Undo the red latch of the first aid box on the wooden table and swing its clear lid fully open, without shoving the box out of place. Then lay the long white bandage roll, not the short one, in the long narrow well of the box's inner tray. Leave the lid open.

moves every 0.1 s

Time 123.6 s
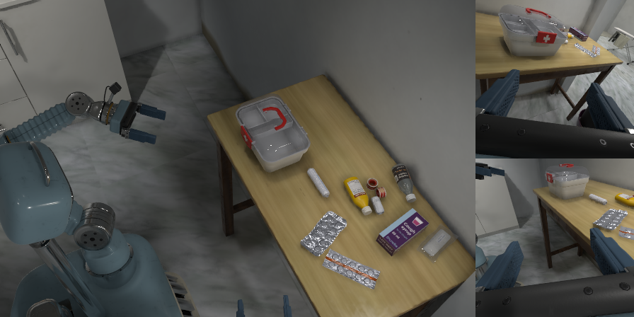C554 R514774350498519598599488505094e436755304 L444767475596521481484484403094e323779447

R500499500 L500499500
R500496500 L500496500
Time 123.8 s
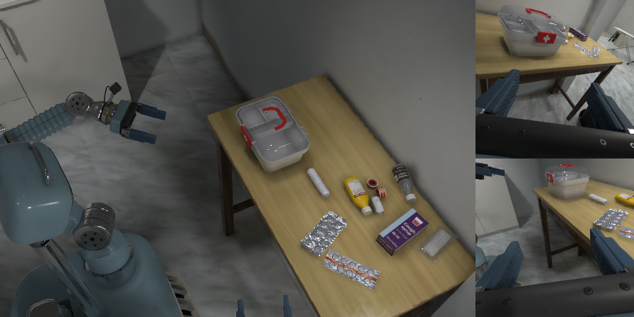C554 R514774350498519598599488505094e436755304 L445767475596521481484484403094e323779447

R500490500e500491500 L499490500e500491500
R499481500e500482500 L499482500e499483500
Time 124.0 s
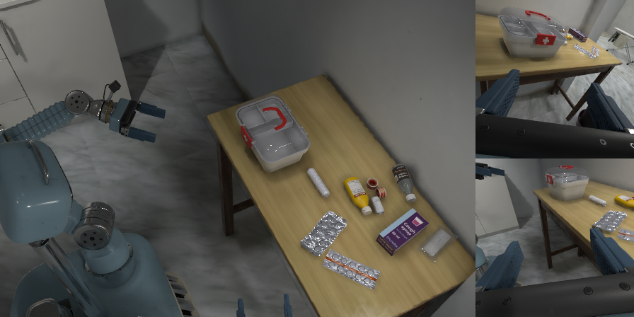C554 R514771350498519598599488505094e436754304 L444764475596521481484484403094e323778447

R499475500e499477500 L499475500e500477500
R499471500e499478500 L500471500e502476499
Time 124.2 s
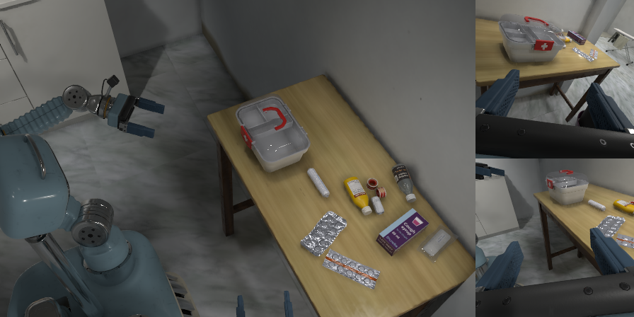C554 R514766350498519598599488505094e436749304 L444758475596521481484484403094e323773447

R500475500e500479500 L500475500e501478499
R500478500e500479500 L500478500e500479500
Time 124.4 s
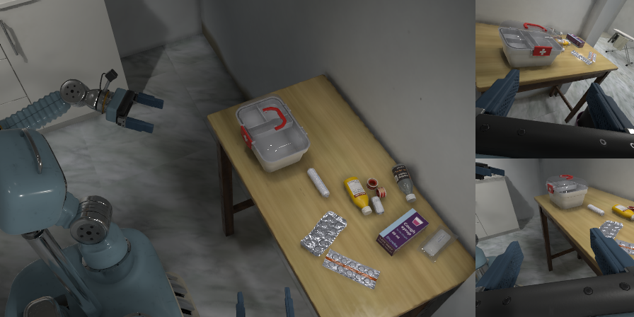C554 R514761350498519598599488505094e436745304 L445755475596521481484484403094e324768447

R500479500e500479500 L500478500e499479500
R499480500e500479500 L499480500e499480500
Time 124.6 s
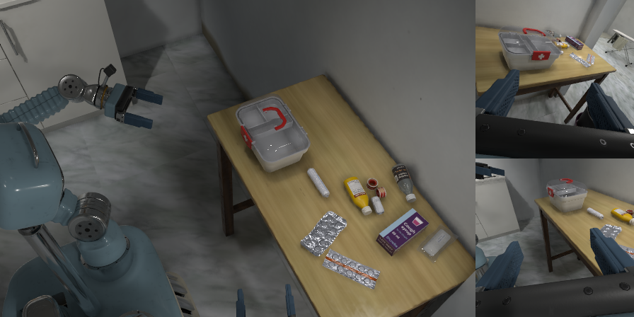C554 R514756350498519598599488505094e436740304 L445749475596521481484484403094e324763447

R499486500e500481500 L499487500e498484501
hold
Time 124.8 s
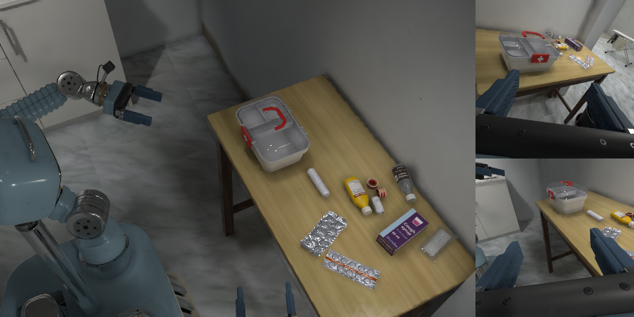C554 R514754350498519598599488505094e436736304 L444747475596521481484484403094e323760447

hold
hold
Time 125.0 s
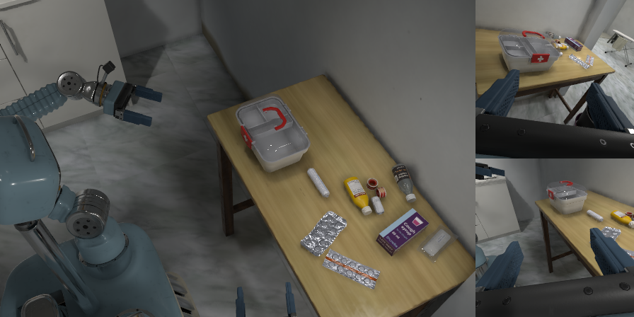C554 R514754350498519598599488505094e436735304 L444747475596521481484484403094e323759447

hold
L500498500
L504500499500499501500
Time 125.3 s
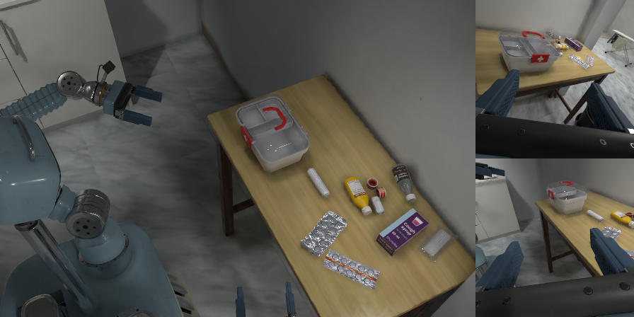C554 R514754350498519598599488505094e436736304 L444747475596521481484484403094e323759447

L513505497501496503500
L524511495501493505500
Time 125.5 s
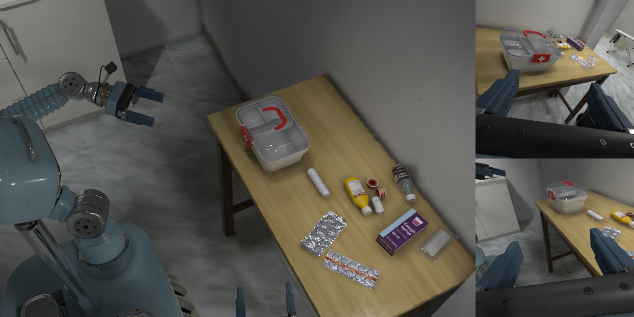C554 R514754351498519598599488505094e436736304 L447748474596523483486484402094e324758446

L535516494502490507500
L542519493502488509497
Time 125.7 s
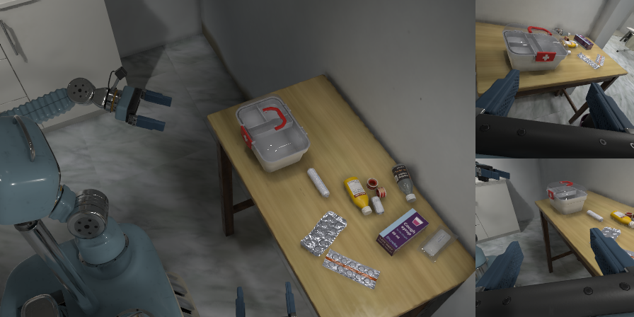C554 R514754350498519598599488505094e436736304 L454752473595528490494485401094e329752444

L545521492502487510500
L546522491503486511500
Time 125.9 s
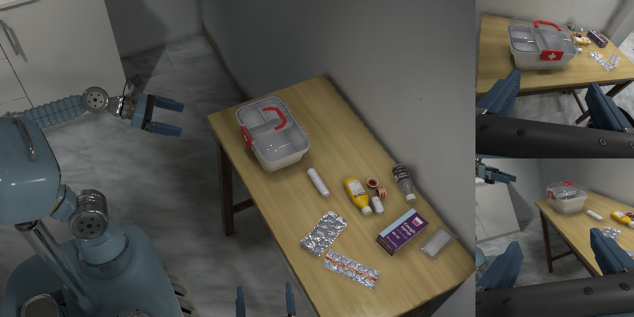C554 R514754350498519598599488505094e436736304 L464756471594535499504487401091e336745440

L546522491503486511500
L545521491503486510500
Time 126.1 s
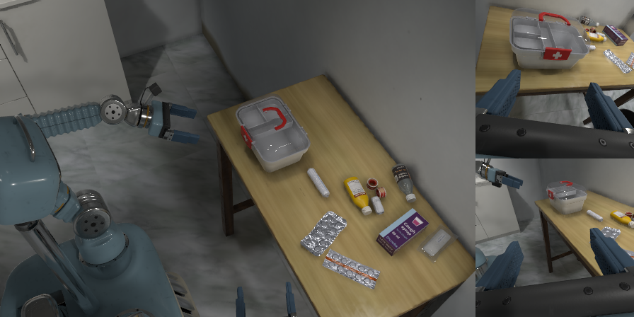C554 R514754350498519598599488504094e436736304 L474761469590543510516490402091e347738434

L541520492502487509500
L537518493502488508497
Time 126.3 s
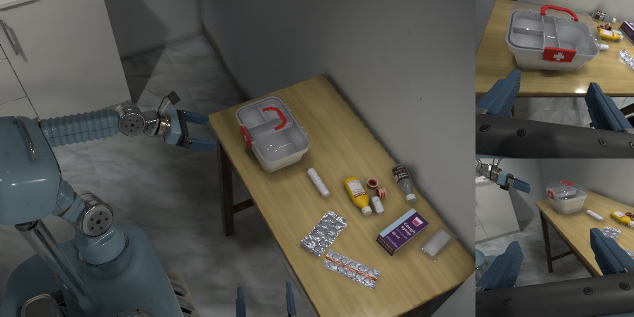C554 R514754350498519598599488504094e436736304 L483766467585549519526493404091e358733428

L533515494502490507500
L530513494502491507500
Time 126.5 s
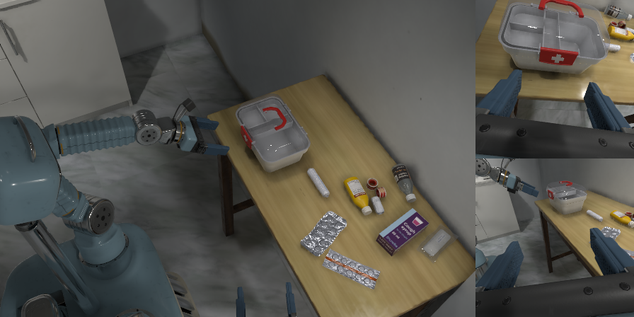C554 R514754350498519598599488504094e436736304 L490770466580553526533496406088e369730422

L522510495501493505500
L515507496501495503500
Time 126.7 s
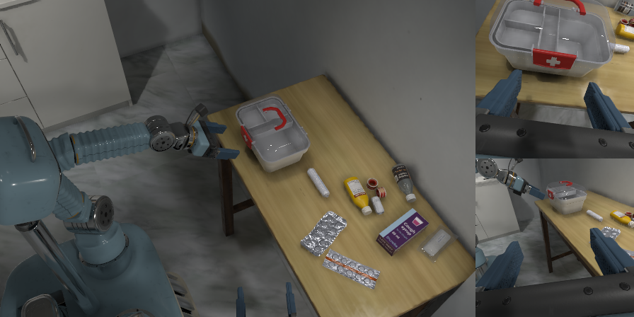C554 R514754350498519598599488504094e436736304 L496772465576556531539499408088e378730414

L507502498
L502500499500499501500
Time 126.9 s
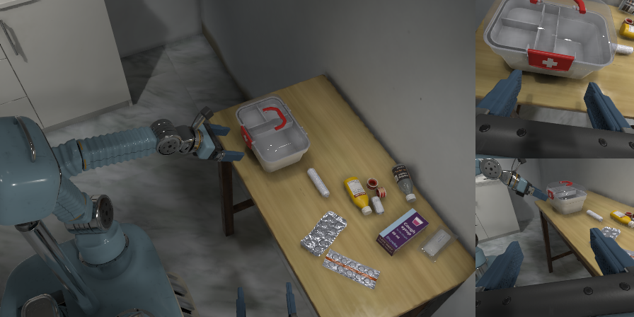C554 R514754350498519598599488504094e436736304 L498773464575557533541500409088e381730411

hold
hold
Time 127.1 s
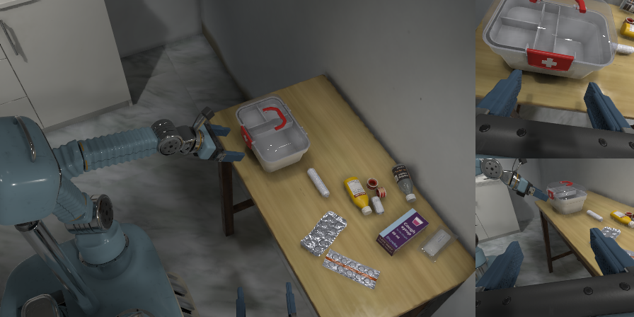C554 R514754350498519598599488505094e436736304 L498774464575558534541500409088e382730411

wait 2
L498498501
L497497501
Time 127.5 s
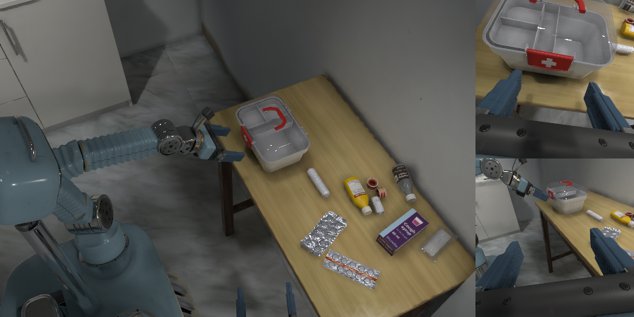C554 R514754350498519598599488505094e436736304 L498773464575558533541500409088e382730411

L497497501
hold
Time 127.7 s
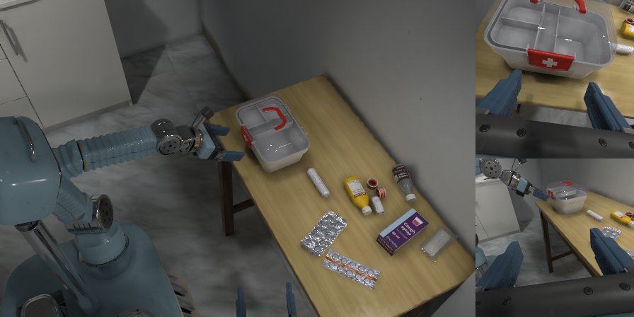C554 R514754350498519598599488505094e436736304 L497773464575558533541500409088e382730411

hold
L502501503502500496500
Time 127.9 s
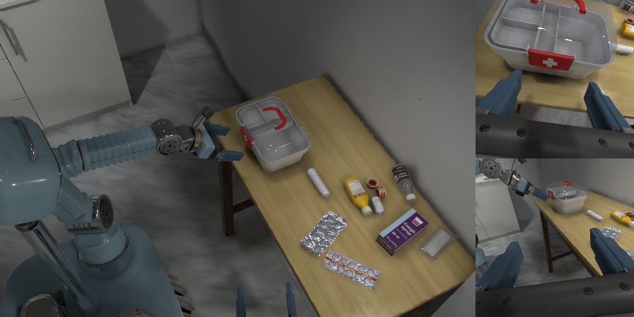C554 R514754350498519598599488505094e436736304 L497773464575558533541500409088e382730411

L504503506503500493500e500500501
L505506508504500490500e500499504
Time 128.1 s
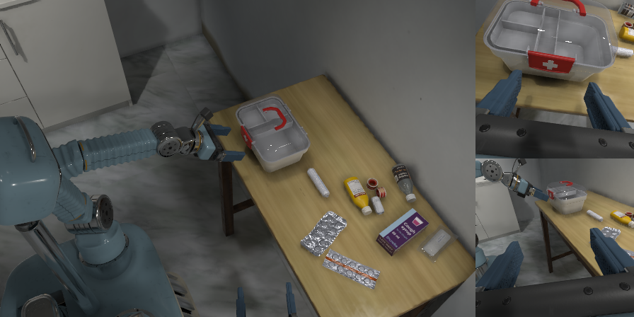C554 R514754350498519598599488505094e436736304 L499774465577553535541500409088e382730411

L506506509505499489497
L505506508506499489497
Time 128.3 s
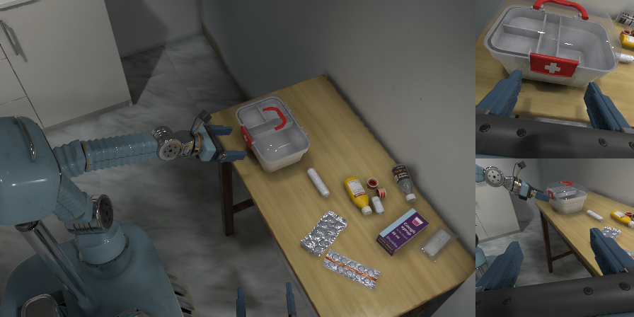C554 R514754350498519598599488505094e436736304 L500776467581546537541500409085e382730413

L505505507505500490500
L506504506503500493500
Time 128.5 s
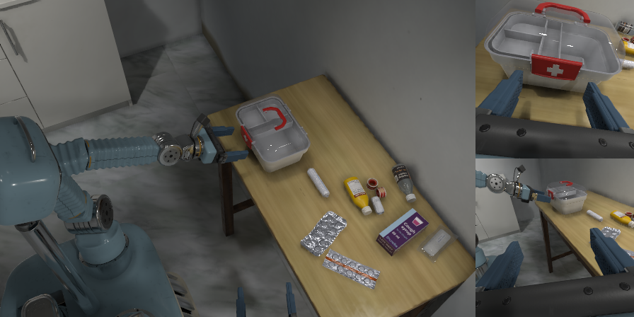C554 R514754350498519598599488505094e436736304 L501777468583540538542500409085e382729417

L508504506502500496495e507497519
L509503506e509497518
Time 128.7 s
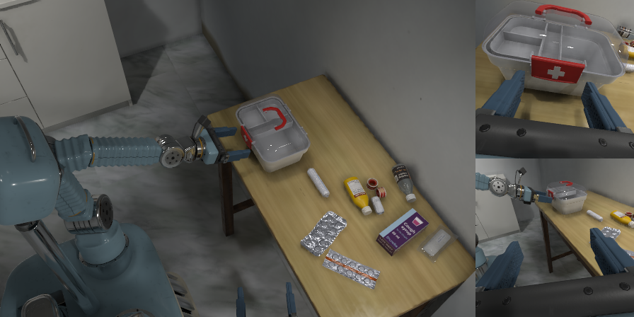C554 R514754350498519598599488505094e436736304 L503778470585535539542500409080e384728420

L509502506500500499500
L505500504
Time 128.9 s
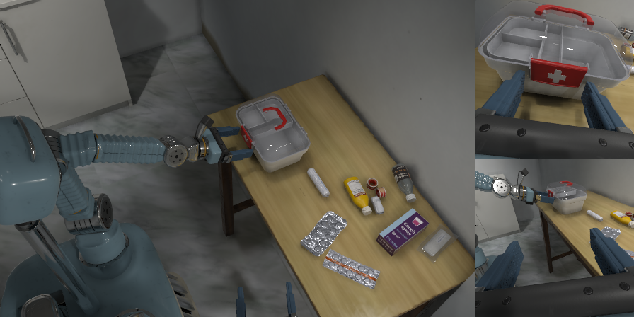C554 R514754350498519598599488505094e436735304 L506779471585534539542500409080e386728423

hold
hold
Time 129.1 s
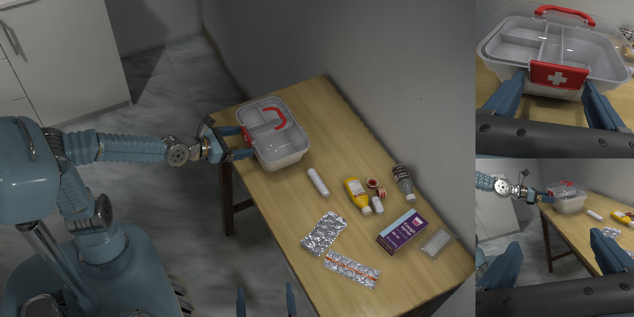C554 R514754350498519598599488505094e436735304 L506779471585534539542500409080e386728424

L499499500500500500481
hold
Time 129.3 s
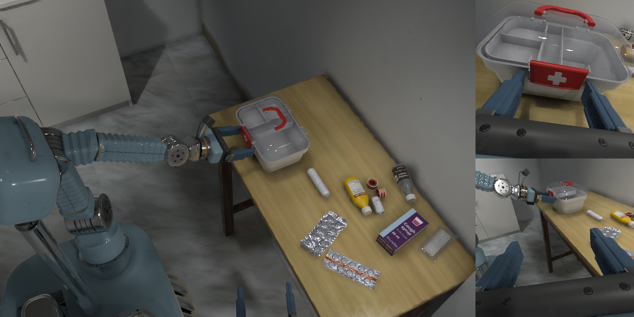C554 R514754350498519598599488505094e436735304 L506779471585534539542500409076e386728424

hold
hold
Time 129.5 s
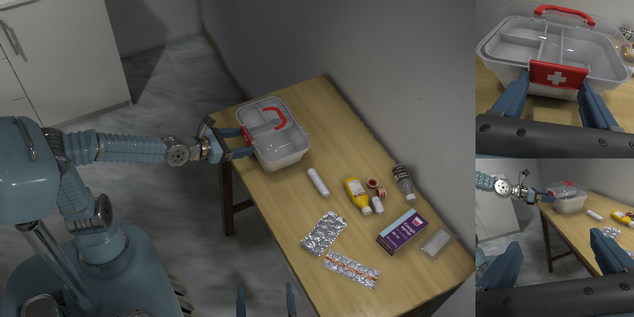C554 R514754350498519598599488505094e436735304 L506779471585534539542500409067e386728424

L498499501499500501500
L497499500496500507492
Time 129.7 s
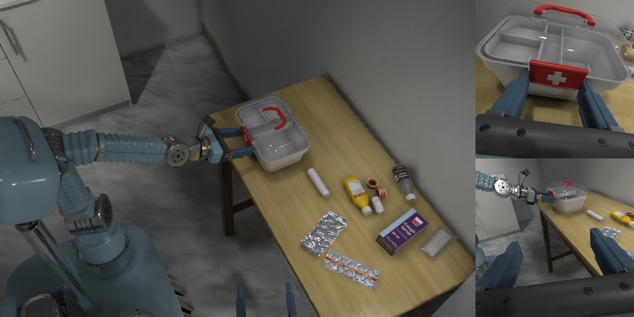C554 R514754350498519598599488505094e436735304 L506779471585534539542500409067e386728424

L495498499493500514500
L494498498492499517500e521509456
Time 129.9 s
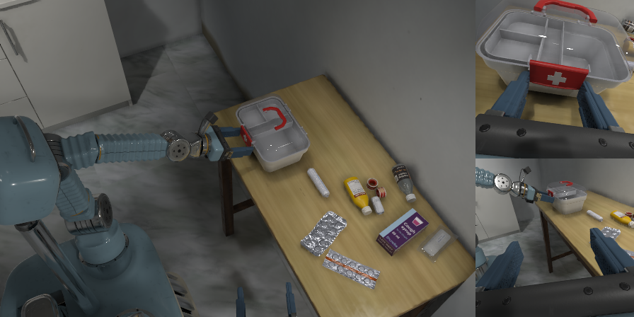C554 R514754350498519598599488505094e436735304 L505779471582545537541500409067e388729418

L494497498492499518500e528510460
R499498500 L495497498492499518500e533511468
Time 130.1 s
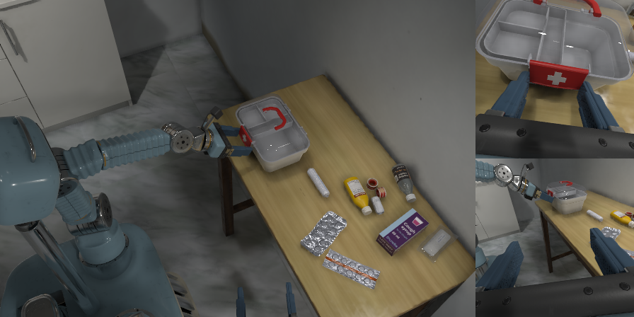C554 R514754350498519598599488505094e436736304 L504779471577554535542500409067e393731410

L494497498492499518500e534510479
L494496499492499518500e535510488
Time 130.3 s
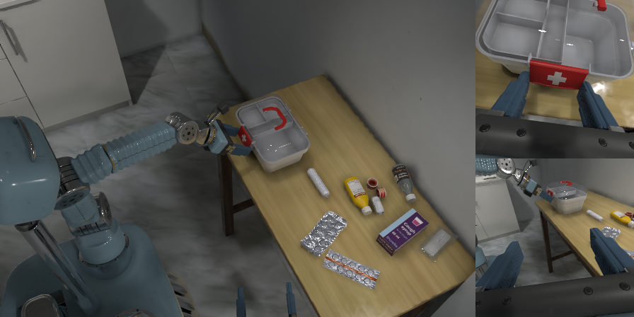C554 R514754350498519598599488505094e436735304 L503778470566569530542500409067e400733405

L494496499492500518500e537510495
L495496499492500518500e536508503
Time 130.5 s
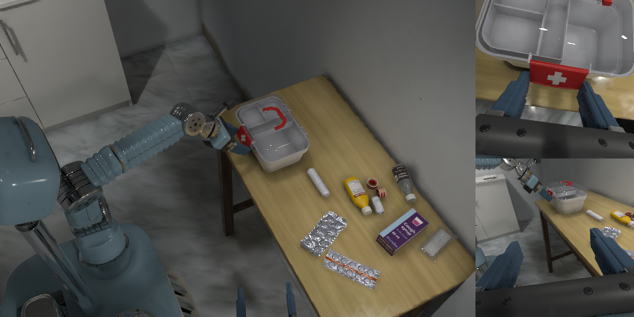C554 R514754350498519598599488505094e436736304 L502778469557578525541500409067e407734404

L495495499492499518500
L495495500492499518500
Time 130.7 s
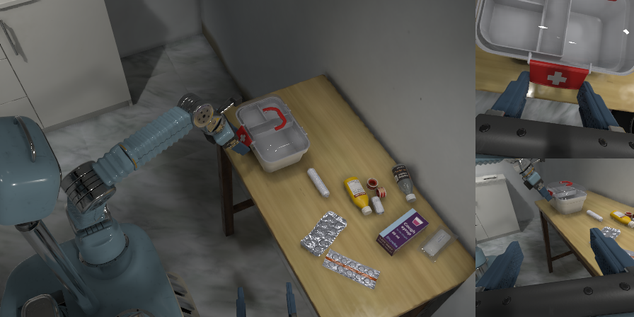C554 R514754350498519598599488505094e436735304 L501777469546587521542500409067e414736406

L496495500492499517511
L497496501495500511500
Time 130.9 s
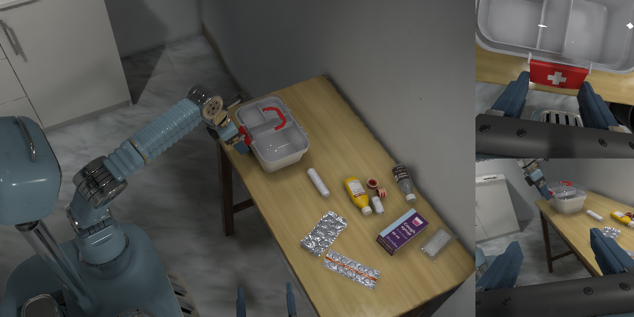C554 R514754350498519598599488505094e436735304 L501776469534593515542500409074e420737410

L498498501
hold
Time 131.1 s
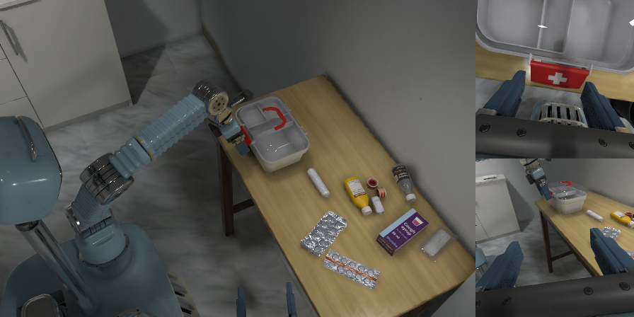C554 R514754350498519598599488505094e436735304 L500776469530594514542500409078e422737412

L500500500501500498500
L502508501503500492500e496503483
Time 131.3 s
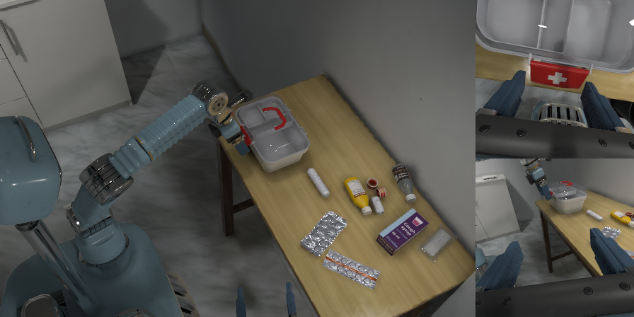C554 R514754350498519598599488505094e436735304 L501776469531594514542500409078e421737411

L504517502506500486500e489504473
L504522503509500482500
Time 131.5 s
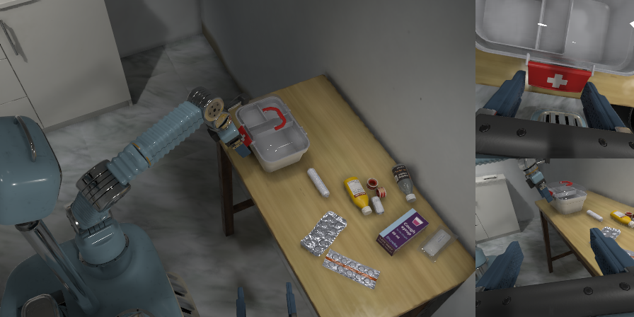C554 R514754350498519598599488505094e436736304 L502780469540590518542499409078e419738406

L503522503509500481500
L501514502509499482500
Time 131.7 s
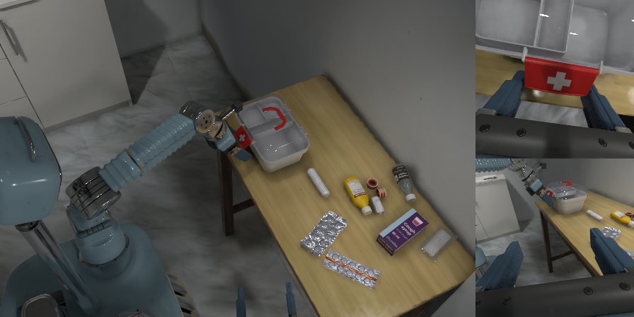C554 R514754350498519598599488505094e436736304 L503784469549584522541500409078e414737402

L500504501509499482477
L500496501509500482500
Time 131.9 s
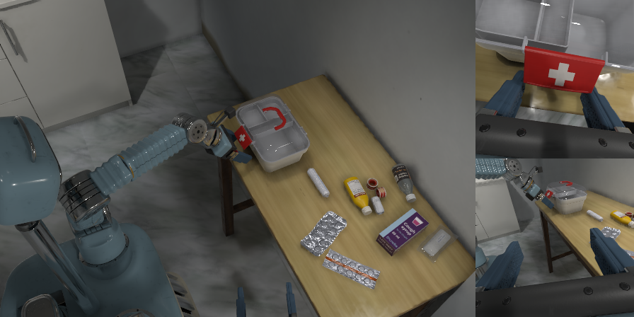C554 R514754350498519598599488505094e436736304 L503787470562573528542500409070e408736400

L500491502509500482462
L501486501509500482500
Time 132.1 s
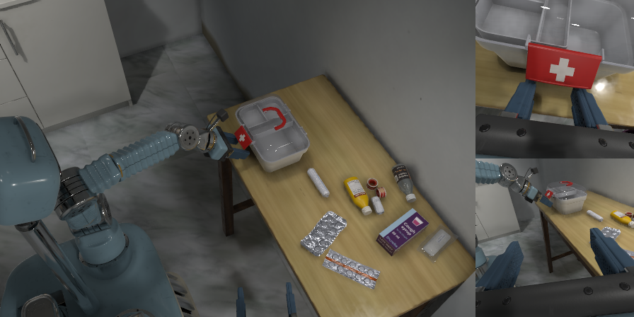C554 R514754350498519598599488505094e436736304 L503785470571563532542500409042e401734401

L500483500509500482478
L497483500507500484500
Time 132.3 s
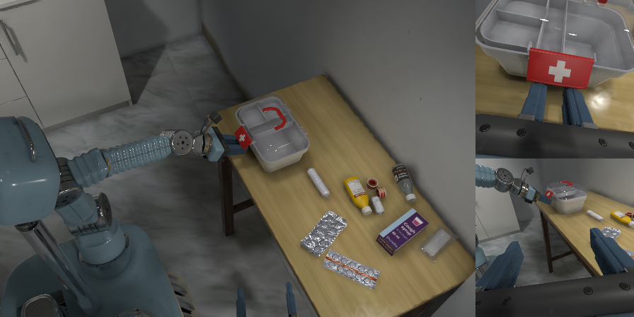C554 R514754350498519598599488505094e436736304 L504783470577554535542500409026e392731408

L494485499506500487500
L494485498
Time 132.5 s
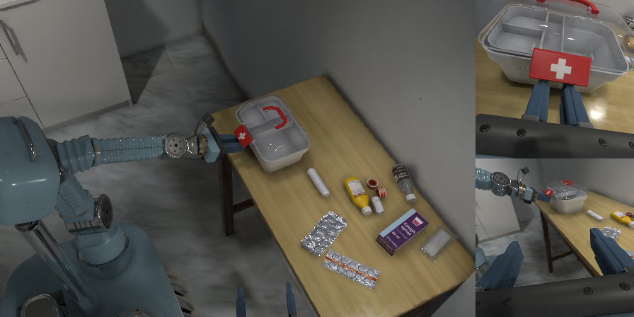C554 R514754350498519598599488505094e436736304 L503779470583541538542500409020e384729420

L495481498
L498474499
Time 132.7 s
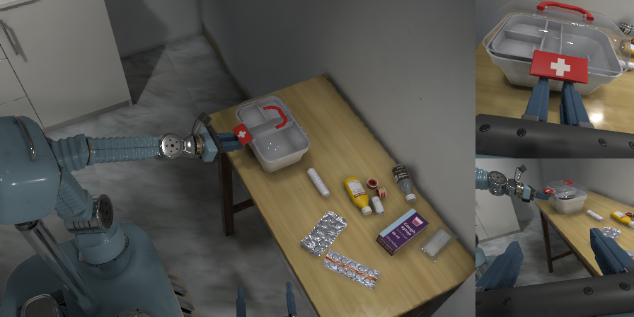C554 R514754350498519598599488505094e436736304 L502775469584540538542500409020e382729416

L501469501
L506462504
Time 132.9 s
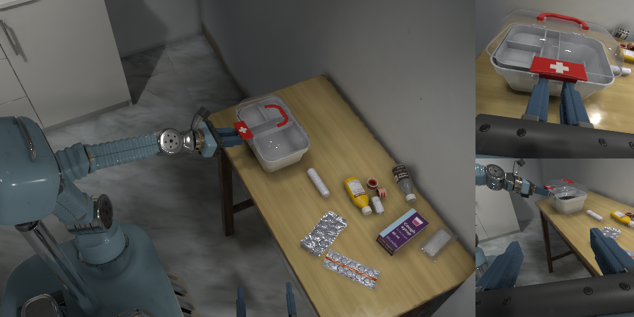C554 R514754350498519598599488505094e436736304 L502769469584540538542500409020e385731407

L511457506
L517454510
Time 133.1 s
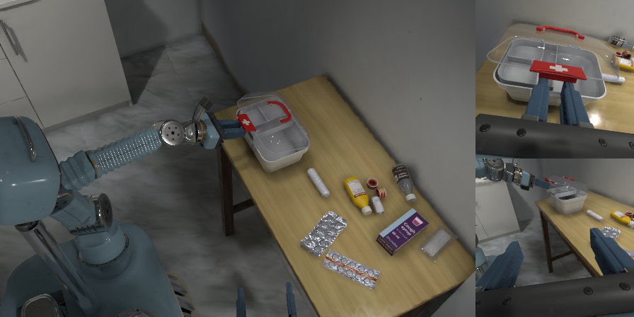C554 R514754350498519598599488505094e436736304 L504761470583540538542500409020e391733401

L523453513
L529456515
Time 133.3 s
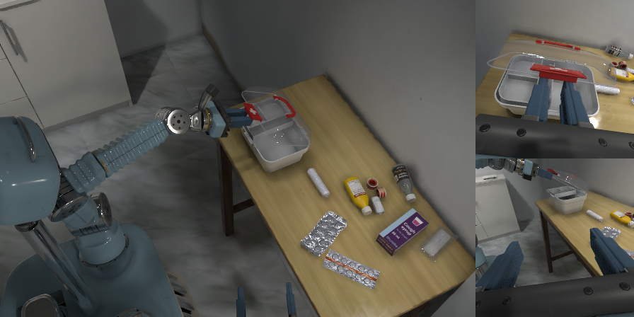C554 R514754350498519598599488505094e436736304 L509751473583540538542500409020e399734400

L532461516
L529470516
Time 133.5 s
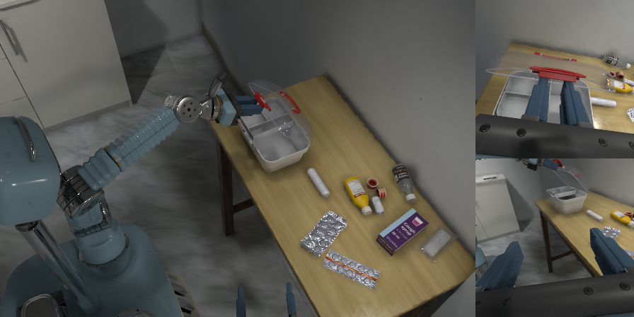C554 R514754350498519598599488504094e436736304 L517743476583540538542500409020e408735403

L523479513
L513488507500500498500
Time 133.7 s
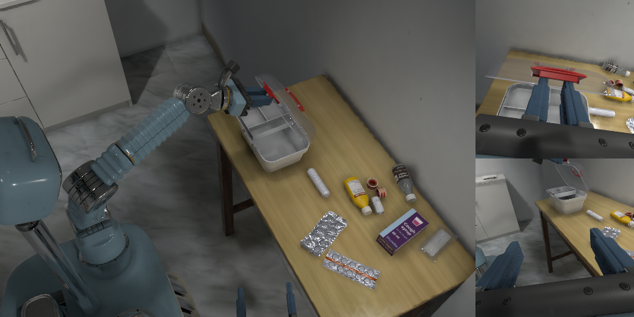C554 R514754350498519598599488505094e436736304 L521739478583540538542500409020e415736406

hold
L499497500
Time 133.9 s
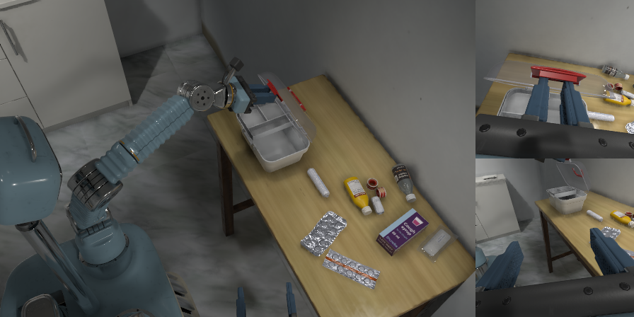C554 R514754350498519598599488505094e436736304 L523738479583540538542500409020e416736407

hold
hold
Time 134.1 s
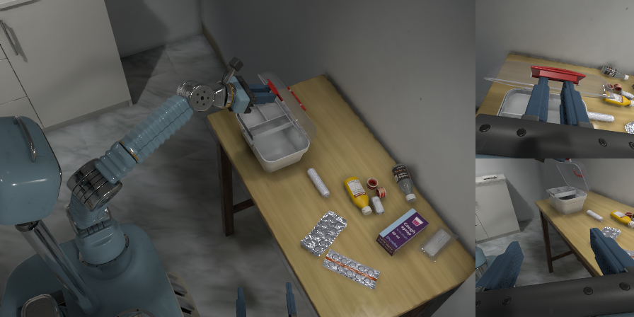C554 R514754350498519598599488505094e436736304 L523737479584539538542500409020e416736407

L504502503501500499500
L508504505502500497500
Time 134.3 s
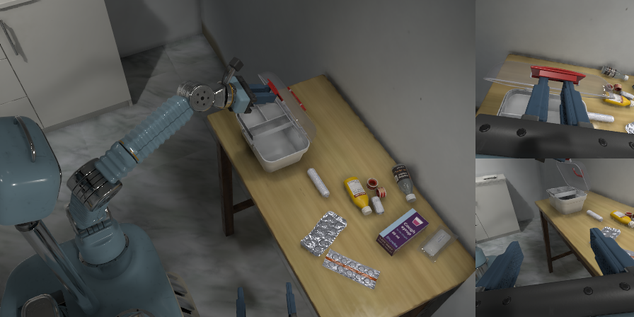C554 R514754350498519598599488505094e436736304 L523738479584539538542500409020e416736407

L508503505504500492500
L504501503506500487500
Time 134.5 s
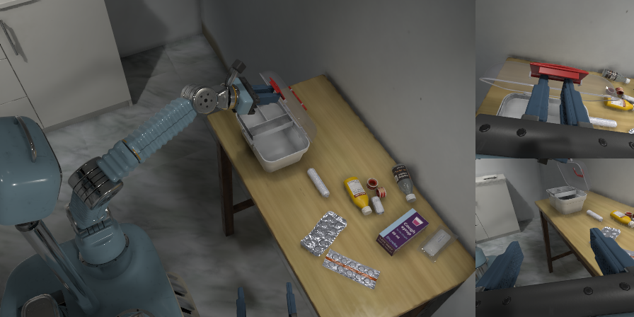C554 R514754350498519598599488505094e436736304 L526739480585536539542500409020e415735408

L501501502507500485500
L500505503507500486500
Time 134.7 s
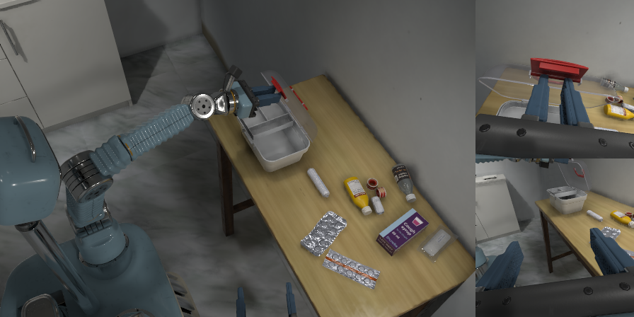C554 R514754350498519598599488505094e436736304 L527739481589522541542500409020e408732413

L500511503506499487500e456485589
L498509501506499487500
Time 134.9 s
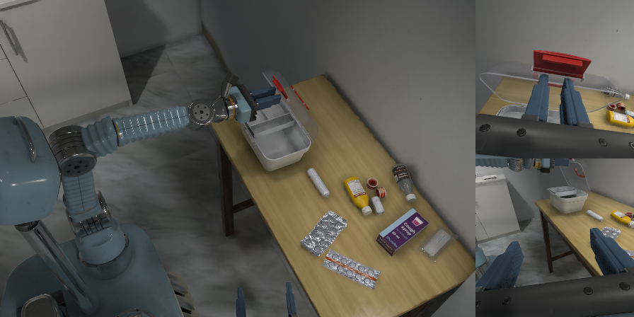C554 R514754350498519598599488505094e436736304 L527743482590513542543500410020e399728431

L498502498506501486500
L500505498504502490500
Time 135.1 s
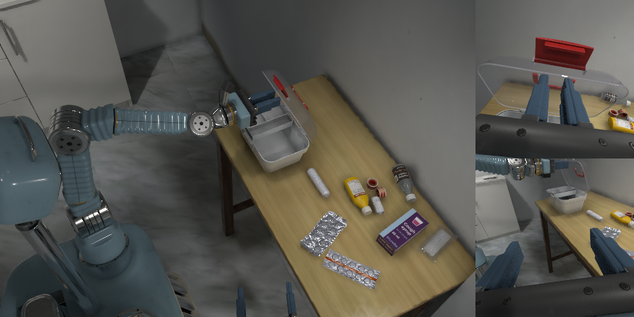C554 R514754350498519598599488505094e436736304 L527744482590501543543500410020e396729444

L506512501502501495500
L519516509500500500500
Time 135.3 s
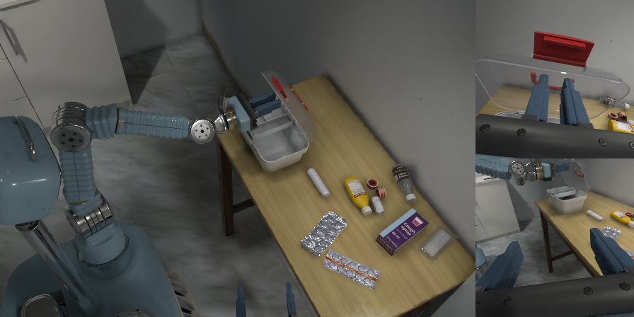C554 R514754350498519598599488505094e436736304 L528746482591497542542500409020e398729445

L530519515499500503500
L534526517498500504500
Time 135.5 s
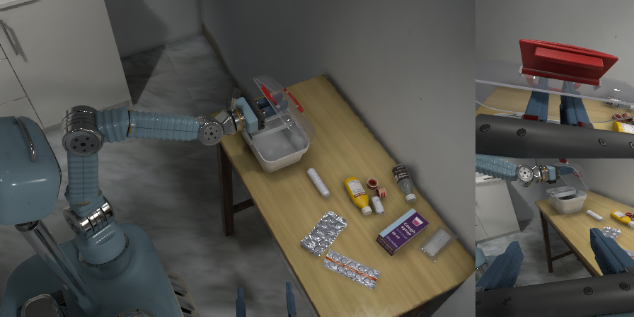C554 R514754350498519598599488505094e436736304 L533749484591498542542500409020e406730442

L530530516e542511496
L524526514499500501500e535511499
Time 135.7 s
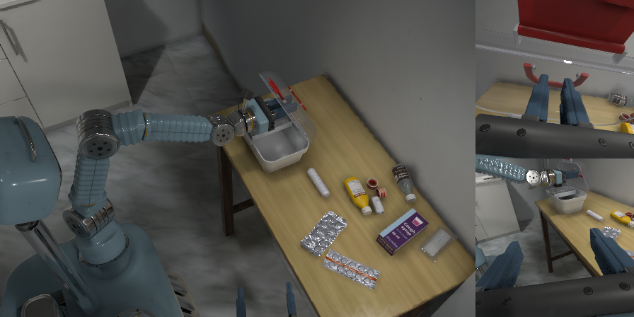C554 R514754350498519598599488505094e436736304 L540755487591501542542500409020e415733441

L518519510e527510499
L513511507e520508498
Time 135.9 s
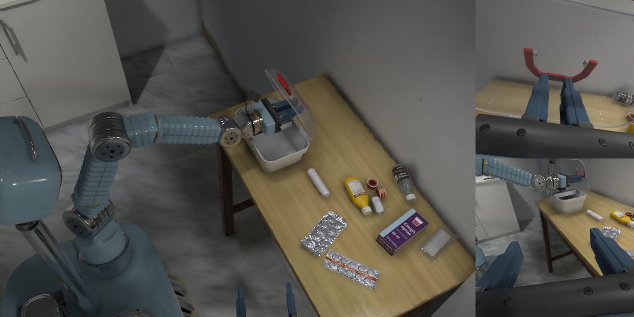C554 R514754350498519598599488505094e436736304 L546761490591501542542500409020e421735441

L509505505e515506497
L507501504e511504496
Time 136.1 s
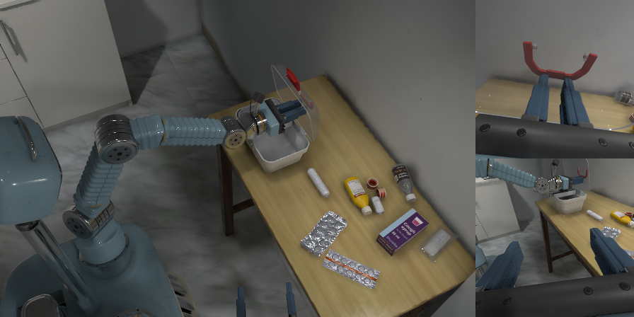C554 R514754350498519598599488505094e436736304 L548763491591501542542500409020e424736440

L505500503e509504496
L502500502e505502498
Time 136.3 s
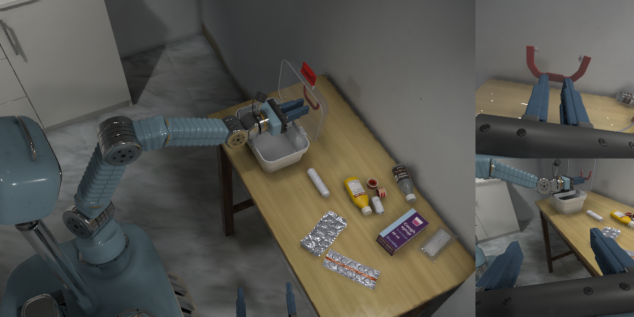C554 R514754350498519598599488505094e436735304 L550763491591502542542500409020e426737439

Le502501499
hold
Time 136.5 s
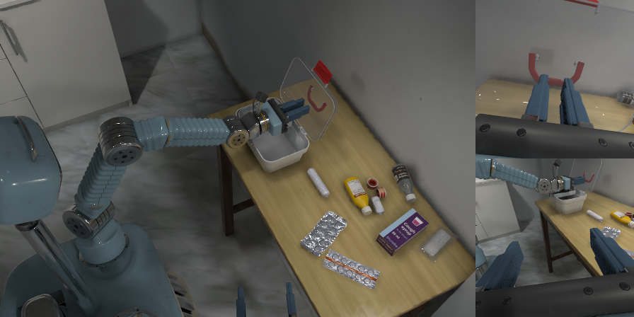C554 R514754350498519598599488505094e436735304 L550763492591502542542500409020e426737439

L499499500
hold
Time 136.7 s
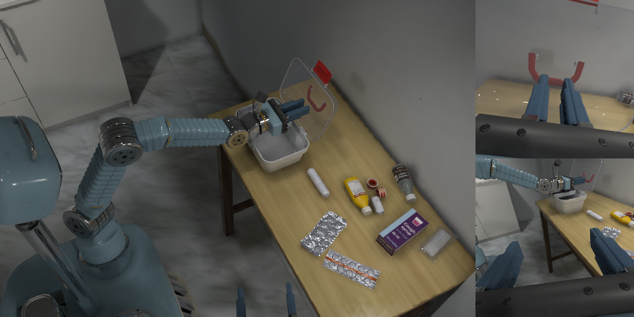C554 R514754350498519598599488505094e436736304 L550763491591502542542500409020e426737439

hold
hold
R502503513498499500495 L493489500498500504500
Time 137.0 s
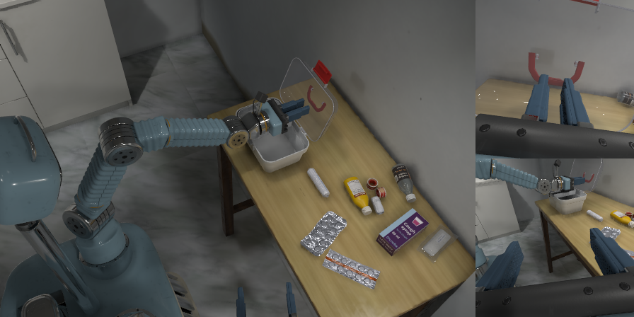C554 R514754350498519598599488505094e436736304 L550763491591502542542500409020e426737439

R507507527497499501488 L484480500496499508506
R511510539495499501500 L469480507495497508500e470487498
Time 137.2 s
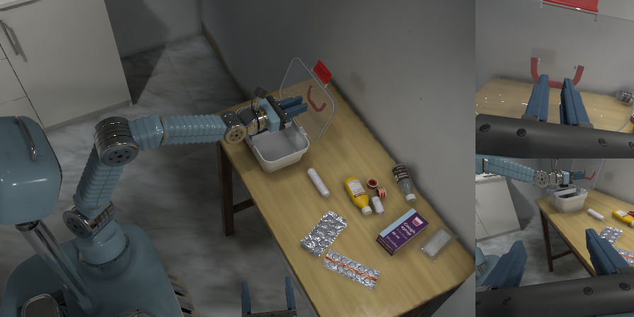C554 R515755354497520598599488506083e438735305 L548761491590506542542500409020e422735438

R514512544494499501494 L457489515495496507511e464487503
R517513549494498501500 L449497523495494505500e461488504
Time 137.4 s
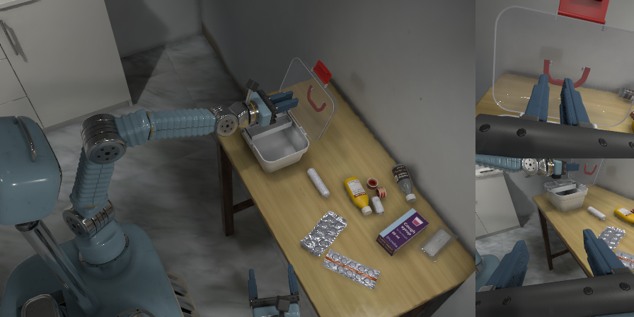C554 R518758362496524597599489507076e442735307 L541757493589512544545500411020e414732439

R519514549494498501495 L447501525496493504517e462491501
R522513549494499501500 L446502526496493504500
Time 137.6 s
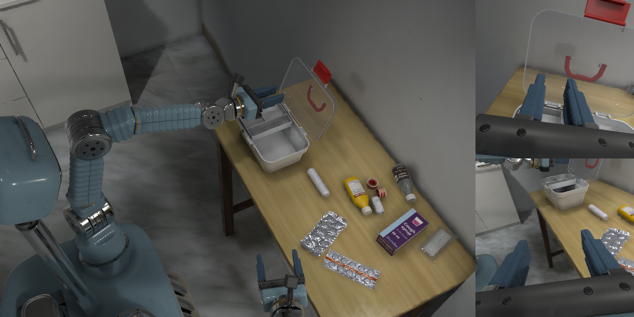C554 R523762375493529595599491510071e448734311 L528757500586518548549498413035e406730440

R523512548495499501496 L446502525496493504508
R525511547495499501500 L447501525496493504500
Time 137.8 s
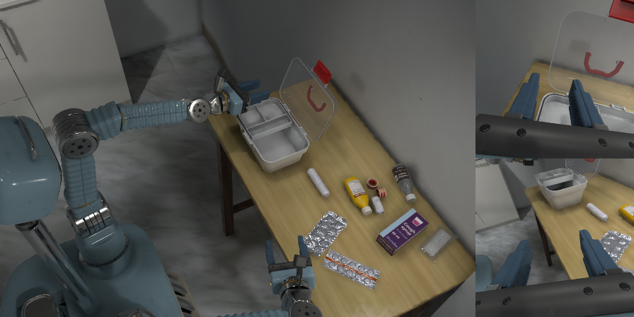C554 R528765385491533594599493512067e455735317 L517758505583522552553497415043e398729439

R527511546495499501497 L447501525497493504505
R528511546495499501500 L445501526497493503500
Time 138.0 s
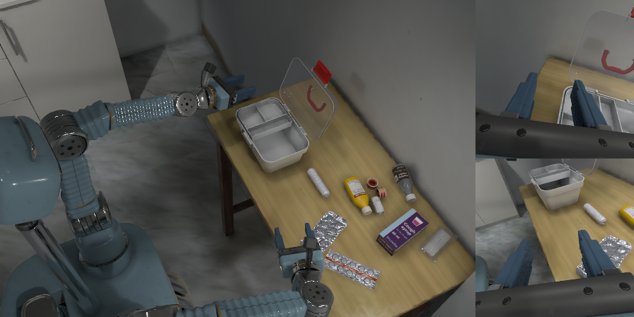C554 R534767395490537593599494513064e463736323 L506759510580525555557497418048e392728437

R528511546496499501497 L445501526497492503506
R528510545496500501500 L446501525496492504500
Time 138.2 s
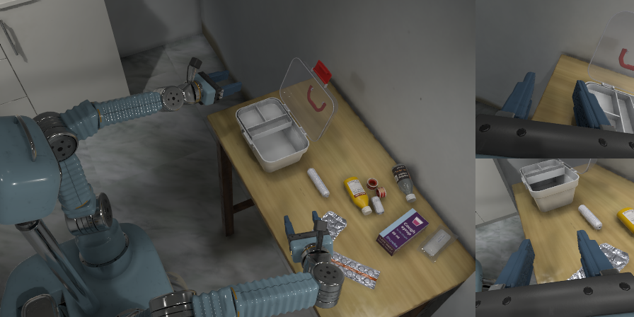C554 R540770404488540591599496515061e470738331 L495760516577528558561496421054e386728435

R530510545496500501497 L445501525496492504506
R530510545496499501500 L444501525497493504500
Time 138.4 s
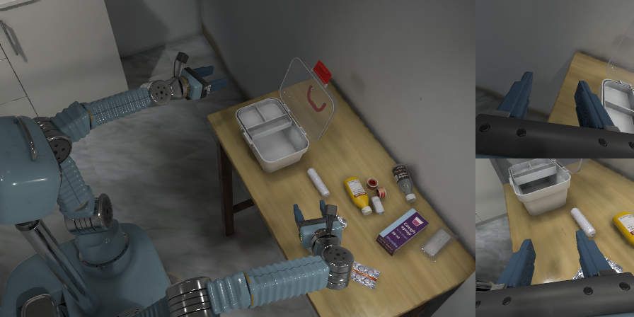C554 R547772414487542590599497516058e478742339 L483760521573532561565495424060e382728432

R528510544496499501500 L445501525497493504505
R526509540496500500500 L445501525497492503500e489501492
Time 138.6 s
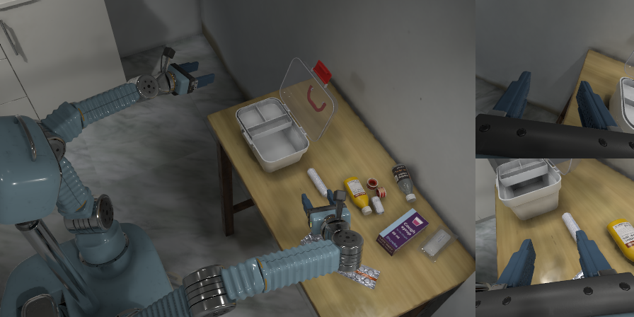C554 R553775423485545588598499517058e486748347 L472761526569535563569496427065e379728430

R522507534497500500497 L447501524497493503504e491501494
R516505523498500500500 L455501519497494503500e495501495
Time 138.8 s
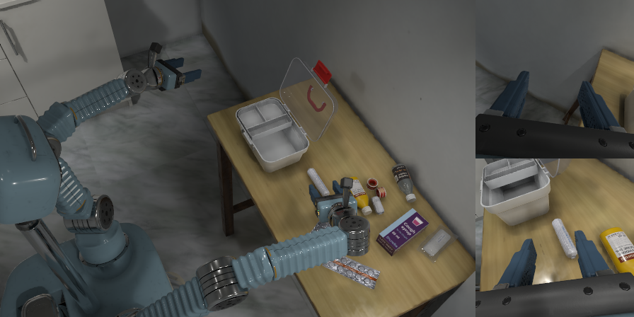C554 R557776429485547587598499518055e492755354 L464761530566537565571495430069e376728429

R510503515 L464500515498495503500
R505500507 L475499510499496502500
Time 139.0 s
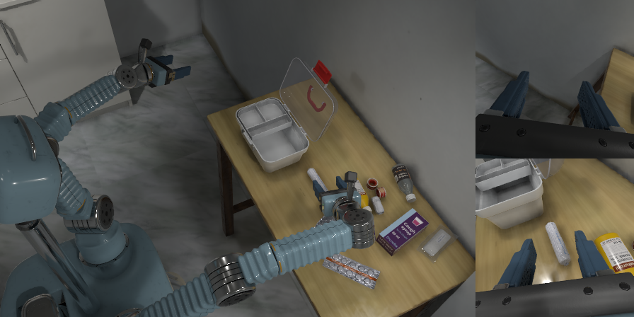C554 R561778434484549586598500518055e495760358 L454762535562541567575496433069e375729428

L484499506499498501500
R500499500 L492499503
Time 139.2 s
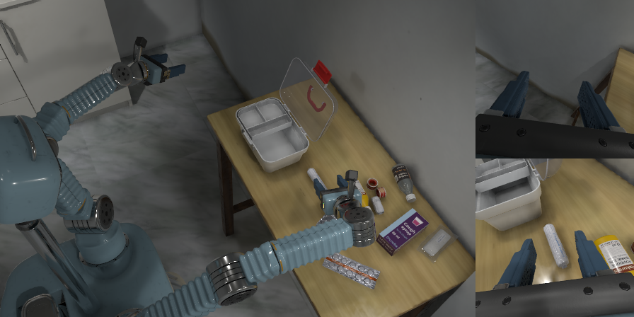C554 R561778435484549586598500518055e495760358 L451762536561542568576496435069e375729428

hold
L499498500500499500500
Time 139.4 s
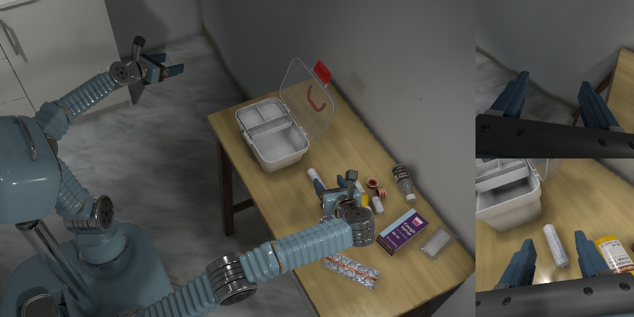C554 R561778435485548586598500518055e495760358 L450762537561542568576496435069e375729428

hold
hold
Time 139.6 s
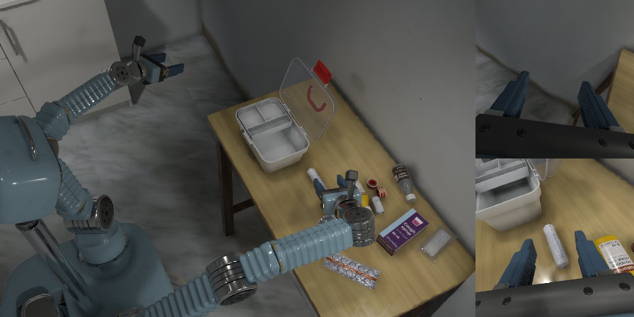C554 R561778435485548586598500518055e495760358 L450762537560542568576496435069e376729427

hold
hold
R499497499 L500499498
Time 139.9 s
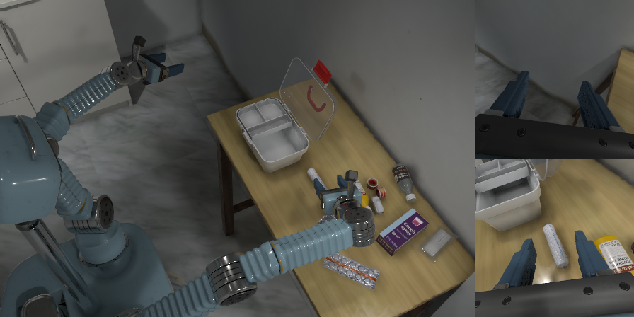C554 R561778435485548586598500518055e495760358 L450762537560542568576496435069e376729427

R499496499
hold
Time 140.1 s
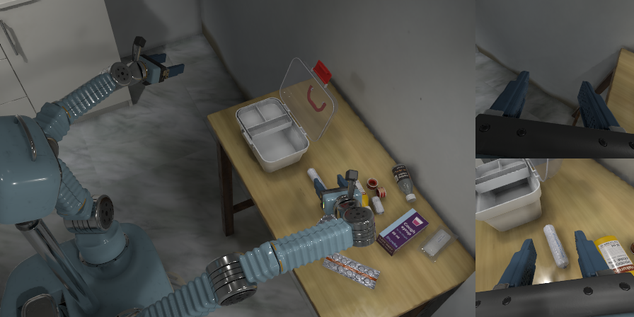C554 R561777435485548586598500518055e495760358 L450762537560542568576496435069e376729427

hold
R499499499 L500498499
hold
R498504502
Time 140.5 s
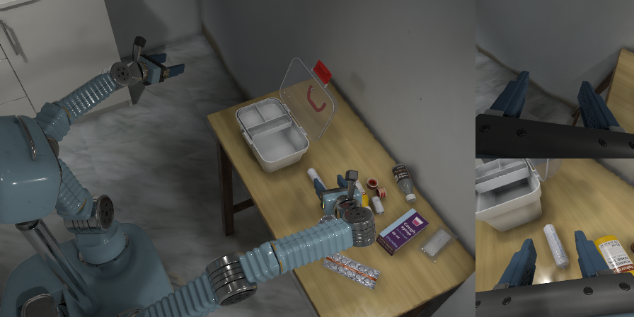C554 R561778435485548586598500518055e495760358 L450762537560542568576496435069e376729427

R497514508499501500500
R496521512
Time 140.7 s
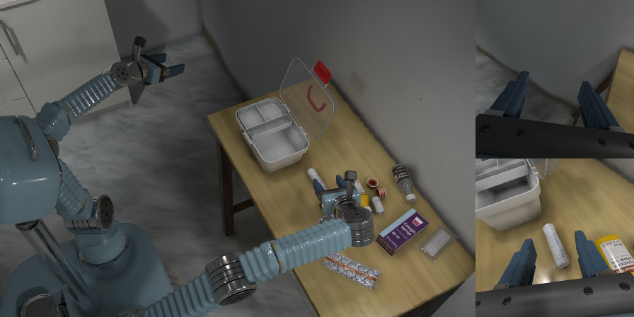C554 R561779436485548586598500517055e495760358 L450762536560542568576496435069e376729427

R496521510500501500500
R497519507500501500500
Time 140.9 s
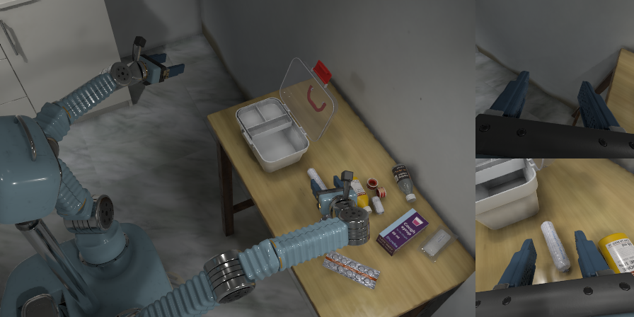C554 R560786439486549586599500517055e494759359 L450762537560542568576496435069e376729427

R498515505
R498512503500500500494
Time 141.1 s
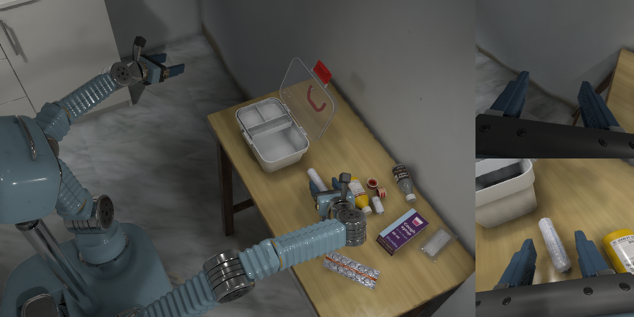C554 R560789440486549586599500516055e494759359 L450762537560542568576496435069e376729427

R499507501
R499502499
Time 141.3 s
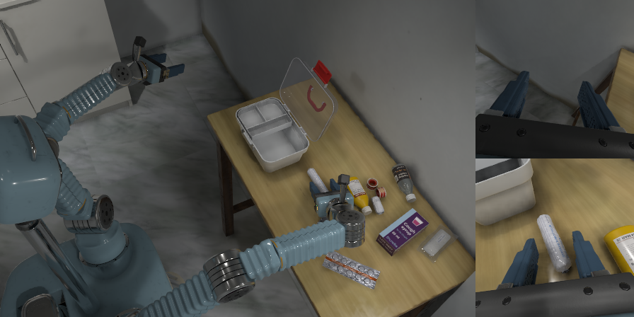C554 R560791441486549586599500516049e494759359 L450762537560542568576496435069e376729427

R499500499
hold
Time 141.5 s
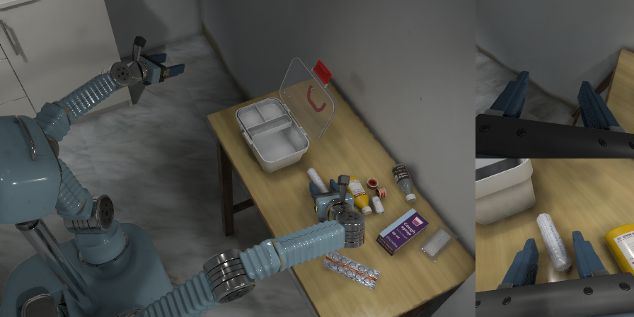C554 R559792441486549586599500516049e494759359 L450762537560542568576496435069e376729427

hold
R499498500500500500464
hold
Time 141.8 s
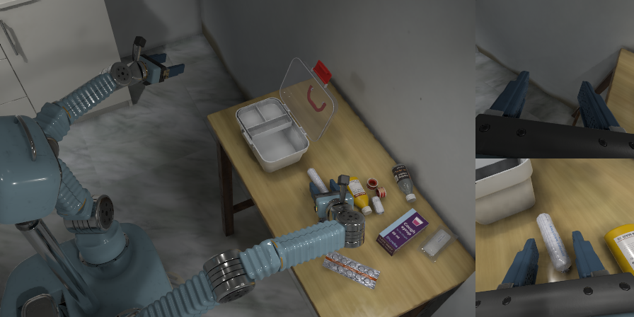C554 R559792441486549586599500516042e494759359 L450762537560542568576496435069e376729427

hold
hold
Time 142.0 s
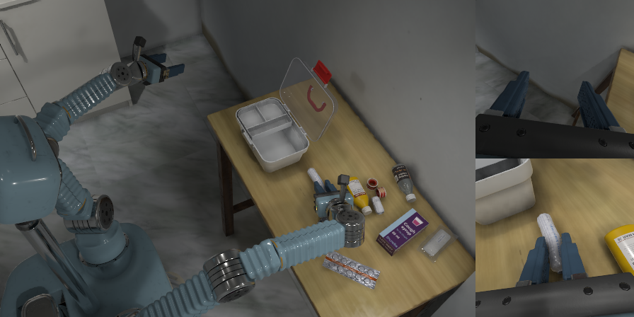C554 R559792441486549586599500516014e494759359 L450762537560542568576496435069e376729427

hold
hold
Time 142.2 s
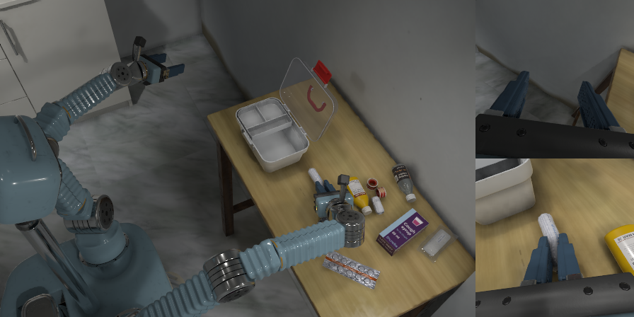C554 R559792441486549586599500516014e494759359 L450762537560542568576496435069e376729427

R500492497
R501479493
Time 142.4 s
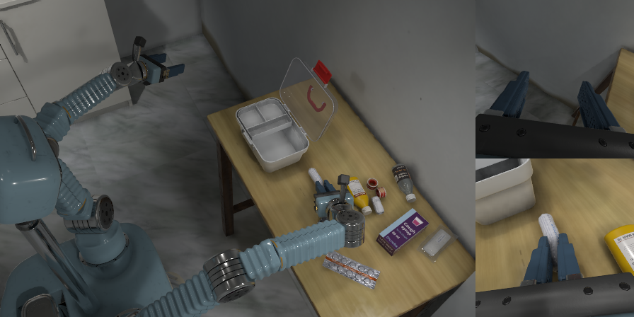C554 R560791440486549586599500516014e494759359 L450762537560542568576496435069e376729427

R499466491501503500500
R495458492503507499500e481478491
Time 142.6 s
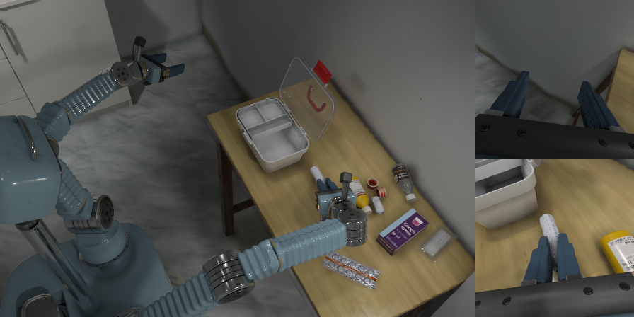C554 R560786439486549586599500516014e493757358 L450762537560542568576496435069e376729427

R490459496506511498500e471468487
R487468503507515498500
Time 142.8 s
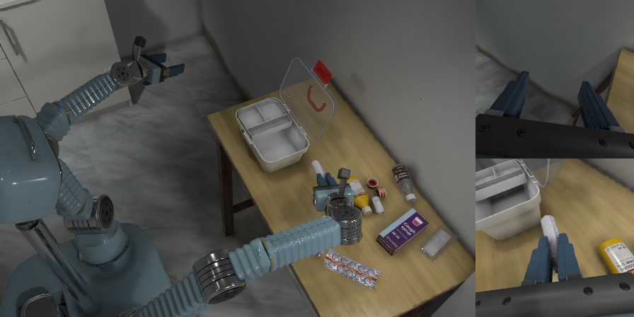C554 R558776438494545589600498507014e487751355 L450762537560542568576496435069e376729427

R485478507508517498500
R484481508508517498500
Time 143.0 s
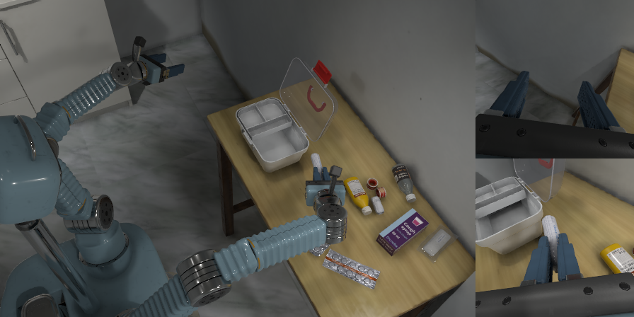C554 R556772439503541591600497498014e479744351 L450762537560542568576496435069e376729427

R483481507508517497500
R483481507508518497500
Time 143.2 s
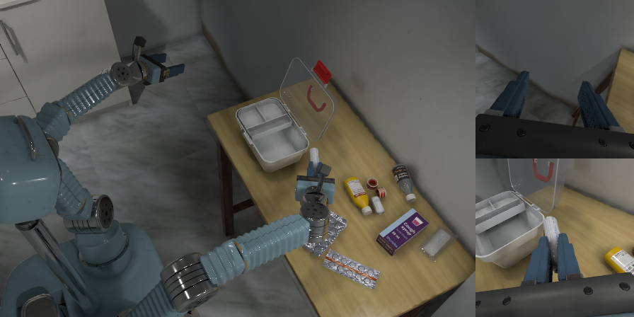C554 R552767441518534592598496482013e472739347 L450762537560542568576496435069e376729427

R483481507508518498500
R484481507508517498500
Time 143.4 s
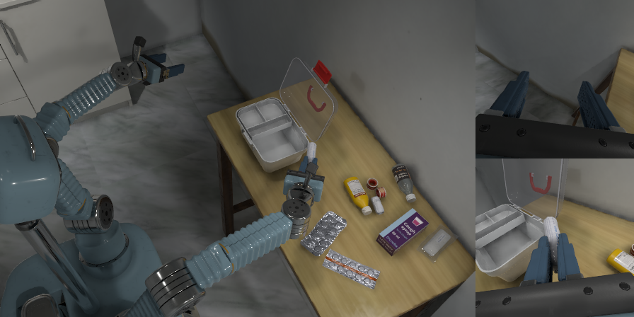C554 R548764443531528591595496469013e466735343 L450762537560542568576496435069e376729427

R485483506507516498500
R488487504505512498500
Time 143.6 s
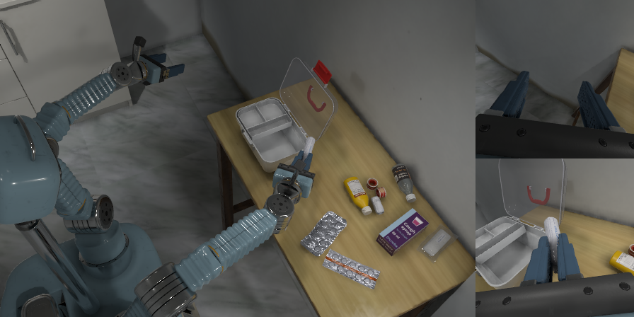C554 R545760445542523588591496458013e462734339 L450762537560542568576496435069e376729427

R491490503504510499500
R492490503504509499500
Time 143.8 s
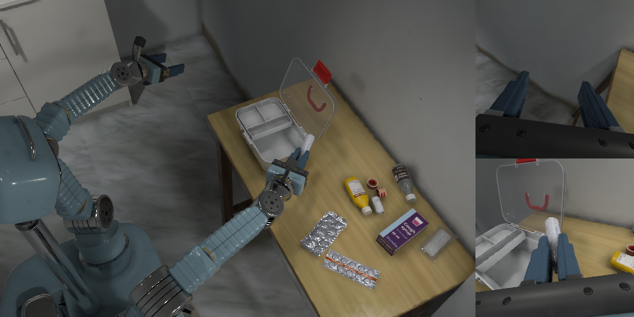C554 R544759445547520586588496453013e461733338 L450762537560542568576496435069e376729427

R491492504503509499500
R490493507503510500500
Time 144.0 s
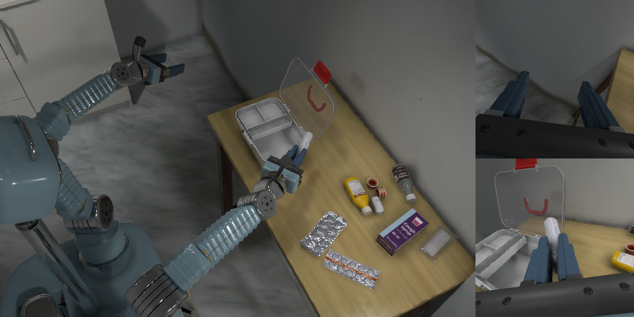C554 R541757446554517582584497446013e458732339 L450762537560542568576496435069e376729427

R489493509502511501500
R488493510501512501500
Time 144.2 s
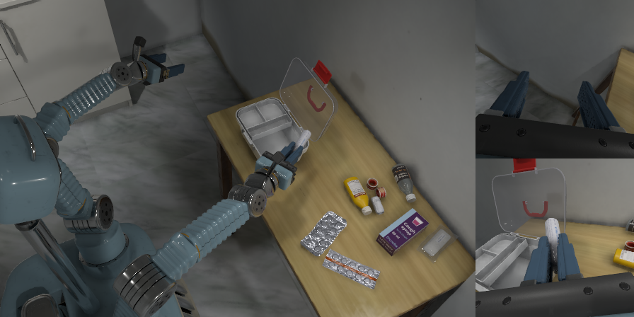C554 R539757449560517578580499439013e451730344 L450762537560542568576496435069e376729427

R487495515500514503500
R483496523498516505500
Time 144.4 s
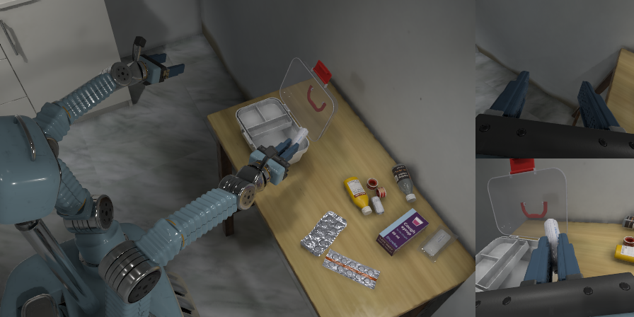C554 R537756450565518574575500434013e442729353 L450762537560542568576496435069e376729427

R481498528495517507500 L499499500
R482502529494516508500
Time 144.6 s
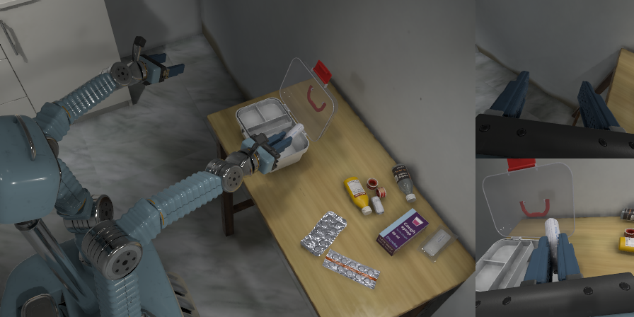C554 R533756457573525564565502424013e432732365 L450762537560542568576496435069e376729427

R483505530494516509500
R482507530494516509500e493519541
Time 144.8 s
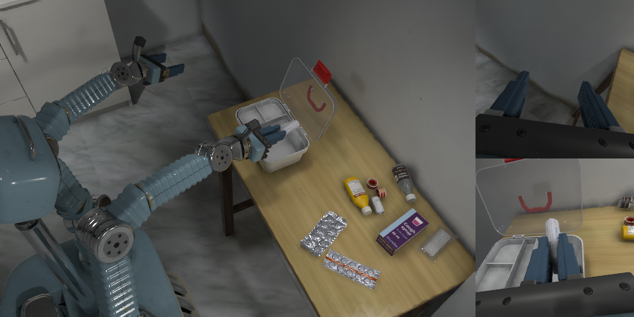C554 R529758464578533554556503417013e427736375 L450762537560542568576496435069e376729427

R482507529494516508500e504519536
R483506528494515508500e511521535
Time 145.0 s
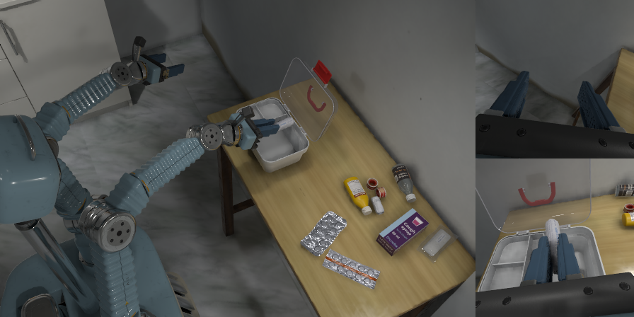C554 R526759469580539546549502413013e427739383 L450762537560542568576496435069e376729427

R484505525494513508500e515522534
R486505520495511507500e517522530
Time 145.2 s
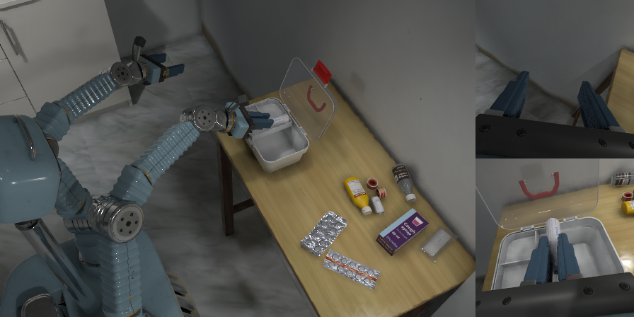C554 R522761476582547533537500407013e431744390 L450762537560542568576496435069e376728427

R490503514497508504500e515519523
R494502508498506503500e512515516
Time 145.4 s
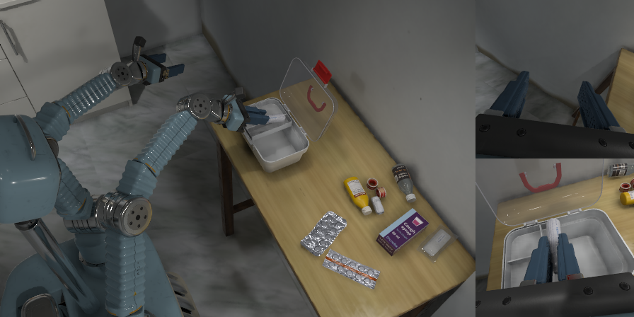C554 R520762480582551527531499405013e434748395 L450762537560542568576496435069e376729427

R497499503
hold
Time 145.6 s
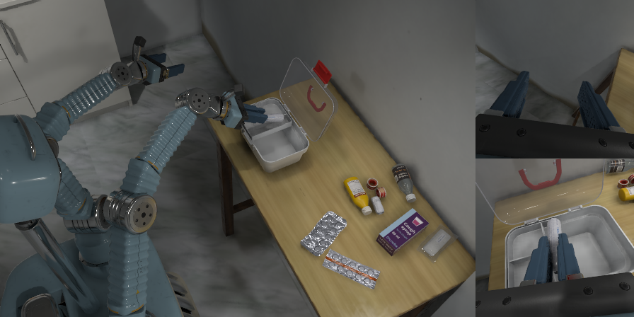C554 R519763481582552524529499404013e435750397 L450762537560542568576496435069e376728427

hold
hold
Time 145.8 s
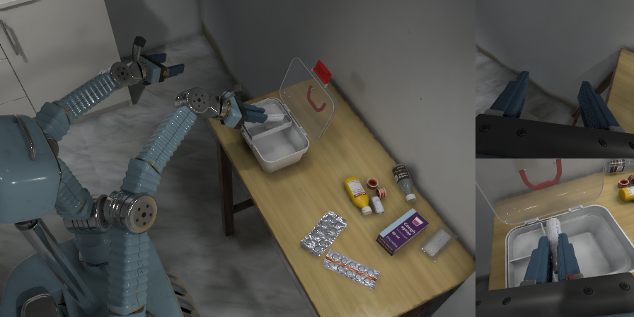C554 R519763481582552524529499404013e436750397 L450762537560542568576496435069e376728427

hold
hold
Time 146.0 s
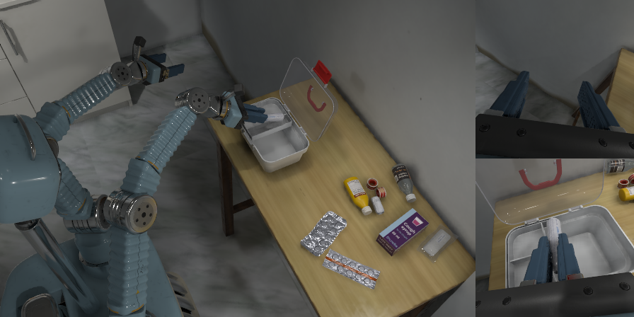C554 R519763481582552524529499404013e436750397 L450762537560542568576496435069e376728427

hold
hold
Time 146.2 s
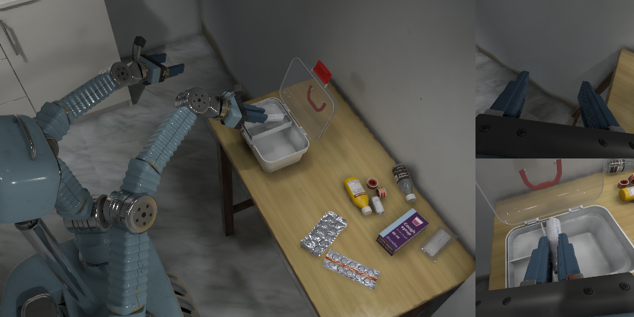C554 R519763481582552524529499404013e436750397 L450762537560542568576496435069e376728427

R502502499500497501500
R503506499500494503500
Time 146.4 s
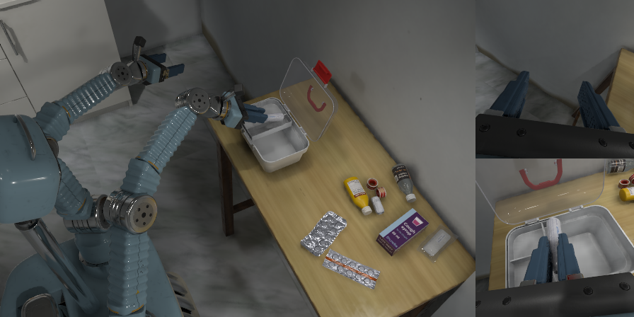C554 R519763481581552525530499405013e436749396 L450762537560542568576496435069e376728427

R504508499500492504500e511491488
R503508500500492503500e511491488
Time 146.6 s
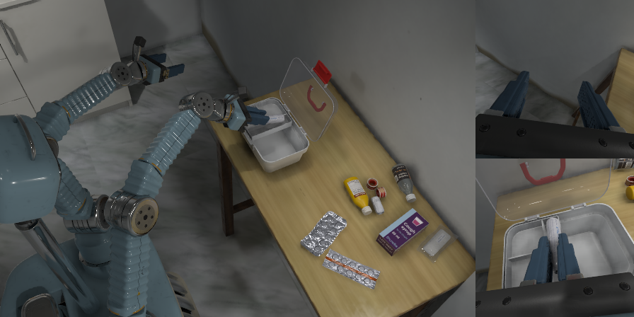C554 R520765481578555529535500406013e438747394 L450762537560542568576496435069e376729427

R503508500500494502500e510494491
R501509499500496502500e507496494
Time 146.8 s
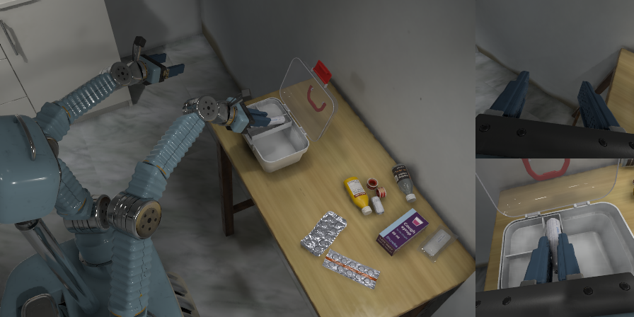C554 R521767481576556532539500408013e440746392 L450762537560542568576496435069e376729427

R500511499e504498497
R500509499e502498498
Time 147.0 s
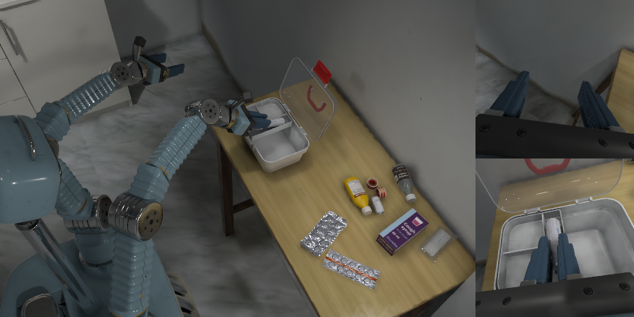C554 R521770481575557534541500409013e440745391 L450762537560542568576496435069e376729427

R500505499
hold
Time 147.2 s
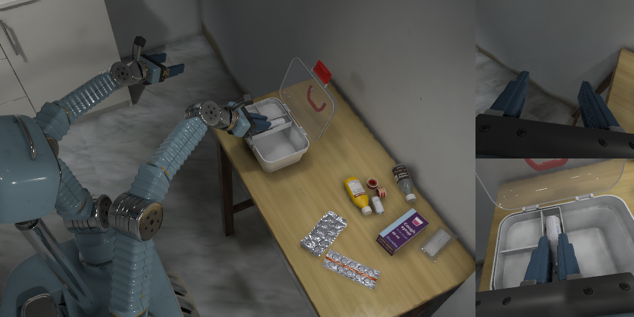C554 R521771481575557534541500409013e440745390 L450762537560542568576496435069e376728427

hold
hold
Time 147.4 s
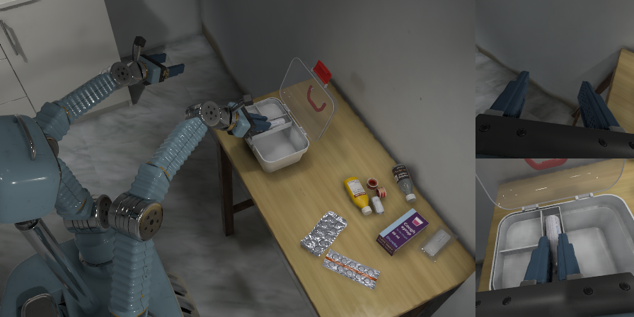C554 R521772481575557534541500409013e440745390 L450762537560542568576496435069e376729427

R499498499500500500514
hold
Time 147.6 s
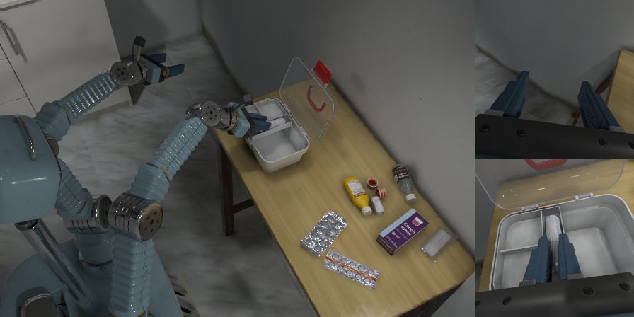C554 R521771481575557534541500409015e440745390 L450762537560542568576496435069e376729427

hold
R500499499
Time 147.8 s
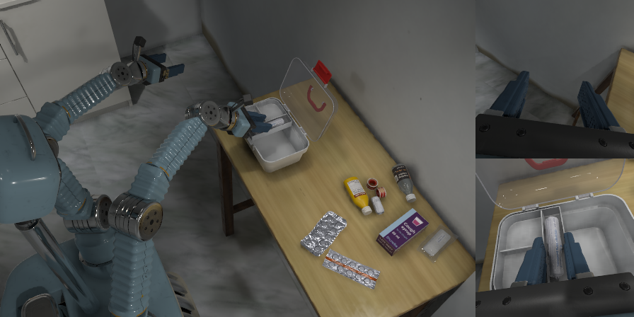C554 R521771481575557534541500409027e440745390 L450762537560542568576496435069e376729427

R497493497500500498512
R491481493501500496500e497492489
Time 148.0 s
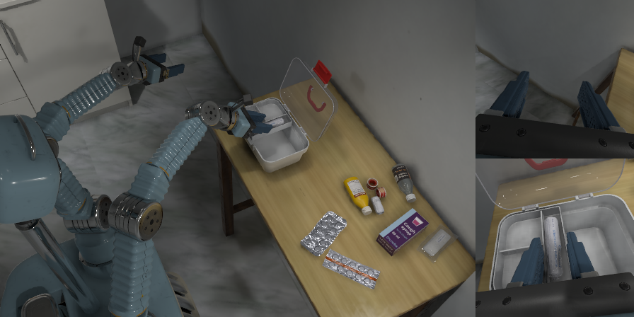C554 R521772481575557534541500409034e440745390 L450762537560542568576496435069e376729427

R481473484502500496517e493484477
R474471472502500497500
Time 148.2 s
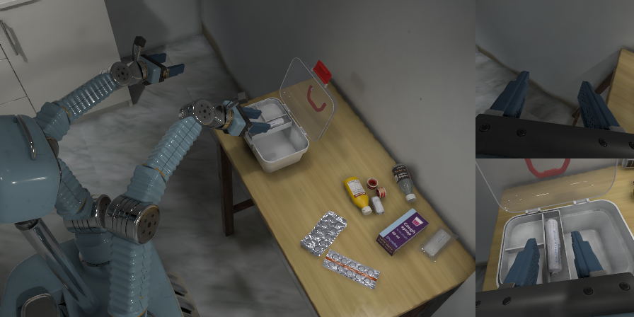C554 R519767480577554535541500409046e439741385 L450762537560542568576496435069e376729427

R468473465502500497522
R467474461
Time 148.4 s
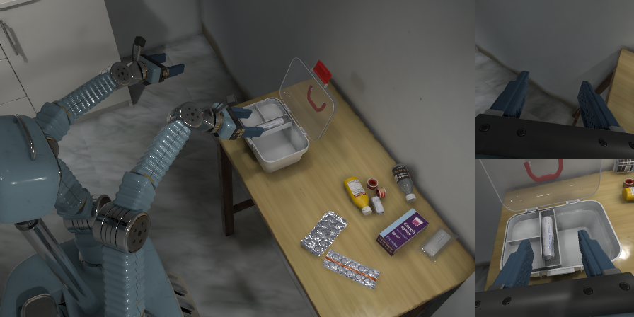C554 R511760472578551536542500409070e434736377 L450762537560542568576496435069e376729427

R468477462500501499518
R471479465500501499500
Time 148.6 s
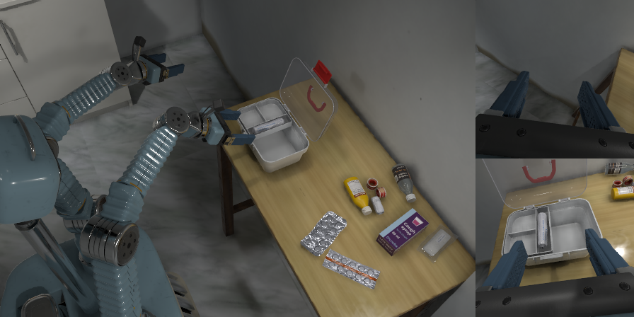C554 R504755464579550536542500409088e430732367 L450762537560542568576496435069e376729427

R477483472500500499506
R484488480
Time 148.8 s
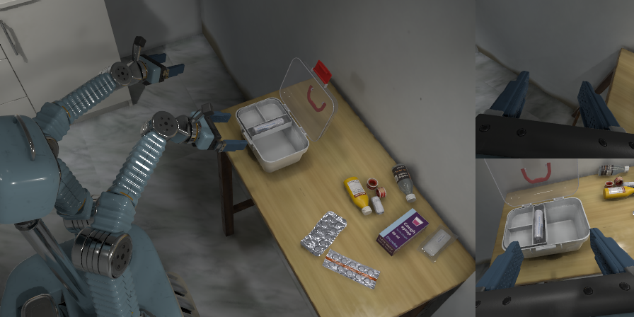C554 R498752458579549537542500409094e429730360 L450762537560542568576496435069e376729427

R490493488500501500500
R495496494
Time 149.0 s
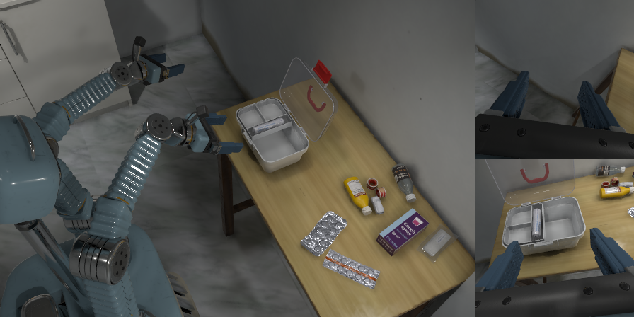C554 R497751456579549536542500409094e428730357 L450762537560542568576496435069e376729427

hold
hold
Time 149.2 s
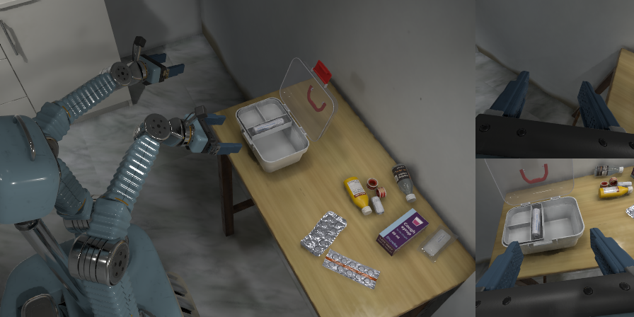C554 R496750455579549536541500409094e428729357 L450762537560542568576496435069e376729427

hold
hold
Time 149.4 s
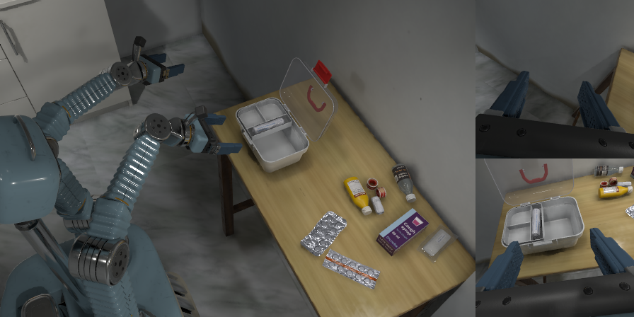C554 R496750455579549536541500409094e428730357 L450762537560542568576496435069e376729427

hold
hold
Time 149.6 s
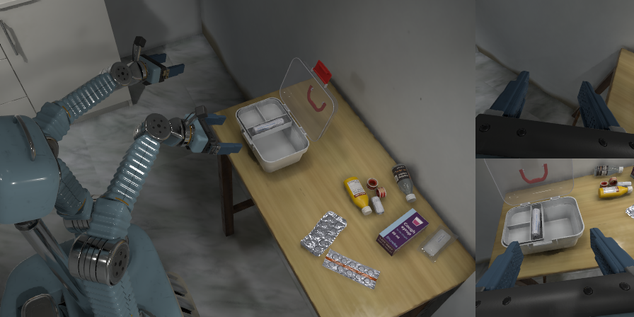C554 R496750455579549536541500409094e428730357 L450762537560542568576496435069e376729427

hold
hold
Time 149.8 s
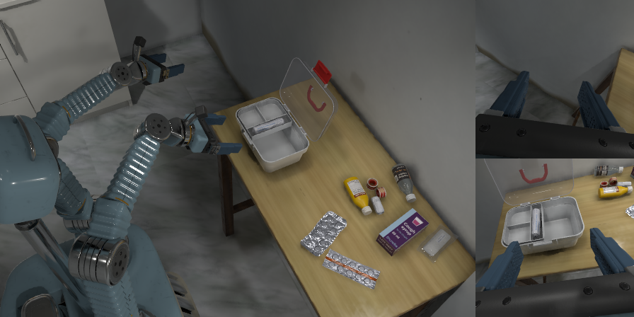C554 R496750455579549536541500409094e428730357 L450762537560542568576496435069e376729427

done
